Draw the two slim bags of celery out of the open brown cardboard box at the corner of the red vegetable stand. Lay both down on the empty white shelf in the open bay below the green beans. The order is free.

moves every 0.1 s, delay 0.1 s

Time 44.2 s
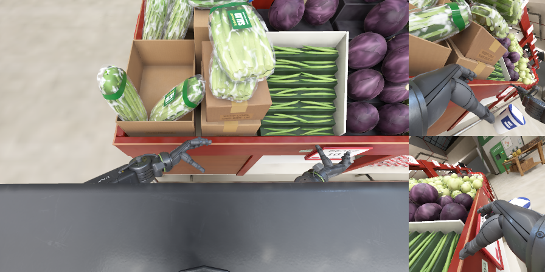C567 R612653300529523593595496471081t513490603i518589604m503590605r489590602l476588586e568611202 L499644293594526478478498402080t513510603i518411604m503411605r489410602l476412586e398605239

hold
R496498500499499498500 L494500498
R490494501498498495500 L485500494
R483490503497496490500 L475500491500499499500
R476486504496495486500e501498497 L466501488500498499500
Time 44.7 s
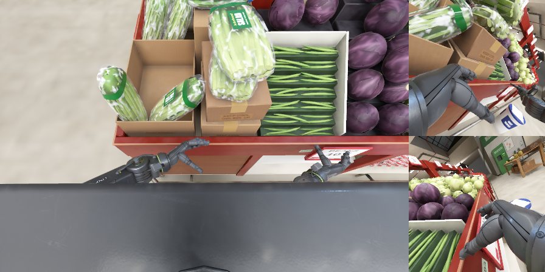C567 R610652300529524593596493472081t513490603i518589604m503590605r489590602l476588586e567611202 L496644292594526478478498402080t513510603i518411604m503411605r489410602l476412586e397604238

R470484505495493483500e503498497 L457502486
R466482506494492481500e502498497 L451503484499498499500
R464482507494492480500e500498497 L446505484499497499500
R462482507494491479500e502499499 L443506484499497499500
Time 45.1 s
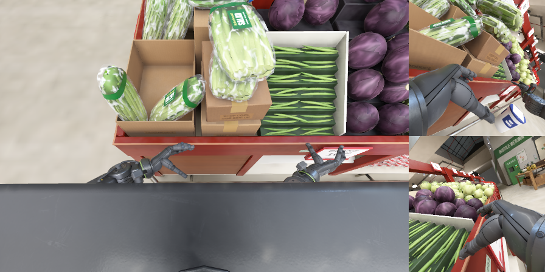C567 R600647302527524593594473480081t513490603i518589604m503590605r489590602l476588586e567610201 L482644288595525480480498402080t513510603i518411604m503411605r489410602l476412586e392599229

R461483507494491479500e504499500 L442507485499497499500
R461483507495491478500e504499501 L441508486499497500500
R461484507495491478500e502500501 L444507487499497500500
R461485507495491478500e500501501 L449507488499497500500
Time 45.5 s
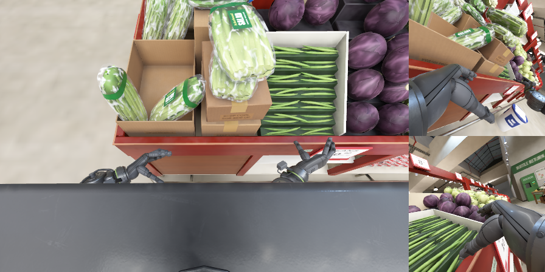C567 R588641304524525594586450491081t513490603i518589604m503590605r489590602l476588586e568610201 L463647283596525483484497401080t513510603i518411604m503411605r489410602l476412586e387592220

R460486506495491478500e499501501 L456506490499497499500
R460486506496491478500 L463505492
R459487506496491478500 L474503494500498500500
R460488506497491478500 L485502497500499500500
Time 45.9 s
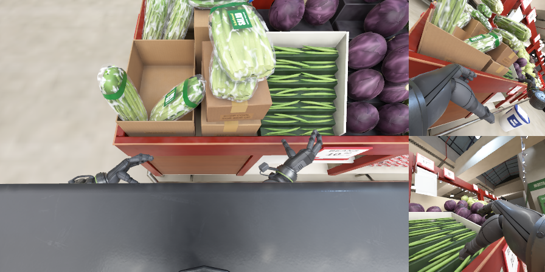C567 R576637306521525594574432501081t513490603i518589604m503590605r489590602l476588586e567610201 L450648280596524486487496401080t513510603i518411604m503411605r489410602l476412586e385586217

R460489505497491478500
R459489504498491478500
R459489504498491478500
R459490504498491478500
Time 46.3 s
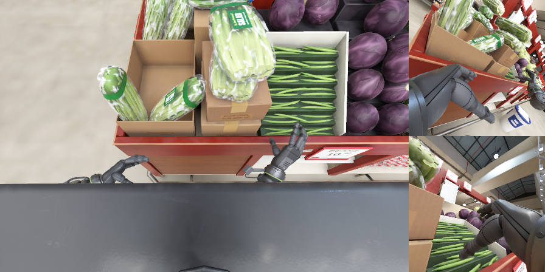C567 R561633308518524595551415511081t513490603i518589604m503590605r489590602l476588586e566611202 L447649280596524487487496401080t513510603i518411604m503411605r489410602l476412586e384585216

R459490503498491478500
R459491502499491478500
R459492502499491478500e503502506
R459493501500491478500
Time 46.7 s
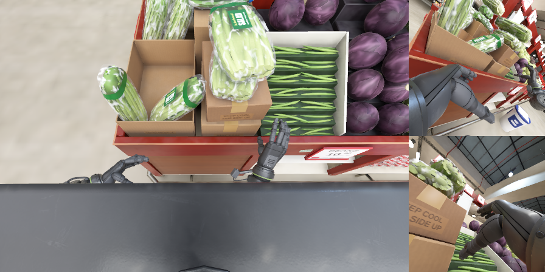C567 R547629309515522597527405517081t513490603i518589604m503590605r489590602l476588586e566611202 L447649280596524487487496401080t513510603i518411604m503411605r489410602l476412586e384585216

R459493501500491477500
R459494501500491477500
R459494500500491477500
R458494500501491478500
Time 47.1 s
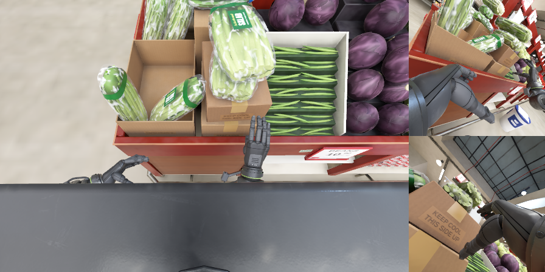C567 R533627309511518598500402519081t513490603i518589604m503590605r489590602l476588586e566612204 L447649280596524487487496401080t513510603i518411604m503411605r489410602l476412586e384585216

R458495500501491478500
R459496500501491478500
R459497500501491478500
R459498501502491478500
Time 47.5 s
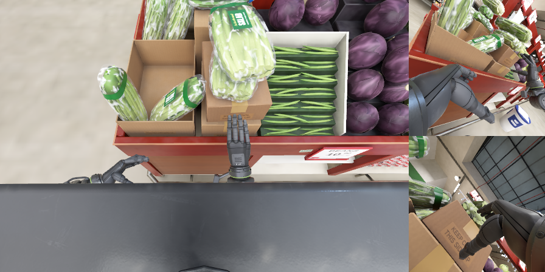C567 R521625309507516599477404517081t513490603i518589604m503590605r489590602l476588586e565613206 L447649280596524487487496401080t513510603i518411604m503411605r489410602l476412586e384585216

R458498502502491478500
R458499503502491477500
R457501504502491477500
R457502505502491477500
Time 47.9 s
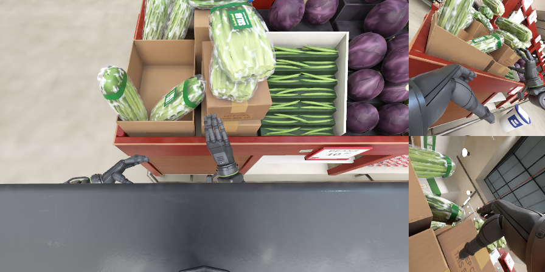C567 R505624310501512599450414511081t513490603i518589604m503590605r489590602l476588586e563615209 L447649280596524487487496401080t513510603i518411604m503411605r489410602l476412586e384585216

R458503506502492478500
R460504507501492480500
R465504507501493482500
R470504506501494485500
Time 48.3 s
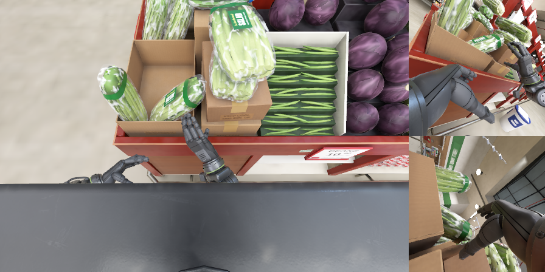C567 R491625312495510599430429504081t513490603i518589604m503590605r489590602l476588586e559617213 L447649280596524487487496401080t513510603i518411604m503411605r489410602l476412586e384585216

R479503505501496489500
hold
hold
hold
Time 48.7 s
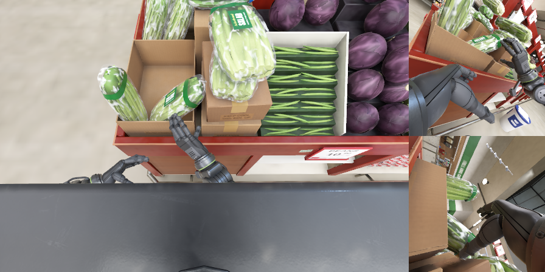C567 R484626313492509599422438500081t513490603i518589604m503590605r489590602l476588586e556619217 L447649280596524487487496401080t513510603i518411604m503411605r489410602l476412586e384585216

hold
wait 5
R502499506
R503499514
R503498523
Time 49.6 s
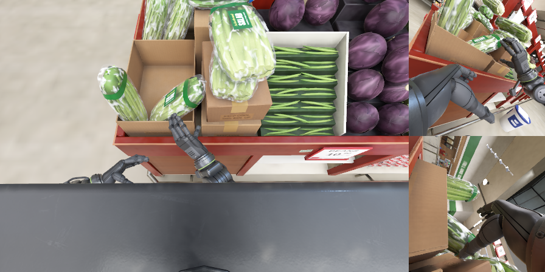C567 R484626313492510599421438500081t513490603i518589604m503590605r489590602l476588586e556619217 L447649280596524487487496401080t513510603i518411604m503411605r489410602l476412586e384585216

R503498529499500500500
R503497532
R503497532
R503497530
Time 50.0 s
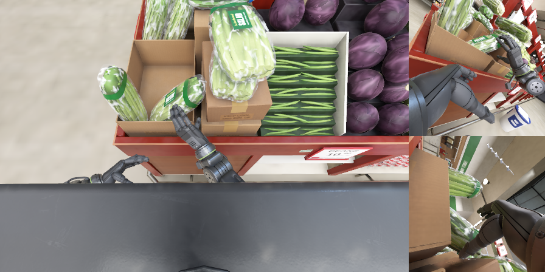C567 R484626322492510599421438500081t513490603i518589604m503590605r489590602l476588586e555620224 L447649280596524487487496401080t513510603i518411604m503411605r489410602l476412586e384585216

R503498527e502503526 L502499499
R503498522e502503522
R503498517e502502517
R502498511e500501510
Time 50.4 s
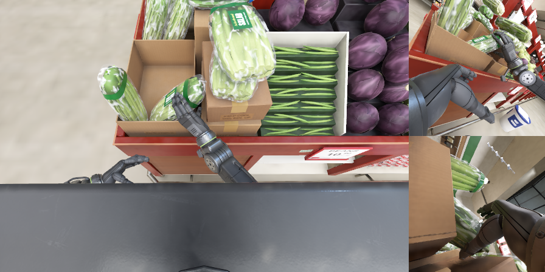C567 R485625331492510599421438500081t513490603i518589604m503590605r489590602l476588586e555621232 L447649280596524487487496401080t513510603i518411604m503411605r489410602l476412586e384585216

Re499500505
hold
Rt500502501i500498501m500497500r500497500l500498501
Rt500505501i500495501m500495500r500495500l500497502
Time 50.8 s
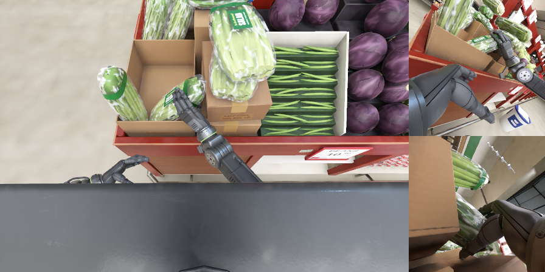C567 R485624334492510599421438500081t513490603i518589604m503590605r489590602l476588586e555622234 L447649279596524487487496401080t513510603i518411604m503411605r489410602l476412586e384585216

Rt500504501m500495500r500495500
Ri500495500m500495500r500495500
Ri500495500m500495500r500495500l500497502
Ri500495500m500495500r500495500l500496502
Ri500495500m500495500r500495500
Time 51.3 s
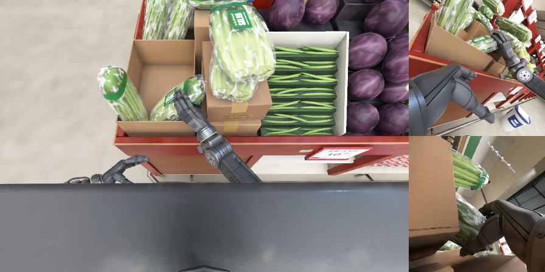C567 R485624334492511599421438500077t513493604i518582605m503583605r490583602l476585587e555622234 L447649279596524487487496401080t513510603i518411604m503411605r489410602l476412586e384585216

Ri500495500m500495500r500495500l500497501
Ri500499500m500495500r500495500l500497501
Ri500501500m500495500r500495500
Rt500509502i500496501m500499500r500495500l500495502
Rt500526502i500487500m500495499r500497500l500494502
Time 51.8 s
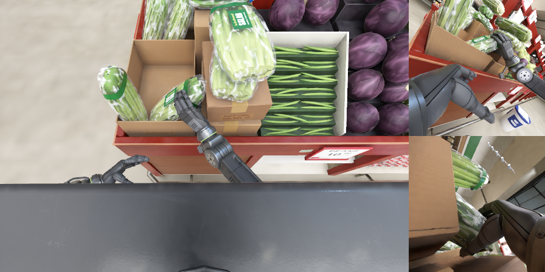C567 R485624334492510599421438500072t513492604i518578605m503577605r490576602l476579590e555622234 L447649279596524487487496401080t513510603i518411604m503411605r489410602l476412586e384585216

Rt501541499i500479499m500491499r500496500
Rt501544496i499477498m500488498r500494500
Ri499476497m500487498r500493500
Rl500499500
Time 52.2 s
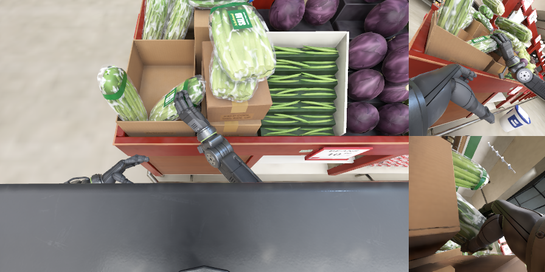C567 R485625334492511599421438500064t514499605i517576605m503576605r489574602l476573592e555622234 L447649279596524487487496401080t513510603i518411604m503411605r489410602l476412586e384585216

hold
Rt500541495r501493500
R501499499
hold
hold
hold
Rt499541495i500477498m500488499
R501498498
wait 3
R500495499501499499500t498540496
R499490499501499498500
R497480500502499496500
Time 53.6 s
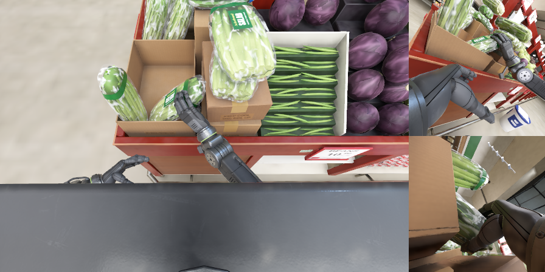C567 R485624334492510599421438500064t514499605i518576605m504575605r490574602l477572592e556622234 L447649279596524487487496401080t513510603i518411604m503411605r489410602l476412586e384585216

R495472499502499494500
R494460498503499493500
R495451496504499493500
R498443491505499495500t503540496i498477498r500494499
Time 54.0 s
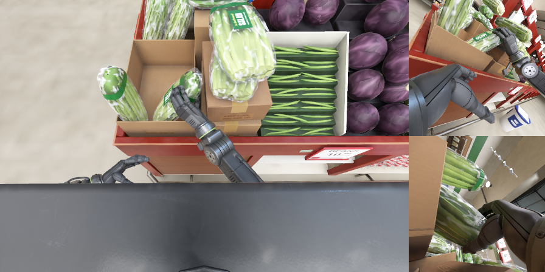C567 R484618334491510599418443498064t510499605i519575605m504576605r490574603l476572592e555622234 L447649279596524487487496401080t513510603i518411604m503411605r489410602l476412586e384585216

R502439485506500497500
R508440477506501501500t504540496
R515444469506502505500
R522454460505502510500t505540496r501493500
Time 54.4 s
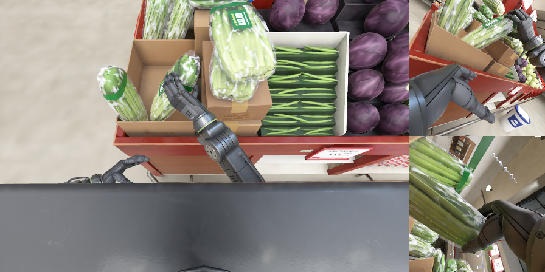C567 R483598330491505599414449495064t511499605i519575605m504576605r489574602l476572592e553621231 L447649279596524487487496401080t513510603i518411604m503411605r489410602l476412586e384585215

R527465453504502515500
R532479449502501519500
R536492447500500521500
R541505449497499523500
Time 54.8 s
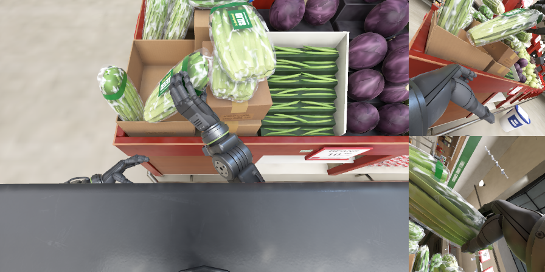C567 R489586318493501600420441495064t513499605i519575605m504575605r490574602l476572592e556619216 L447649279596524487487496401080t513510603i518411604m503411605r489410602l476412586e384585216

R545515453495499523500
R550523460493499523500e551465460
R554527466492500522500e552463469
R558530474490500521500
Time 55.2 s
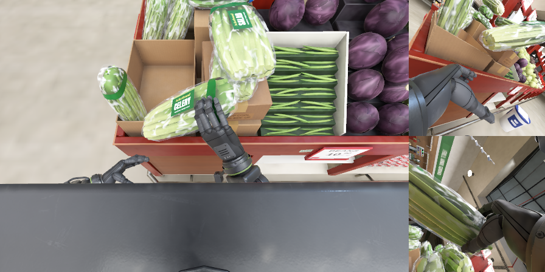C567 R502588302491503600436423497064t512499605i519575605m504575605r490574602l476572592e570609200 L447649280596524487487496401080t513510603i518411604m503411605r489410602l476412586e384585216

R562530480490500520500t506541496
R564530486490500519500
R566529491491500517500
R567528495492501516500 L500500500
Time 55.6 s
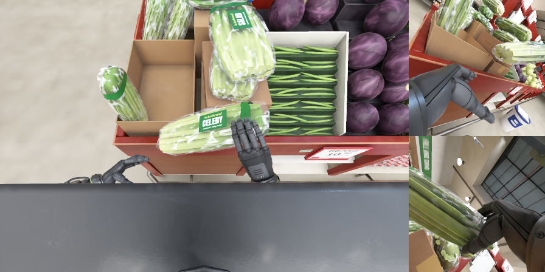C567 R523599293488513598456410506064t511498605i519574606m504575605r490574602l476572592e587596194 L447649280596524487487496401080t513510603i518411604m503411605r489410602l476412586e384585216

R569527498493501515500t508541496i497478498
R569526500494502514500
R570525502495502513500e529476512
R570523502497503512500e525480513
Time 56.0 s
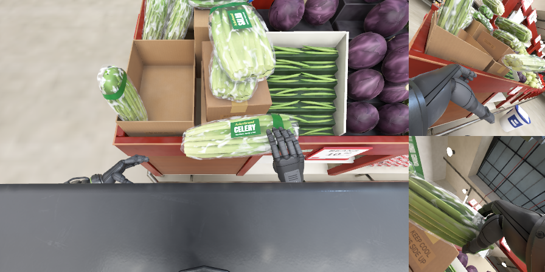C567 R541607292485519597469406514064t511498605i518574606m504575605r490574602l476572592e600586196 L447649280596524487487496401080t513510603i518411604m503411605r489410602l476412586e384585216

R571521502498504512500t509541495
R572519501499504511500
R572517500499505510500
R572515498500506509500e502495499
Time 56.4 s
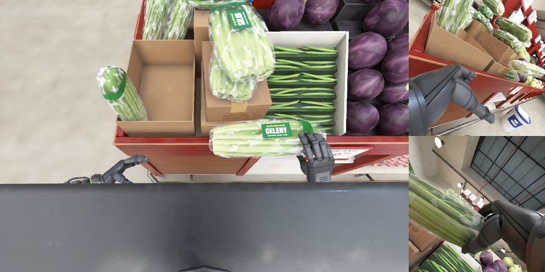C567 R566616292484521596483403518064t512498605i518574606m504575605r490573602l476572592e608579200 L447649280596524487487496401080t513510603i518411604m503411605r489410602l476412586e384585216

R572512496501507509500e491503489
R572510492501508509500e481509481
R572507488501508508500e477511479
R570503482500509507500e475511478
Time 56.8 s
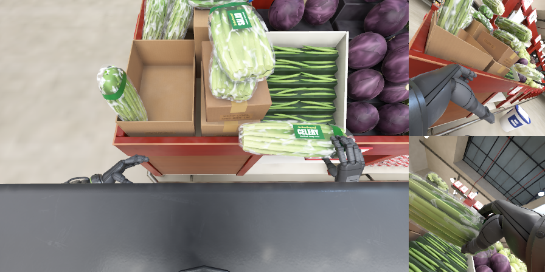C567 R586620292487520597491402519064t512497605i518574606m504574605r490573602l476572592e607579198 L446649280596524487487496401080t513510603i518411604m503411605r489410602l476412586e384585216

R569500477500509507500e474511479
R565496470500509506500e474509478 L500500500
R561493464500509506500t509542496m499489499r500494500e474507479
R554490460499508505500e475505480
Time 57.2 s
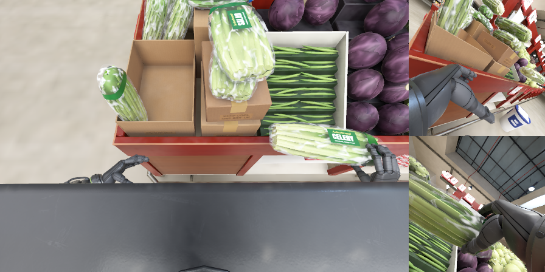C567 R611621285494520598500402520064t512497605i518574606m504574605r490573602l476572592e599582191 L446649280596524487487496401080t513510603i518411604m503411605r489410602l476412586e384585216

R547489459499506504500e475505482
R539489462499505503500e479504486
R530490467499504503500e483503489
R519492478e489502493
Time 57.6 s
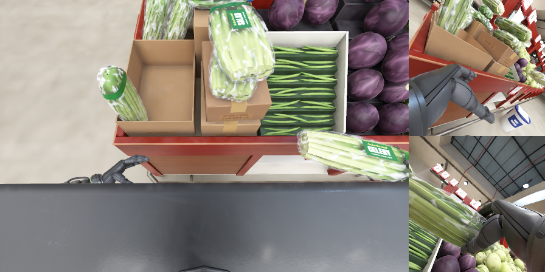C567 R627618273500522598504403522064t513497605i517574606m503574606r489573602l476572592e592583186 L447649280596524487487496401080t513510603i518411604m503411605r489410602l476412586e384585216

R510495488
hold
hold
hold
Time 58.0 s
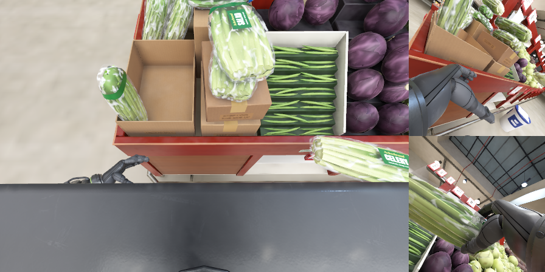C567 R632616267502523597506403523064t513497605i517574606m503574606r489573602l476572592e589583184 L447649280596524487487496401080t513510603i518411604m503411605r489410602l476412586e384585216

R500499500501500502500
hold
hold
R499499500
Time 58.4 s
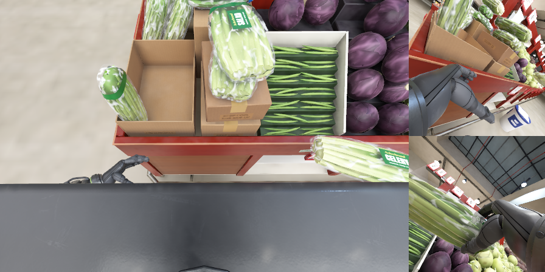C567 R632616267502523597506403523064t513497605i517574606m503574606r489573602l476572592e589583184 L447649280596524487487496401080t513510603i518411604m503411605r489410602l476412586e384585216

R499502500 L499503500
R499505500501500502500e499507500 L499507500e501507498
R499510500e500511499 L500511500e501512498
R500514500e500516499 L500515501e500516499
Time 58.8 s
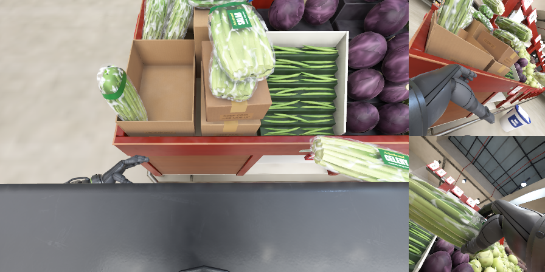C567 R632617267502523597506403523064t513497605i517574606m503574606r489573602l476572592e589583184 L446649280596524487487496401080t513510603i518411604m503411605r489410602l476412586e384585216

R500518500e500520499 L500519500e499519500
R500522500e499524500 L499523500e500523500
R499526500e499527501 L499527500e501527500
R499529500e499529502 L499531500e502530500
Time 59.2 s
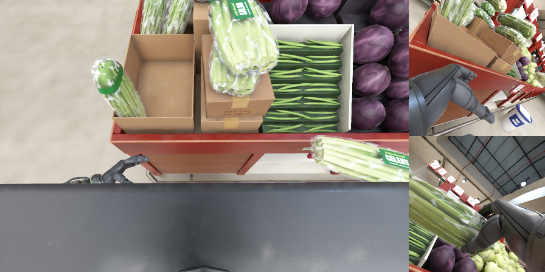C567 R632617267502523597507403523064t513497605i517574606m503574606r489573602l476572592e589582184 L446649280596524487487496401080t513510603i518411604m503411605r489410602l476412586e384585216

R499531500e500530502 L500532500e502531501
R500530500e500530501 L500531501e501530501
R500529500e500529500 L500530501e500529500
R499528500e499530500 L500530500e500529500
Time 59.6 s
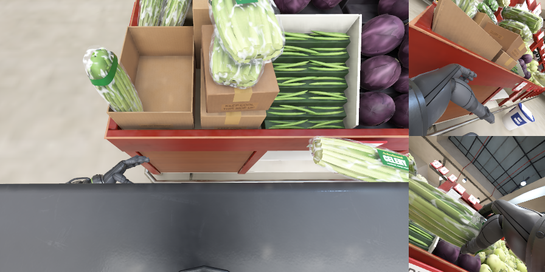C567 R632618267502523597507403523064t513497605i517574606m503574606r489573602l476572592e589583185 L447650280596524487487496401080t513510603i518411604m503411605r489410602l476412586e384585216

R499527500e499529500 L499529500e500529500
R499527500e499529500 L499529500e500528500
R500527500e500528500 L499528500e500528500
R500526500e500528500 L500527500e500527500
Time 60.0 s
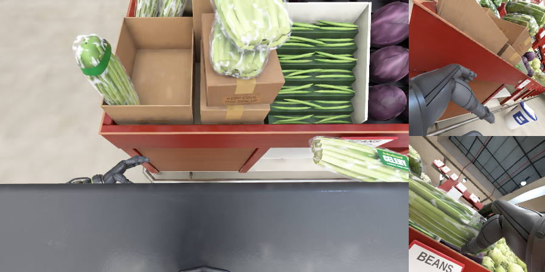C567 R632618267502523597507403523064t513497605i517574606m503574606r489573602l476572592e589583185 L446651280596524487487496401080t513510603i518411604m503411605r489410602l476412586e385586216

R500525501e500527499 L500526500e500526499
R499526500e499527499 L500527500e500527500
R499526500e499527499 L499527500e500527500
R499527500e499528500 L499529501e501528500
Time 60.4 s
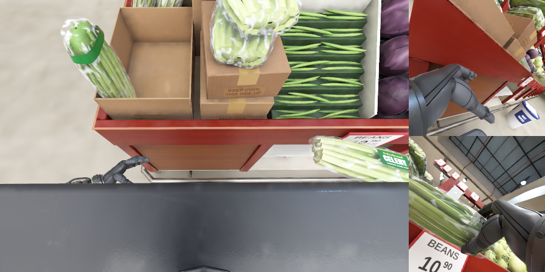C567 R632618267502523597507403523064t513497605i517574606m503574606r489573602l476572592e589583185 L447650280596524487487496401080t513510603i518411604m503411605r489410602l476412586e384586216

R500526500e499528500 L499528501e501528500
R500526500e499528500 L500528500e500527500
R500525500e500527499 L500527500e499526500
R499525500e500527499 L500526500e499526500
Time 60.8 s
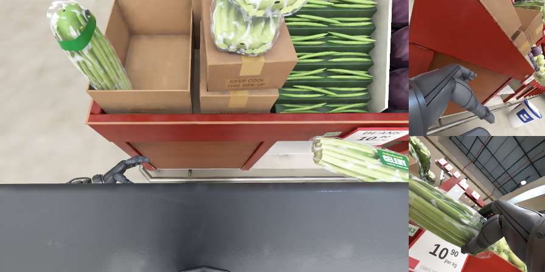C567 R632618267502523597507403523064t513497605i517574606m503574606r489573602l476572592e589583185 L446651280596524487487496401080t513510603i518411604m503411605r489410602l476412586e385586216

R499527500e500528500 L500528500e500528500
R499527500e499528500 L500528500e500528500
R500527500e499528500 L500528500e500528500
R500525500e499527499 L499527500e500527499
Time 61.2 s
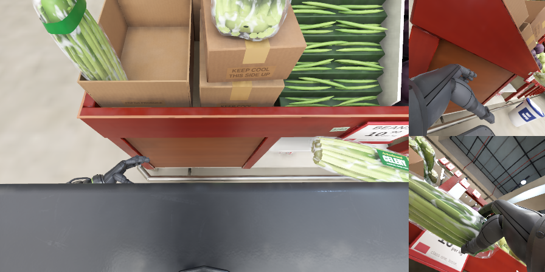C567 R632618267502523597507403523064t513497605i517574606m503574606r489573602l476572592e589583185 L447651280596524487487496401080t513510603i518411604m503411605r489410602l476412586e385586216

R500526500e500528500 L499528500e500527500
R499526500e499528500 L499527500e500527500
R499526500e499527500 L500526500e500526500
R499525500e499526500 L500525500e500526500
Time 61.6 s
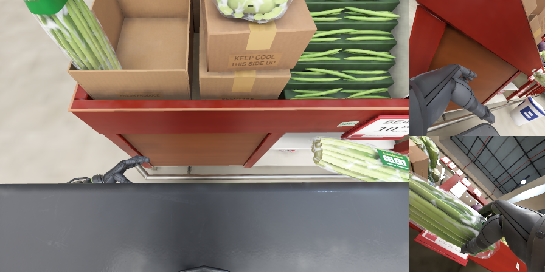C567 R632618267502523597507403523064t513497605i517574606m503574606r489573602l476572592e589584185 L446651280596524487487496401080t513510603i518411604m503411605r489410602l476412586e385587216

R500524500e500525499 L500525500e500525500
R500524500e500526500 L500526501e500526500
R500525500e500527500 L500527501e500527500
R500526500e499528500 L500527500e500527500
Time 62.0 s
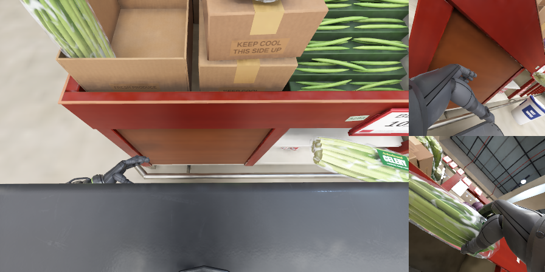C567 R632618267502523597507403523064t513497605i517574606m503574606r489573602l476572592e589583185 L447650280596524487487496401080t513510603i518411604m503411605r489410602l476412586e385586216

R499526500e499527500 L499527500e500527500
R499525500e499526499 L499526500e500526500
R499525500e500526500 L499527500e500526500
R500525500e500527500 L500527500e500526500
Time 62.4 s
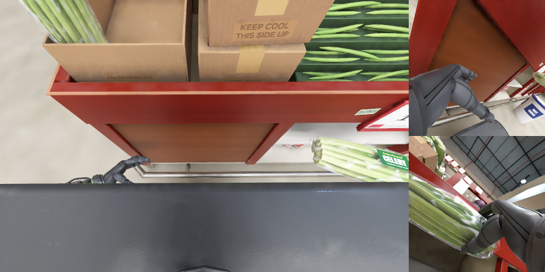C567 R632618267502523597507403523064t513497605i517574606m503574606r489573602l476572592e589584185 L446650280596524487487496401080t513510603i518411604m503411605r489410602l476412586e385587216

R500525500e500527500 L500526500e500526500
R500525501e499527500 L500526500e500526500
R500525500e499526500 L500526500e500526500
R499524500e499526499 L500525500e500525500
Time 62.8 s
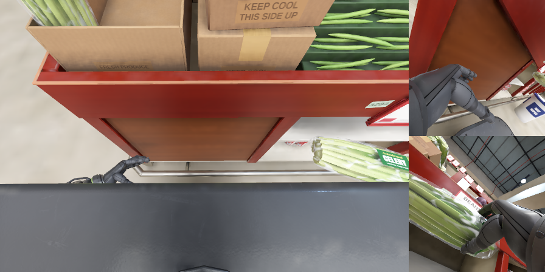C567 R632618267502523597507403523064t513497605i517574606m503574606r489573602l476572592e589584185 L447650280596524487487496401080t513510603i518411604m503411605r489410602l476412586e385587216

R499523500e499525498 L500524500e499525500
R499520500e499524497 L499522500e497523499
R500517500e500521497 L499518500e497520499
R500513500e500516498 L500514501e498515499
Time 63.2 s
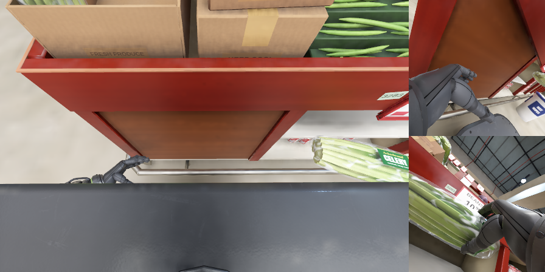C567 R632617267502523597507403523064t513497605i517574606m503574606r489573602l476572592e589582184 L447650280596524487487496401080t513510603i518411604m503411605r489410602l476412586e384585216

R500508500e500511500 L500510500e499510500
R500504500t507542496m499490498r501494500 L500506500
hold
hold
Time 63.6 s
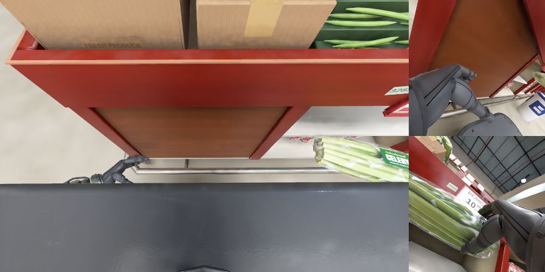C567 R632616267502523597507403523064t512497605i517574606m503574606r489573602l476572592e589583184 L447649280596524487487496401080t513510603i518411604m503411605r489410602l476412586e384585216

hold
hold
R499502500 L500503500
R499508500e499510500 L500509500e500509499
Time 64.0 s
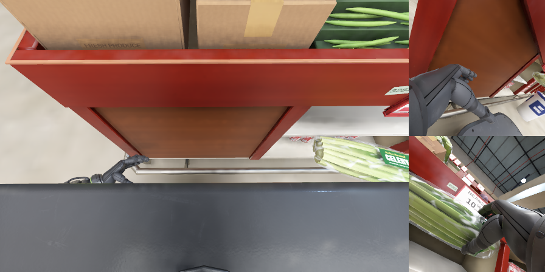C567 R632616267502523597507403523064t512497605i517574606m503574605r489573602l476572592e589583184 L447649280596524487487496401080t513510603i518411604m503411605r489410602l476412586e384586216

R499517500e500519500 L500518500e500518499
R500525500e500526500 L499526501e500526500
R500528500e500529501 L499530500e501529500
R500526500e500528500 L500528500e500527500
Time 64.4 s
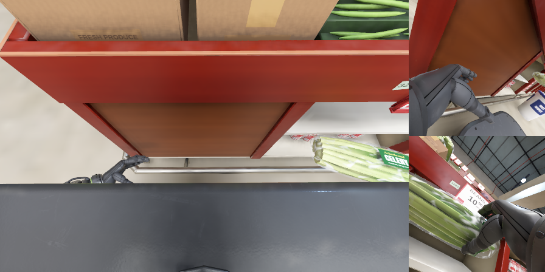C567 R632617267502523597507403523064t512497605i517574606m503574605r489573602l476572592e589583184 L447649280596524487487496401080t513510603i518411604m503411605r489410602l476412586e384586216

R500519500e499522499 L500520500e499521499
R500510500t509542496i499480497 Le499512499
hold
hold
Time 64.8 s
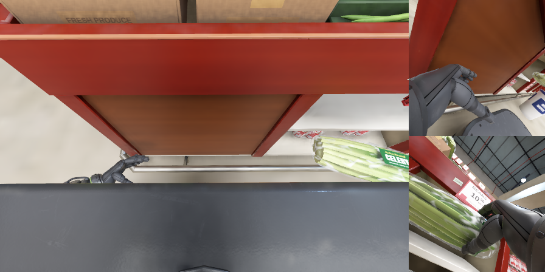C567 R632616267502523597507403523064t512497605i517574606m503574605r489573602l476572592e589583184 L446648280596524487487496401080t513510603i518411604m503411605r489410602l476412586e384585216

L500501500
hold
hold
R500499512500500502500e498506503
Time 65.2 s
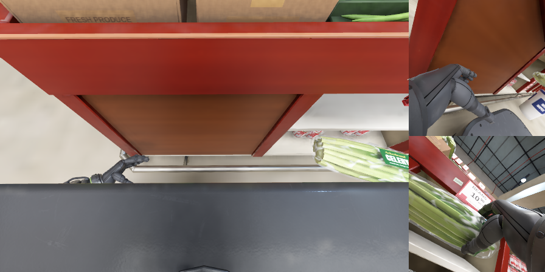C567 R632616267502523597507403523064t512497605i517574606m503574605r489572602l476572592e589583184 L447649280596524487487496401080t513510603i518411604m503411605r489410602l476412586e384586216

R500499525498500502500e498511507
R500498542496501502500e502514512
R501498552495501503500
R501498562494501503500
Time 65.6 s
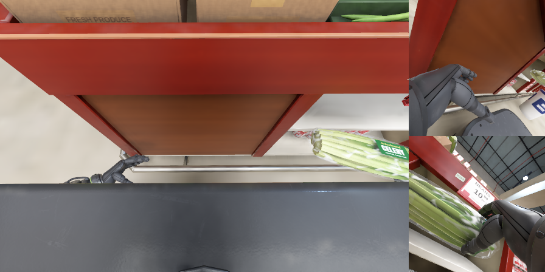C567 R633617276502526597508404526064t513497605i517574606m503574605r489572602l476572592e589586186 L447649280596524487487496401080t513510603i518411604m503411605r489410602l476412586e384586216

R502497567493502503500
R502497570493502503500
R501497571492502504500
R501497571492501504500
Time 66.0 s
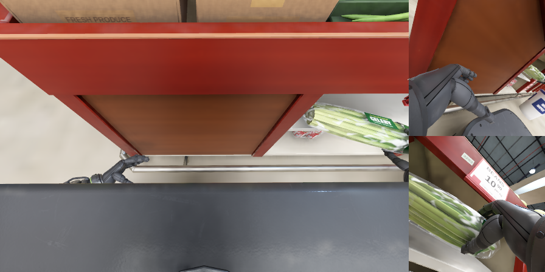C567 R633617298503533594510406533064t513497605i517574606m503574605r489572602l476572592e594590194 L447649280596524487487496401080t513510603i518411604m503411605r489410602l476412586e384586216

R501497571492501503500
R501497571493501503500
R502497570494502503500
R502498569495501503500
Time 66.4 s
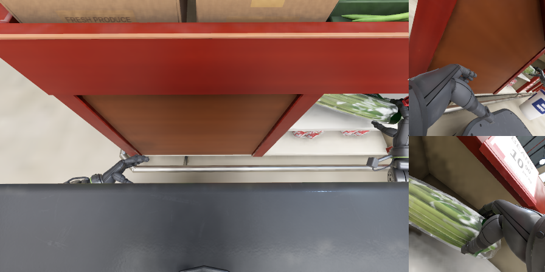C567 R634617321502542591513410541064t513497605i517574606m503574605r489572602l476572592e601594208 L447649280596524487487496401080t513510603i518411604m503411605r489410602l476412586e384586215

R502499567495501502500
R501500566496501502500
R501500565497501502500
R502502562497501502500
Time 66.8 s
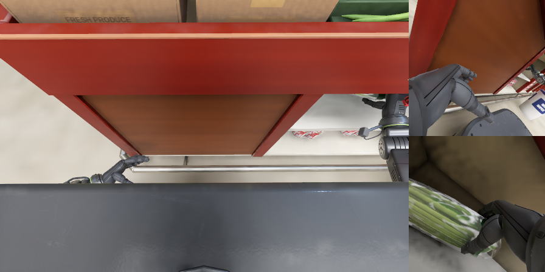C567 R634618343502547588515413546064t512497605i517574606m503574605r489572602l476572592e605597226 L447649279596524487487496401080t513510603i518411604m503411605r489410602l476412586e384586215

R502503558
R502505550498501501500
R501506542
R501507531
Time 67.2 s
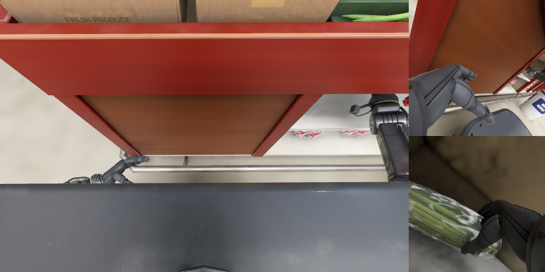C567 R635620362502550587516414549064t513497605i517574606m503574605r489572602l476572592e606598245 L447649279596524487487496401080t513510603i518411604m503411605r489410602l476412586e384586215

R500508521
R500507512
R500506505
R500503502
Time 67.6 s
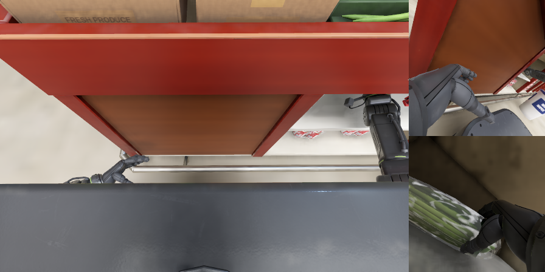C567 R635623368503550587516414549064t514497605i517574605m503574605r489572602l476572592e604597256 L447649279596524487487496401080t513510603i518411604m503411605r489410602l476412586e384586215

hold
Rt505541496
hold
Rt504541496i500479498
hold
R499500499500500499500t502521501i500489500m500495500r500497500
Rt501500500i499500500m500499500r500499500
R499499498t500499500i500501500m500501500r500501500l500501500
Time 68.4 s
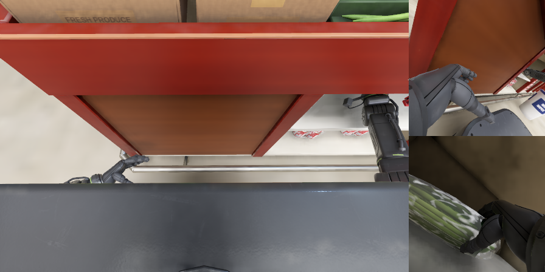C567 R635624369503550586516414549064t515497605i517574605m503574605r489572602l476572592e603597257 L447649279596524487487496401080t513510603i518411604m503411605r489410602l476412586e384586215

R499499497t500499500i500501500m500501500r500502500l500502500
R499500495t500499501i500502500m500502500r501503500l501500500
R498499494t500499500i500502500m500503500r501503500l500503499
R497499490t499496499i500509500m500513500r501513500l500511496
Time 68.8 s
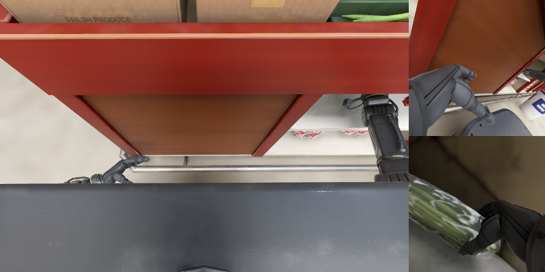C567 R635624368503550586516414549071t515493604i517577605m503576606r489575602l477574592e603598256 L447649279596524487487496401080t513510603i518411604m503411605r489410602l476412586e384586215

R496499487t498497499i501510499m500515499r500513500l500513495
R495499483t497496499m501510500r500510500l500511495
R493498479i501504499r500505499
R491496472t498500500
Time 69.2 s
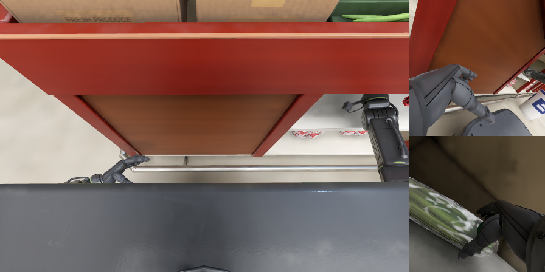C567 R634624366503550586516414549081t514488603i517586605m503589605r490587603l477584588e604599251 L447649279596524487487496401080t513510603i518411604m503411605r489410602l476412586e384586215

R488492463i500504499m500499500
R485490452t500502501r500501500
R483488443
R483489436
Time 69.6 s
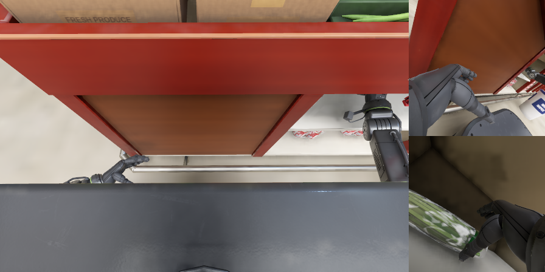C567 R631623356503550586516415549081t512488603i518589604m504590606r490590602l476588586e604601238 L447649279596524487487496401080t513510603i518411604m503411605r489410602l476412586e384586215

R484491432
R485493430
R485494430
R485495430
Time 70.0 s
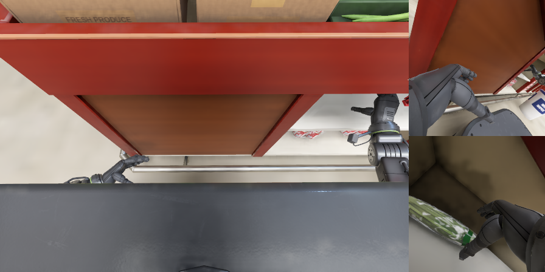C567 R626620335503551586516415550081t512489603i518589604m503589606r490590602l476588586e600599215 L447649280596524487487496401080t513510603i518411604m503411605r489410602l476412586e384586215

R485495430
R485496430
R485496430
R486496436
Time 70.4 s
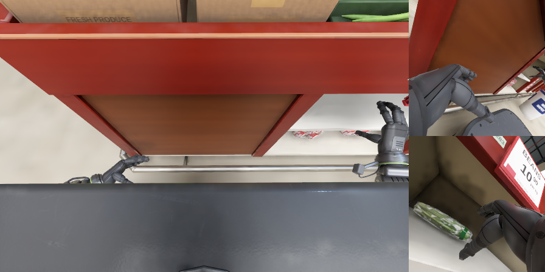C567 R620618310503551586516415550081t512489603i518589604m503589606r490590602l476588586e593593195 L447649280596524487487496401080t513510603i518411604m503411605r489410602l476412586e384586216

R489497444
R492498459
R495499476
hold
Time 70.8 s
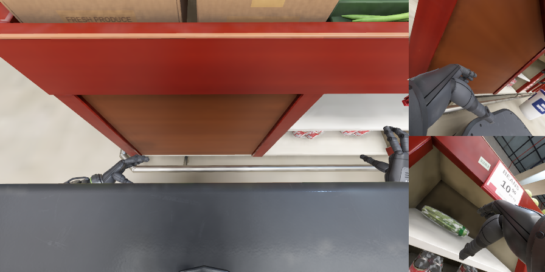C567 R617617292504550586516414549081t512489603i518589604m503589606r490590602l476588586e586583182 L447649280596524487487496401080t513510603i518411604m503411605r489410602l476412586e384586216

hold
hold
hold
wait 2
R500501501
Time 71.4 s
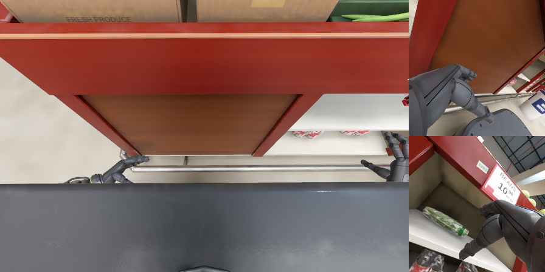C567 R616616288503550586516414549081t512489603i518589604m503589606r490590602l476588586e585582180 L447649280596524487487496401080t513510603i518411604m503411605r489410602l476412586e384586216

hold
R499501501
R499501501
hold
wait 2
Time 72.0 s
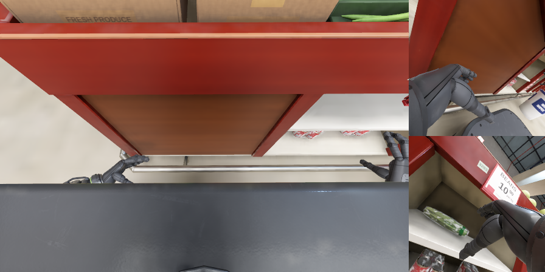C567 R615617289503550586516414549081t512489603i518589604m503589606r490590602l476588586e584582180 L447649280596524487487496401080t513510603i518411604m503411605r489410602l476412586e384586216

R501499500 L500499500
R501496500e501496500 L500497500e500496500
R500492500e501492500 L500492500e500492500
R500487500e500487500 L500487500e500487500
R500483500e500482500 L500483500e500482500
R500478500e500478500 L500478500e500477501
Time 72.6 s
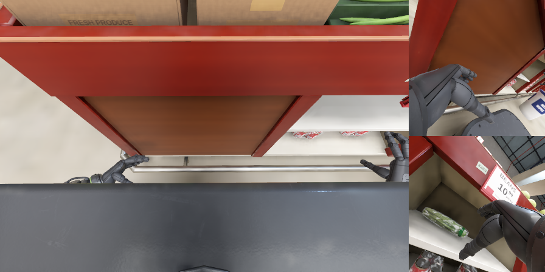C567 R615617289503550587516414549081t512489603i518589604m503589606r490590602l476588586e585582180 L447648280596524487487496401080t513510603i518411604m503411605r489410602l476412586e384585216

R500474500e500474500 L500473500e499473500
R500469500e500471499 L500469500e498470500
R500468500e500470499 L500468500e498469499
R500468501e500470499 L500469500e498469500
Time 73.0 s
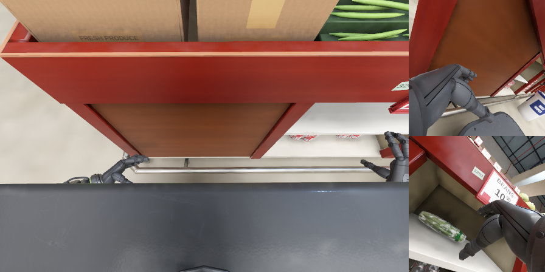C567 R615616289503550586516414549081t512489603i518589604m503589606r490590602l476588586e585582180 L447648280596524487487496401080t513510603i518411604m503411605r489410602l476412586e384585216

R500469501e500471499 L500469501e499470500
R500471500e500471500 L500470501e499471500
R500471500e500472500 L500471501e500472500
R500473500e500473500 L500473500e501473500
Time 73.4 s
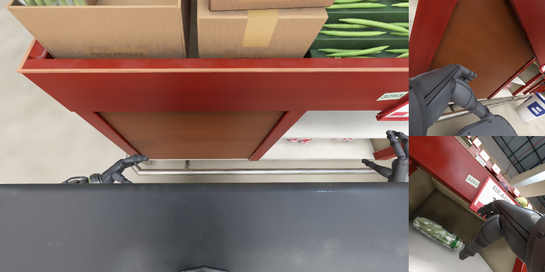C567 R615615289503550586516414549081t512489603i518589604m503589606r490590602l476588586e585580180 L447647280596524487487496401080t513510603i518411604m503411605r489410602l476412586e383583216

R500473500e500473500 L500473500e500473500
R500474500e500473500 L500474500e500473500
R500474500e500473500 L500474500e501474500
R500472501e500473500 L500473500e500473500
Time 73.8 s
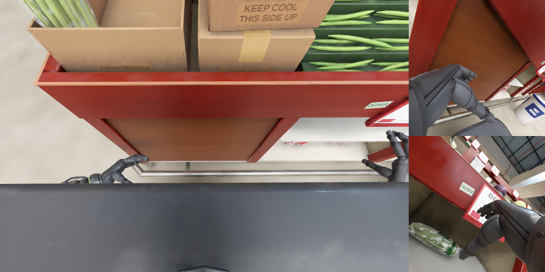C567 R615615289503550586516414549081t512489603i518589604m503589606r490590602l476588586e585581180 L447647280596524487487496401080t513510603i518411604m503411605r489410602l476412586e383584216

R500473501e500473500 L500473500e500473500
R500473500e500473500 L500473500e500473500
R500474500e500473500 L500473500e500473500
R500472500e500473500 L500472501e500472500
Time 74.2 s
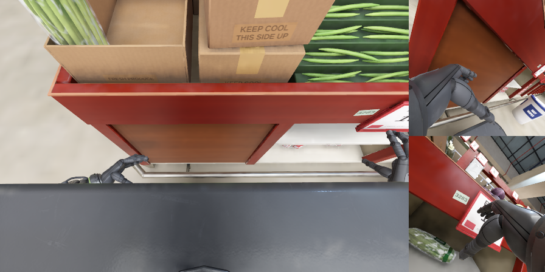C567 R615615289503550586516414549081t512489603i518589604m503589606r490590602l476588586e585581180 L447647280596524487487496401080t513510603i518411604m503411605r489410602l476412586e383584216

R500473500e500473500 L500472501e500473500
R500473500e500473500 L500473500e500473500
R500474500e500474500 L500474500e501474500
R500473500e500473500 L500473500e500473500
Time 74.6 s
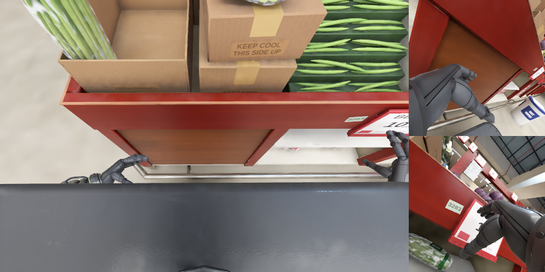C567 R615615289503550586516414549081t512489603i518589604m503589606r490590602l476588586e585581180 L447647280596524487487496401080t513510603i518411604m503411605r489410602l476412586e383584216

R500474501e500473500 L500474500e500474500
R500473501e500473500 L500473500e500473500
R500473501e500473500 L500473500e500473500
R500472500e500473500 L500472501e500472500
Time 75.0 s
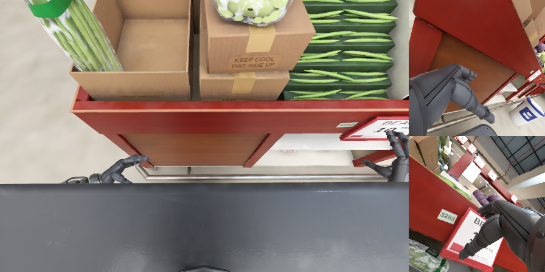C567 R615615289503550586516414549081t512489603i518589604m503589606r490590602l476588586e585581180 L447647280596524487487496401080t513510603i518411604m503411605r489410602l476412586e383584216

R500473500e500473500 L500473501e500473500
R501474500e500473500 L500474500e501474500
R501473500e500473500 L501473500e500473500
R500473500e500473500 L501473500e500473500
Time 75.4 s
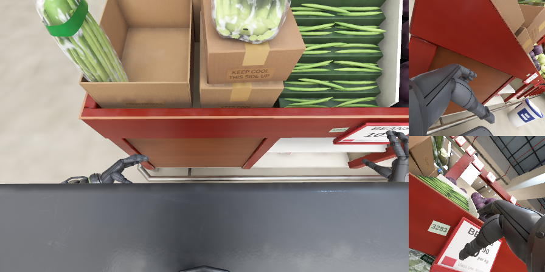C567 R615615289503550586516414549081t512489603i518589604m503589606r490590602l476588586e585580180 L447647280596524487487496401080t513510603i518411604m503411605r489410602l476412586e383583216

R500473500e500473500 L500473500e500473500
R500473500e500473500 L500473500e500473500
R500474501e500473500 L500473500e500473500
R500476501e500474501 L500476500e501475500
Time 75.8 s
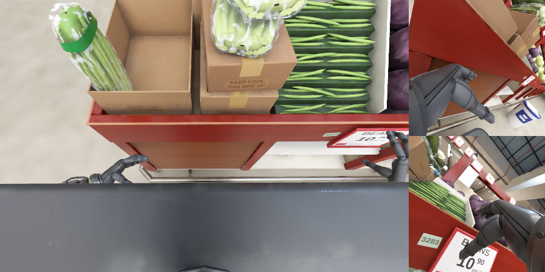C567 R615615289503550586516414549081t512489603i518589604m503589606r490590602l476588586e585581180 L447647280596524487487496401080t513510603i518411604m503411605r489410602l476412586e383584216

R500479501e500476502 L500479501e503478500
R500484500e499481502 L500484501e503483500
R500489500 L500489500e502488500
hold
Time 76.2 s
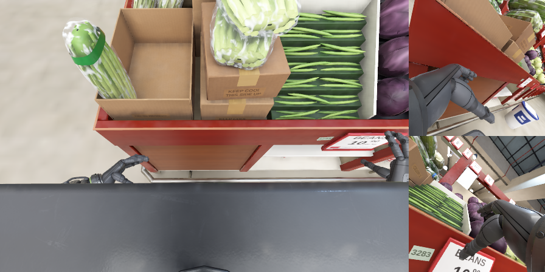C567 R615616289503550587516414549081t512489603i518589604m503589606r490590602l476588586e585581180 L447648280596524487487496401080t513510603i518411604m503411605r489410602l476412586e384585216

hold
hold
R498499501
R490499504501499498500
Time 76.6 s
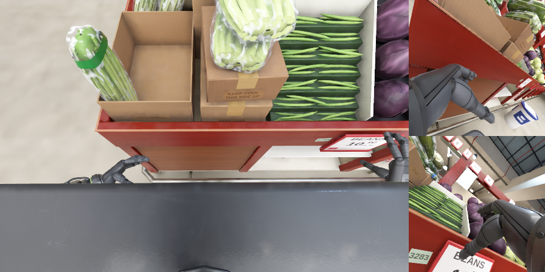C567 R615617289503550586516414549081t512489603i518589604m503589606r490590602l476588586e585582180 L447649280596524487487496401080t513510603i518411604m503411605r489410602l476412586e384586216

R479499509502498495500
R466498514504496492500
R455496517505495490500
R446496518506494488500
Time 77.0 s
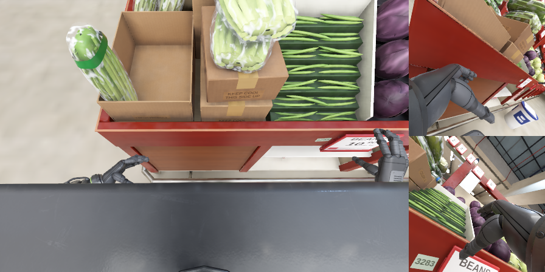C567 R608617292504548588510412547081t512489603i518589604m503589606r490590602l476588586e582585181 L447649280596524487487496401080t513510603i518411604m503411605r489410602l476412586e384586216

R440494519507493486500
R436493519507492486500
R434492517506491485500
R434491515506491485500
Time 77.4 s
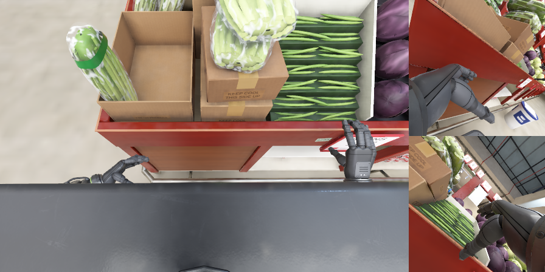C567 R589615298504540591493409541081t512489603i518589604m503589606r490590602l477588586e576591182 L447649280596524487487496401080t513510603i518411604m503411605r489410602l476412586e384586216

R434490513506491485500
R433489511506490485500
R433490510505490485500
R432490509505490485500
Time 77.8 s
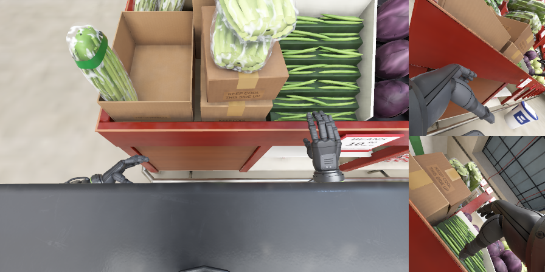C567 R567612302502534594473410533081t512489603i518589604m503589606r490590602l477588586e570595183 L447649280596524487487496401080t513510603i518411604m503411605r489410602l476412586e384586216

R433491508505490484500
R433491508506490484500
R433492507505490484500
R432492507505489484500
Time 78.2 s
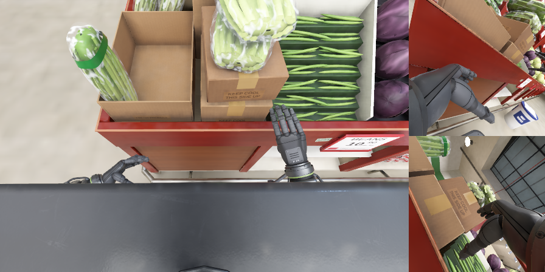C567 R545609305498528596455414525081t512489603i518589604m503589606r490590602l477588586e568599186 L447649280596524487487496401080t513510603i518411604m503411605r489410602l476412586e384586216

R432493507505489484500
R433492506505489484500
R433492505505489484500
R433492504505489483500
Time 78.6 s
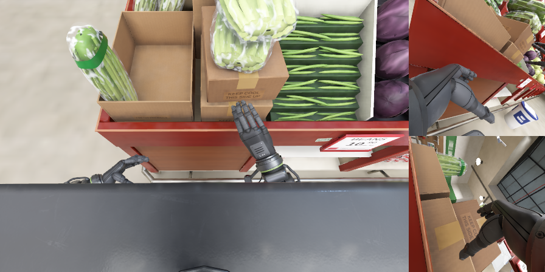C567 R523606308493524597438423515081t512489603i518589604m503589606r490590602l477588586e567604192 L447649280596524487487496401080t513510603i518411604m503411605r489410602l476412586e384586216

R433492503506489483500
R433492502506489483500
R433491501506489482500
R433490501506488482500
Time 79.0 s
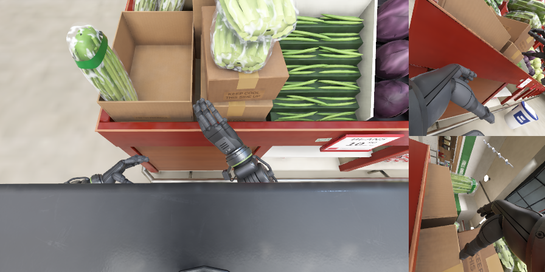C567 R500603309487520597423436503081t512489603i518589604m503589606r490590602l477588586e567612204 L447649280596524487487496401080t513510603i518411604m503411605r489410602l476412586e384586216

R433491501506488481500
R434491501506488481500
R435491501507488480500
R436491501507488480500
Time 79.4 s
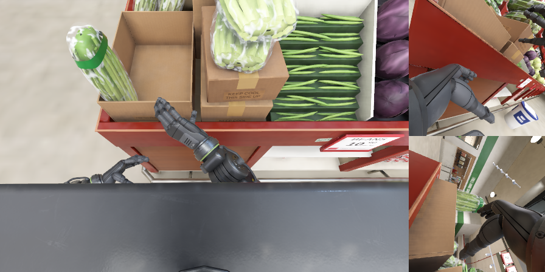C567 R481600310480517597413451491081t512489603i518589604m503589606r490590602l477588586e567619226 L447649280596524487487496401080t513510603i518411604m503411605r489410602l476412586e384586216

R437492502507487480500
R439492504507487480500
R441492505506487480500
R445492505506488480500
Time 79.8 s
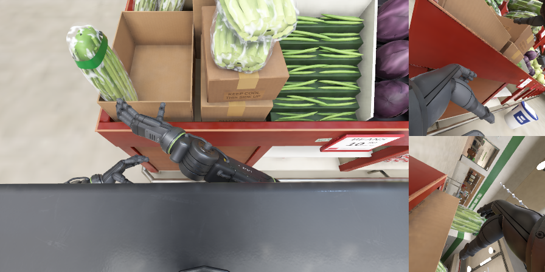C567 R457597311471514595407475475081t512489603i518589604m503589606r490590602l477588586e560620253 L447649279596524487487496401080t513510603i518411604m503411605r489410602l476412586e384586215

R450492505505489482500
R458493505504490484500
R467494504503492487500
R479496502502494492500
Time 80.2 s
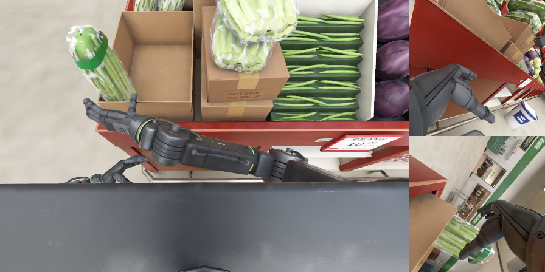C567 R441594313463515592407495463081t512489603i518589604m503589606r490590602l477588586e549613274 L447649279596524487487496401080t513510603i518411604m503411605r489410602l476412586e385586215

hold
hold
hold
hold
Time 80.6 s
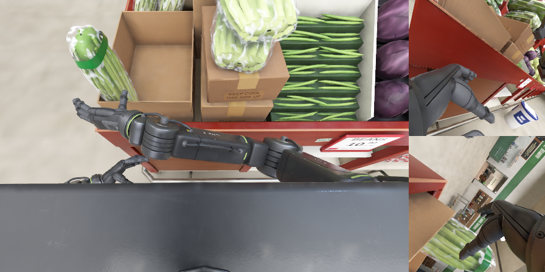C567 R437594313460515590408501460081t512489603i518589604m503589606r490590602l477588586e545609280 L447649279596524487487496401080t513510603i518411604m503411605r489410602l476412586e385586215

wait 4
R502498498
hold
hold
hold
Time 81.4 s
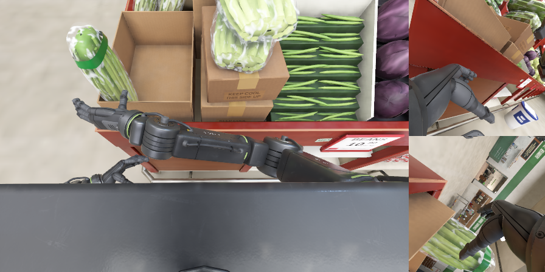C567 R437593313460515590409500460081t512489603i518589604m503589606r490590602l477588586e545609281 L447649279596524487487496401080t513510603i518411604m503411605r489410602l476412586e385586215

hold
R499500502500504499500
R497500506500509499500e486502495
R494500510500514499500e478501495
R492500512500518500500e473498496
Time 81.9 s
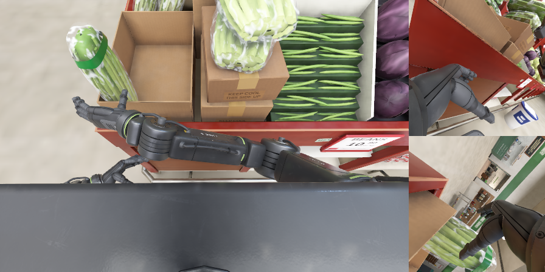C567 R436594314464516592407501463081t512489603i518589604m503589606r490590602l477588586e543609280 L447649279596524487487496401080t513510603i518411604m503411605r489410602l476412586e385586215

R491500514500520500500e469495497
R492500515500521500500e468492500
R493500516500519500500e472488506
R494499518500515500500e478485512
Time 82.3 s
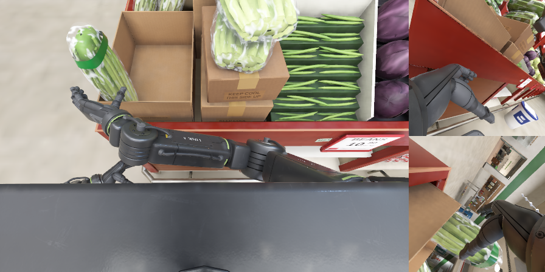C567 R434594319486516598401502486081t512489603i518589604m503589606r490590602l477588586e535608279 L447649279596524487487496401080t513510603i518411604m503411605r489410602l476412586e385586215

R496499520500510500500e486482518
R498499522e494481522
R500498521e499482522
R501498517500501500500e501484518
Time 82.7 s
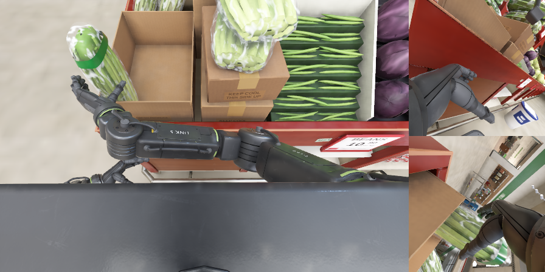C567 R433594326497516599400502497081t512489603i518589604m503589606r490590602l477588586e529603284 L447649279596524487487496401080t513510603i518411604m503411605r489410602l476412586e385585215

R501499511e501489512
R501499505
hold
Rt500503501i500495501m500497500r500497500l500498501
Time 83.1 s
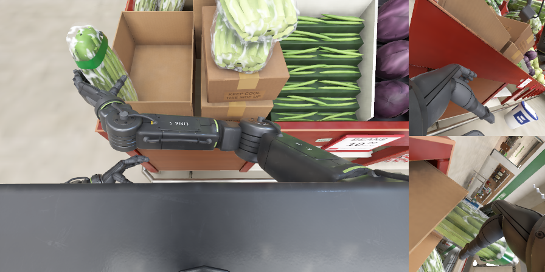C567 R433594330498516599400502498081t512489603i518589604m503589606r490590602l477588586e530599288 L447649279596524487487496401080t513510603i518411604m503411605r489410602l476412586e385586215

Rt500505501i500493501m500495499r500494500l500497502
Ri500493501m500496500
Rt500505501i500494500m500495500r500495500
Rt500506500i500495500m500494500r500494500l500497502
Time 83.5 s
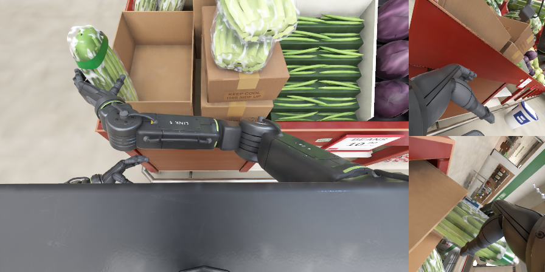C567 R433594330498516599400502498078t512494604i517583605m503585605r490585602l476586587e530598289 L447649279596524487487496401080t513510603i518411604m503411605r489410602l476412586e385586215

Ri500495500r500494500l500496502
Rt500499500i500499500m500495500r500495500
Rt500498500m500495500r500494500l500497501
Rm500495500r500494500l500497501
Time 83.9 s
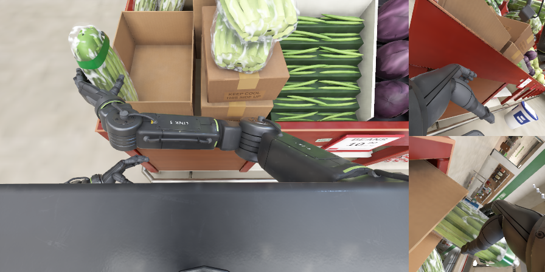C567 R433594330498516599400502498070t513496604i517579605m503580605r490579602l477582589e530598289 L447649279596524487487496401080t513510603i518411604m503411605r489410602l476412586e385586215

Rt500502500i500499500m500500501l500497501
Rt500519502i500491501m500498500r500499500l500495502
Rt501536499i500483500m500493499r500497500
Rt502546495i500477499m500488498r500493500
Rt502543495l500495502
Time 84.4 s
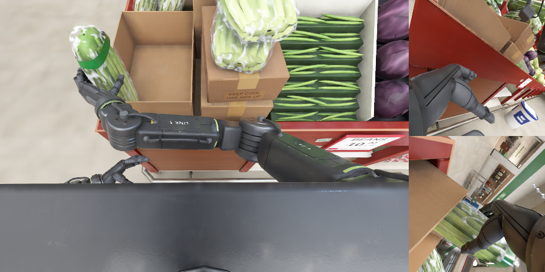C567 R433594330498516599400502498068t513497604i517577605m503577606r490577602l477577591e530598289 L447649279596524487487496401080t513510603i518411604m503411605r489410602l476412586e385586215

Rt503542494i499476498m500487499r500492500
hold
Rl501497501
Rr501493500
hold
R502497499500500502500
R505495500500499503500e506497506
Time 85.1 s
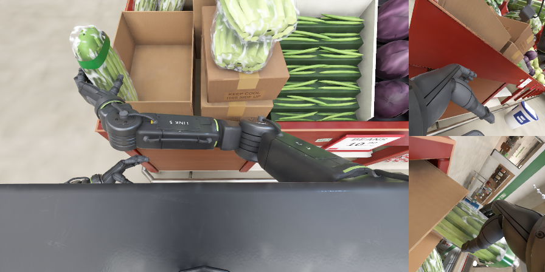C567 R433594330498516599400502498064t513499605i517576606m503576605r490575602l477576591e530598289 L447649279596524487487496401080t513510603i518411604m503411605r489410602l476412586e385586215

R510489501501497505500e514494512
R516483502502496507500t500542494r500493500e523489519
R523476502503494510500e532485523
R529469503503493513500e540486521
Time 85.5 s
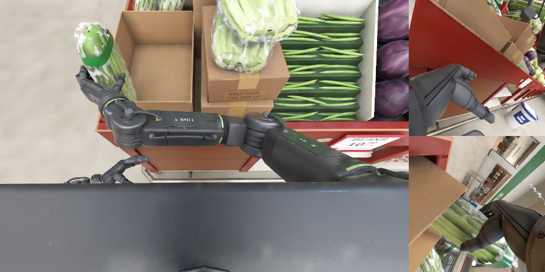C567 R435592331496516599400499496064t515499605i517576606m503575605r490575602l477576592e534597292 L447649279596524487487496401080t513510603i518411604m503411605r489410602l476412586e385585215

R535464504504491516500t497542494i500477498e546491515
R539460504505490519500e550496508
R541459503506490520500
R541459500506489521500t495542494
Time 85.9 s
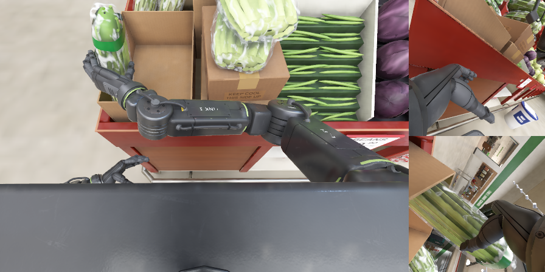C567 R445581332484510598403482486064t516499605i518576606m503575605r490574602l477575592e548593297 L447649279596524487487496401080t513510603i518411604m503411605r489410602l476412586e385585215

R539461496505490522500e542515483
R538465492505490522500
R537471486504490522500
R536477480503490522500
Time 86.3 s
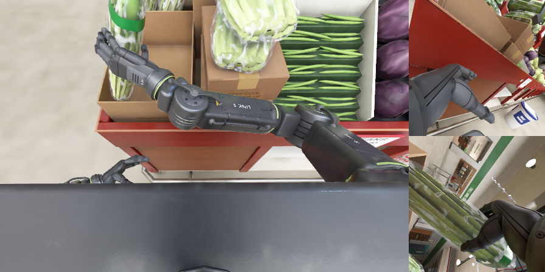C567 R455570332472502596410464475064t514499605i518576606m503575606r490575602l477575592e562596294 L447649279596524487487496401080t513510603i518411604m503411605r489410602l476412586e384585215

R536485473500490521500
R536494465498489520500
R536504459495489519500
R537513454493489517500
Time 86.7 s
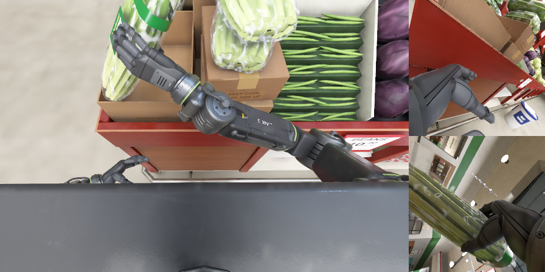C567 R466563325462493592425444465064t513499605i518576606m503575606r490575602l477575592e571606280 L447649279596524487487496401080t513510603i518411604m503411605r489410602l476412586e384585215

R539521453492490515500
R540528454491491513500
R543535457490493511500
R546538460489495510500
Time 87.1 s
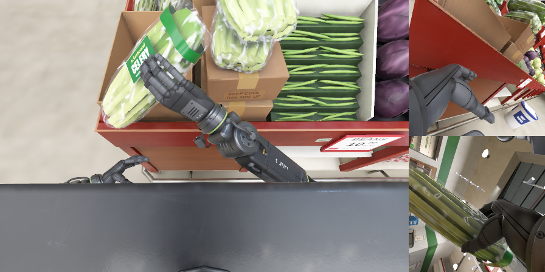C567 R479568309450492586444427461064t513499605i518575606m503575606r490575602l477576592e573618246 L447649279596524487487496401080t513510603i518411604m503411605r489410602l476412586e384585215

R549539464489497509500
R552539469490499510500
R554539474490500510500
R556538477491502510500
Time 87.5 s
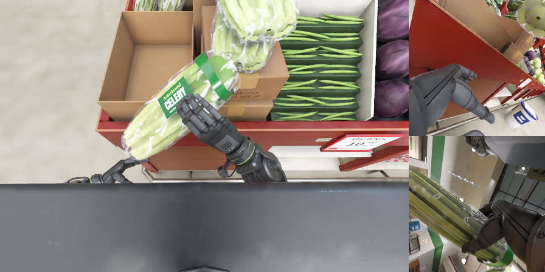C567 R492580298446497584452419467064t512498605i518575606m503575606r490575602l477576591e569613207 L447649280596524487487496401080t513510603i518411604m503411605r489410602l476412586e384586216

R558537480491504510500
R559536482491505510500e496471461
R560536483491507510500
R560536484491508510500t502543494i499479498m501490499l500499500
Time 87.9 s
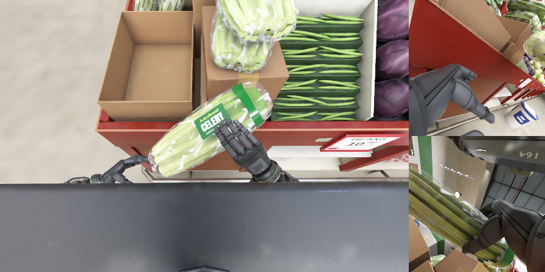C567 R510592291447500585461411476064t511498605i518575606m503575606r490575602l477576591e569603191 L447649280596524487487496401080t513510603i518411604m503411605r489410602l476412586e384586216

R561535485492509510500
R561534486492510510500
R562533487492511510500e492490488
R563532487492512509500e490493491
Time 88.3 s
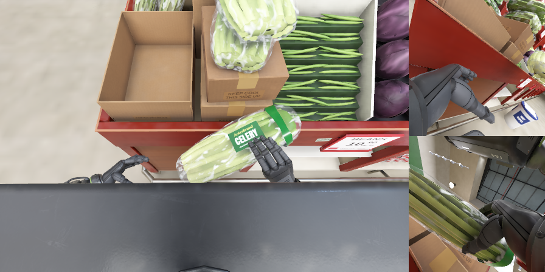C567 R529604286453503588469406487064t511498604i518574606m504575606r490575602l478576591e569596183 L447649280596524487487496401080t513510603i518411604m503411605r489410602l476412586e384586216

R563531487492513509500t503544494l498499500
R563531487492514508500
R563530488492515508500
R564529489492516508500
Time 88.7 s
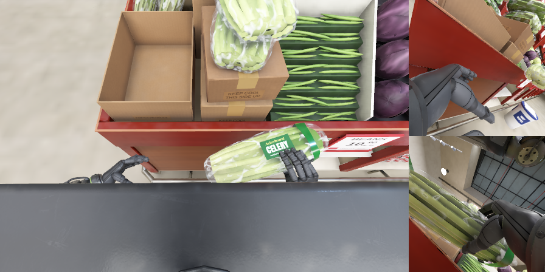C567 R552616281466508594478402501064t511498604i518574606m504575606r490575602l477576591e567594181 L447649280596524487487496401080t513510603i518411604m503411605r489410602l476412586e384586216

R564527490492516507500t504544494m499490499
R565526491492516507500
R565525491492516507500
R566525491492516507500
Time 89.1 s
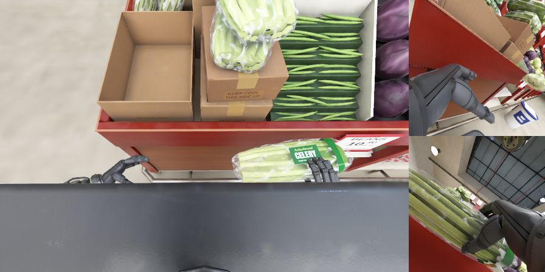C567 R573625278480515597487402512064t512498604i518574606m503574606r490574602l477575592e567594182 L447649280596524487487496401080t513510603i518411604m503411605r489410602l476412586e384586216

R566524491493515507500
R567523492493515506500
R565522493493514506500
R561520494493514506500
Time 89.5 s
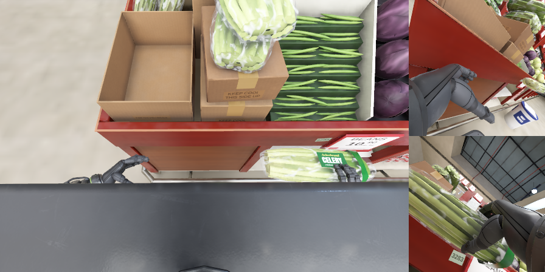C567 R594633275495522597496402522064t513498605i517574606m503574606r490574602l477575592e571596185 L447649280596524487487496401080t513510603i518411604m503411605r489410602l476412586e384586216

R554518495494512506500
R546515495495510505500
R534511496497508503500
R521506497498505502500
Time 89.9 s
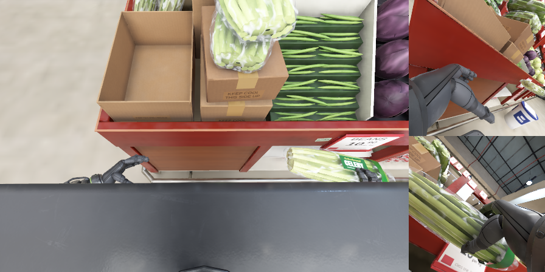C567 R613640274506528596505404528064t513498605i517574606m503574606r490574602l477575592e575598189 L447649280596524487487496401080t513510603i518411604m503411605r489410602l476412586e384586216

hold
hold
hold
hold
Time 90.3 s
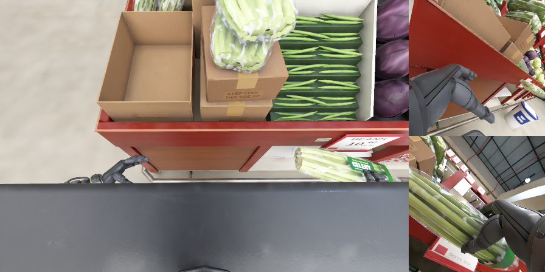C567 R618642273509530595507405530064t513498605i517574606m503574606r490574602l477575592e577599190 L446649280596524487487496401080t513510603i518411604m503411605r489410602l476412586e384586216

hold
hold
R499499500501500501500
hold
R499499501
hold
hold
R499499500
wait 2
R500502500 L500503500
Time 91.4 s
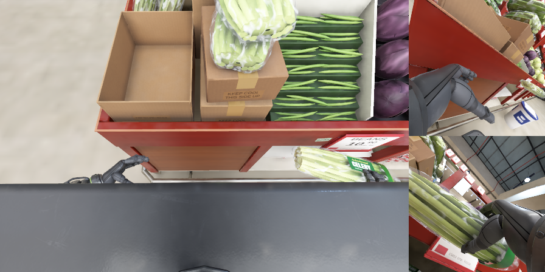C567 R618642273509530595508405530064t513498605i517574606m503574606r490574602l477576592e577599190 L447649280596524487487496401080t513510603i518411604m503411605r489410602l476412586e384586216

R500506500e498508500 L500507500e500507500
R500512500e498514499 L500513500e500513500
R500519500e499521498 L500519501e499520500
R500524500e500525499 L500525501e500525500
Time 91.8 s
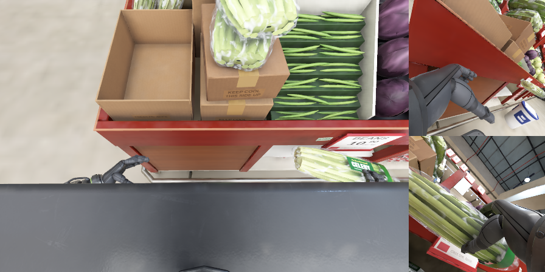C567 R618642273509530595508405530064t513498605i517574606m503574606r490574602l477576592e576599191 L447649280596524487487496401080t513510603i518411604m503411605r489410602l476412586e384585216

R500530500e500529502 L500531500e501530501
R500532500m501491499l499501500e500530503 L500533500e502532501
R500532500e500530503 L499533500e502531501
R500529500e499529501 L499531500e501530500
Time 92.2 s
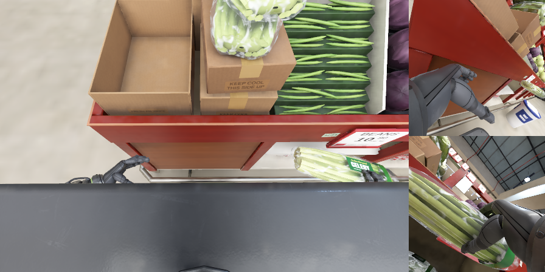C567 R618643273509530595508405530064t513498605i517574606m503575606r490574602l477576592e577600191 L447650280596524487487496401080t513510603i518411604m503411605r489410602l476412586e384586216

R499528500e499528500 L500529500e501529500
R499526500e499527498 L500527500e500527499
R500526500e499527499 L500527500e500527500
R500527500e500527500 L500528500e500528500
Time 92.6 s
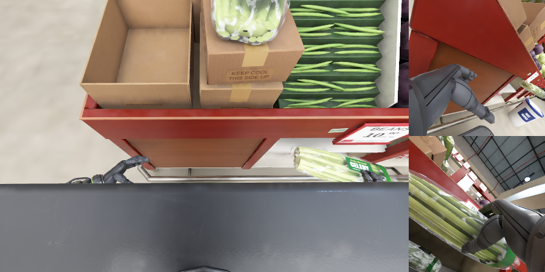C567 R618643273509530595508405530064t512498604i518574606m504575606r490574602l476577591e576600192 L447650280596524487487496401080t513510603i518411604m503411605r489410602l476412586e385587216

R500526500e500527499 L500527500e500527500
R500527500e500527499 L500528500e500528500
R500527499e499528499 L500528500e500528500
R500527499e499528500 L500528500e500528500
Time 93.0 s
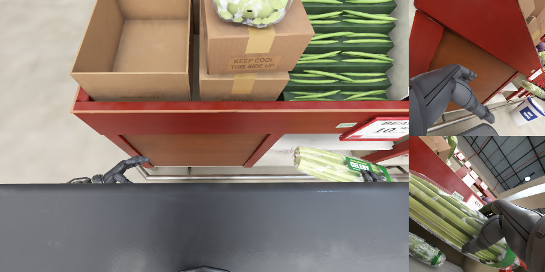C567 R618643273509530595508405530064t512498604i518574606m504575606r490574602l476577591e577599192 L447650280596524487487496401080t513510603i518411604m503411605r489410602l476412586e385586216

R500526500e499527499 L500527500e500527500
R500527500t505544494e500527500 L500528500e500528500
R500526500e500527499 L500527500e500527500
R499526500e499527499 L499527501e500527500
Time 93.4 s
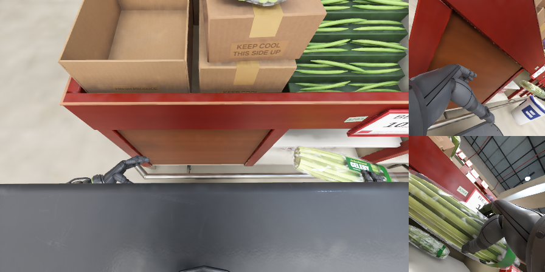C567 R618643273509530595508405530064t512498604i518574606m504575606r490574602l476577591e577600192 L447650280596524487487496401080t513510603i518411604m503411605r489410602l476412586e385587216

R499525500e499527499 L499527500e500527500
R500526500e499527499 L500527500e500527500
R500526500e500527499 L500527500e500527500
R500524500e500526498 L500525500e499526500
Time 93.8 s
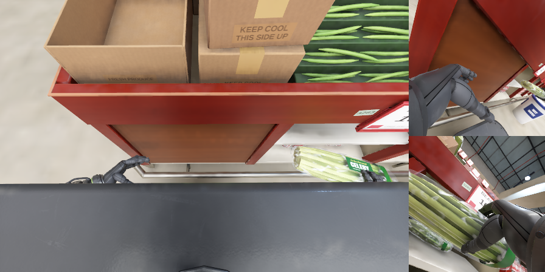C567 R618643273509530595508405530064t513498605i518574606m504575606r490574602l476577591e576599191 L447650280596524487487496401080t513510603i518411604m503411605r489410602l476412586e385586216

R500520500m499490499l501500500e499524495 L500521500e497523499
R500515500e499519496 L500516500e497517499
hold
hold
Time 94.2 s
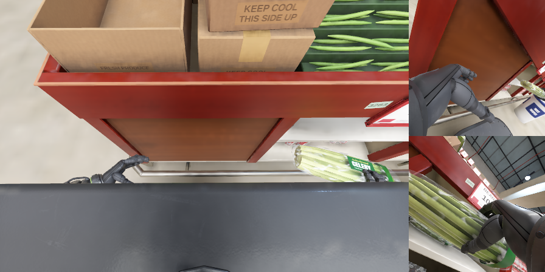C567 R618642273509530595508405530064t513498605i518574606m503575606r490574602l477577591e576599191 L447649280596524487488496401080t513510603i518411604m503411605r489410602l476412586e384585216

hold
Ri499479498l500498501
hold
hold
R500500511500500501500
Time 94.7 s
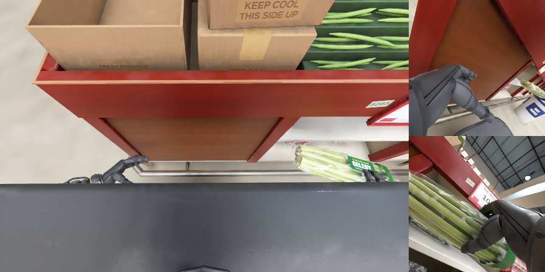C567 R618642273509530595508405530064t513498605i517574606m503575606r490574602l477577591e576599190 L447649280596524487487496401080t513510603i518411604m503411605r489410602l476412586e384585216

R501500524498500501500
R502500540497500501500
R503500551496500501500
R504500559495499502500
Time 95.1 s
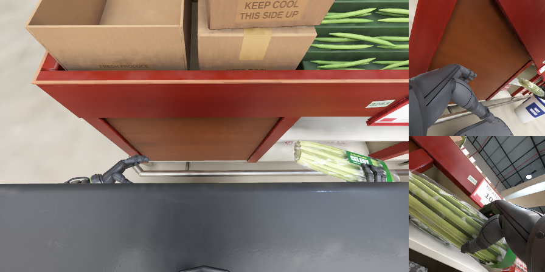C567 R618642280509532594508405531064t513498605i517574606m503575606r490574602l477576591e578601193 L447649280596524487487496401080t513510603i518411604m503411605r489410602l476412586e384585216

R504500564494499502500
R504500566494499502500
R504501567494500502500
R504502566495500502500
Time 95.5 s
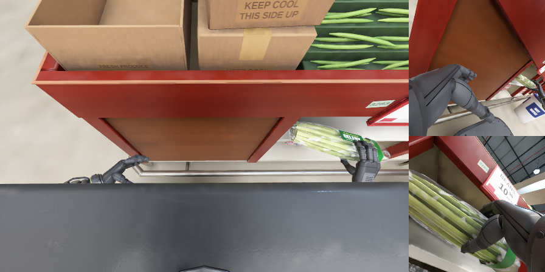C567 R619643297507537593509407537064t513498605i517574606m503575606r490574602l477576591e582605202 L447649280596524487487496401080t513510603i518411604m503411605r489410602l476412586e384585216

R504502565496500501500
R504504561497500501500
R503506556497500501500
R503508548
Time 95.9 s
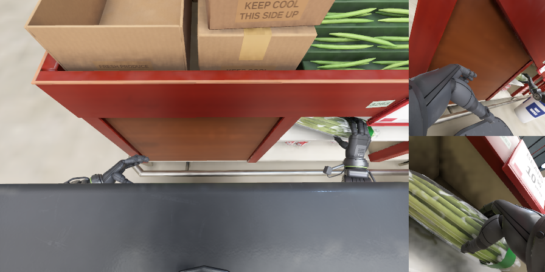C567 R621644321506543590510410542064t513498605i517574606m503575606r490574602l477576591e587609217 L447649279596524487487496401080t513510603i518411604m503411605r489410602l476412586e384585216

R502509539t502544494m501490499l500498501
R502510528
R501510519
R500508511
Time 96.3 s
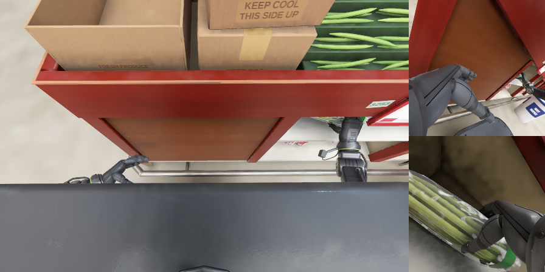C567 R622647334506544589511411544064t513498605i517574606m503575606r490574602l477576591e588611231 L447649279596524487487496401080t513510603i518411604m503411605r489410602l476412586e384585215

R500506505
hold
hold
hold
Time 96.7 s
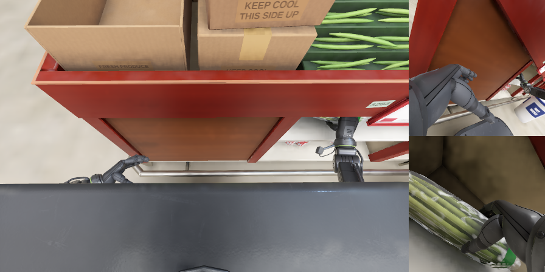C567 R622651338506545589511411544064t513498605i517574606m503575606r490574602l477576591e588612236 L447649279596524487487496401080t513510603i518411604m503411605r489410602l476412586e384585215

hold
R500501499499500500500t501523500i500489500m500495500r500497500l500499500 L500500500
Rt500499500i500499500m500499500r500499500l500499500
R499500497i500501500m500501500r500501500l500501500
R499500496t500499500i500501500m500501500r500501500l501500500
R499501494t500500501i500502500m500502500r500502500l500501500
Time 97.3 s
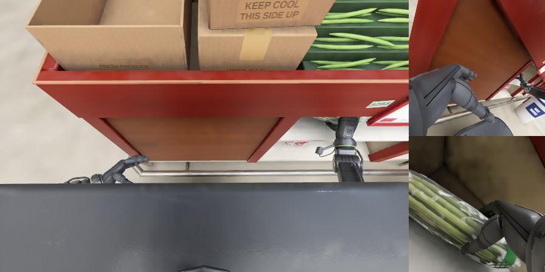C567 R622651338507545589510411544069t513495604i517576605m503576606r490575602l477577591e588612235 L447649280596524487487496401080t513510603i518411604m503411605r489410602l476412586e384586216

R498500492t500499500i500502500m500502500r500503500l500503499
R497500489t500495499i500510499m500512499r500510500l499511495
R496499486t500495499i500511499m500514499r500513500l499511494
R496499483t500496499m500510499r500510500l499507496
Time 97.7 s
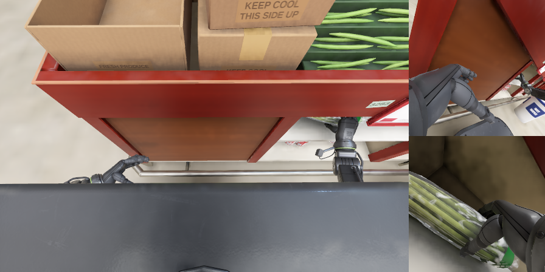C567 R621651335507545589510411545076t512492604i517581605m503580606r489580602l477581589e588612233 L447649280596524487487496401080t513510603i518411604m503411605r489410602l476412586e384586216

R495498480m500503500
R493496474
R491493466t500503501m500499500
R489490458t500502501
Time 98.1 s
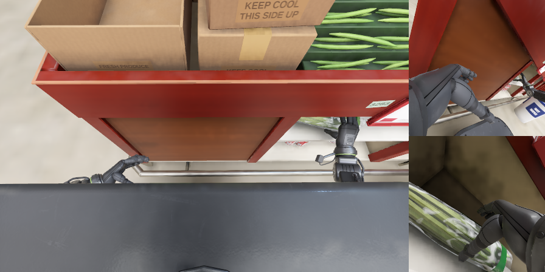C567 R620651329507546589511411545081t513487602i517589604m503590605r489590602l477585587e587612226 L447649280596524487487496401080t513510603i518411604m503411605r489410602l476412586e384586216

R487488452
R486488448
R486489445
R486490444
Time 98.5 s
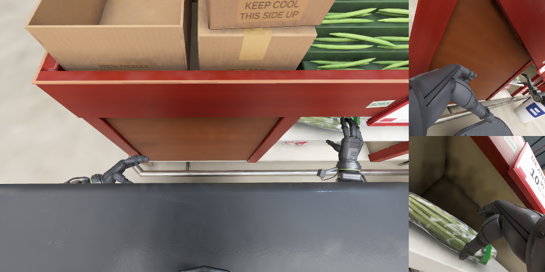C567 R616647314507546589511411545081t513489603i517589604m503589605r489590602l477585587e584609211 L447649280596524487487496401080t513510603i518411604m503411605r489410602l476412586e384586216

R486491445
R487492452
R489494461
R493496475
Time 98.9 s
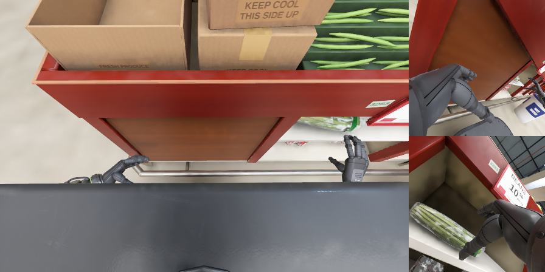C567 R611644297507546589511411545081t513489603i517589604m503589605r489590602l477585587e579602196 L447649280596524487487496401080t513510603i518411604m503411605r489410602l476412586e384586216

R497498487
hold
hold
hold
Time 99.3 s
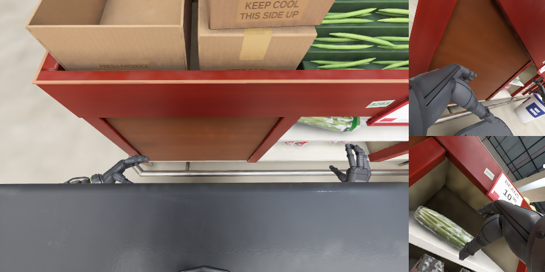C567 R610643290507545589510411545081t513489603i517589604m503589605r489590602l477585587e577600191 L447649280596524487487496401080t513510603i518411604m503411605r489410602l476412586e384586216

hold
hold
hold
hold
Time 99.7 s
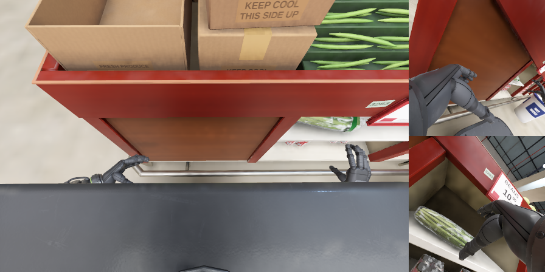C567 R610643290507545589511411545081t513489603i517589604m503589605r489590602l477585587e577600191 L447649280596524487487496401080t513510603i518411604m503411605r489410602l476412586e384586216

hold
hold
hold
hold
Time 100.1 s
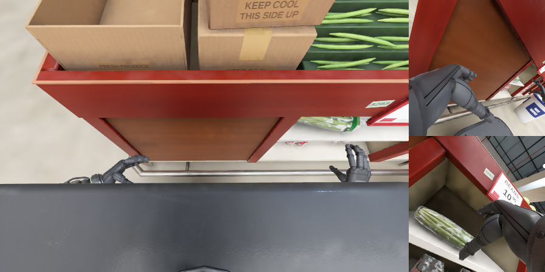C567 R610643290506545589511411545081t513489603i517589604m503589605r489590602l477585587e577600191 L447649280596524487487496401080t513510603i518411604m503411605r489410602l476412586e384586216

done
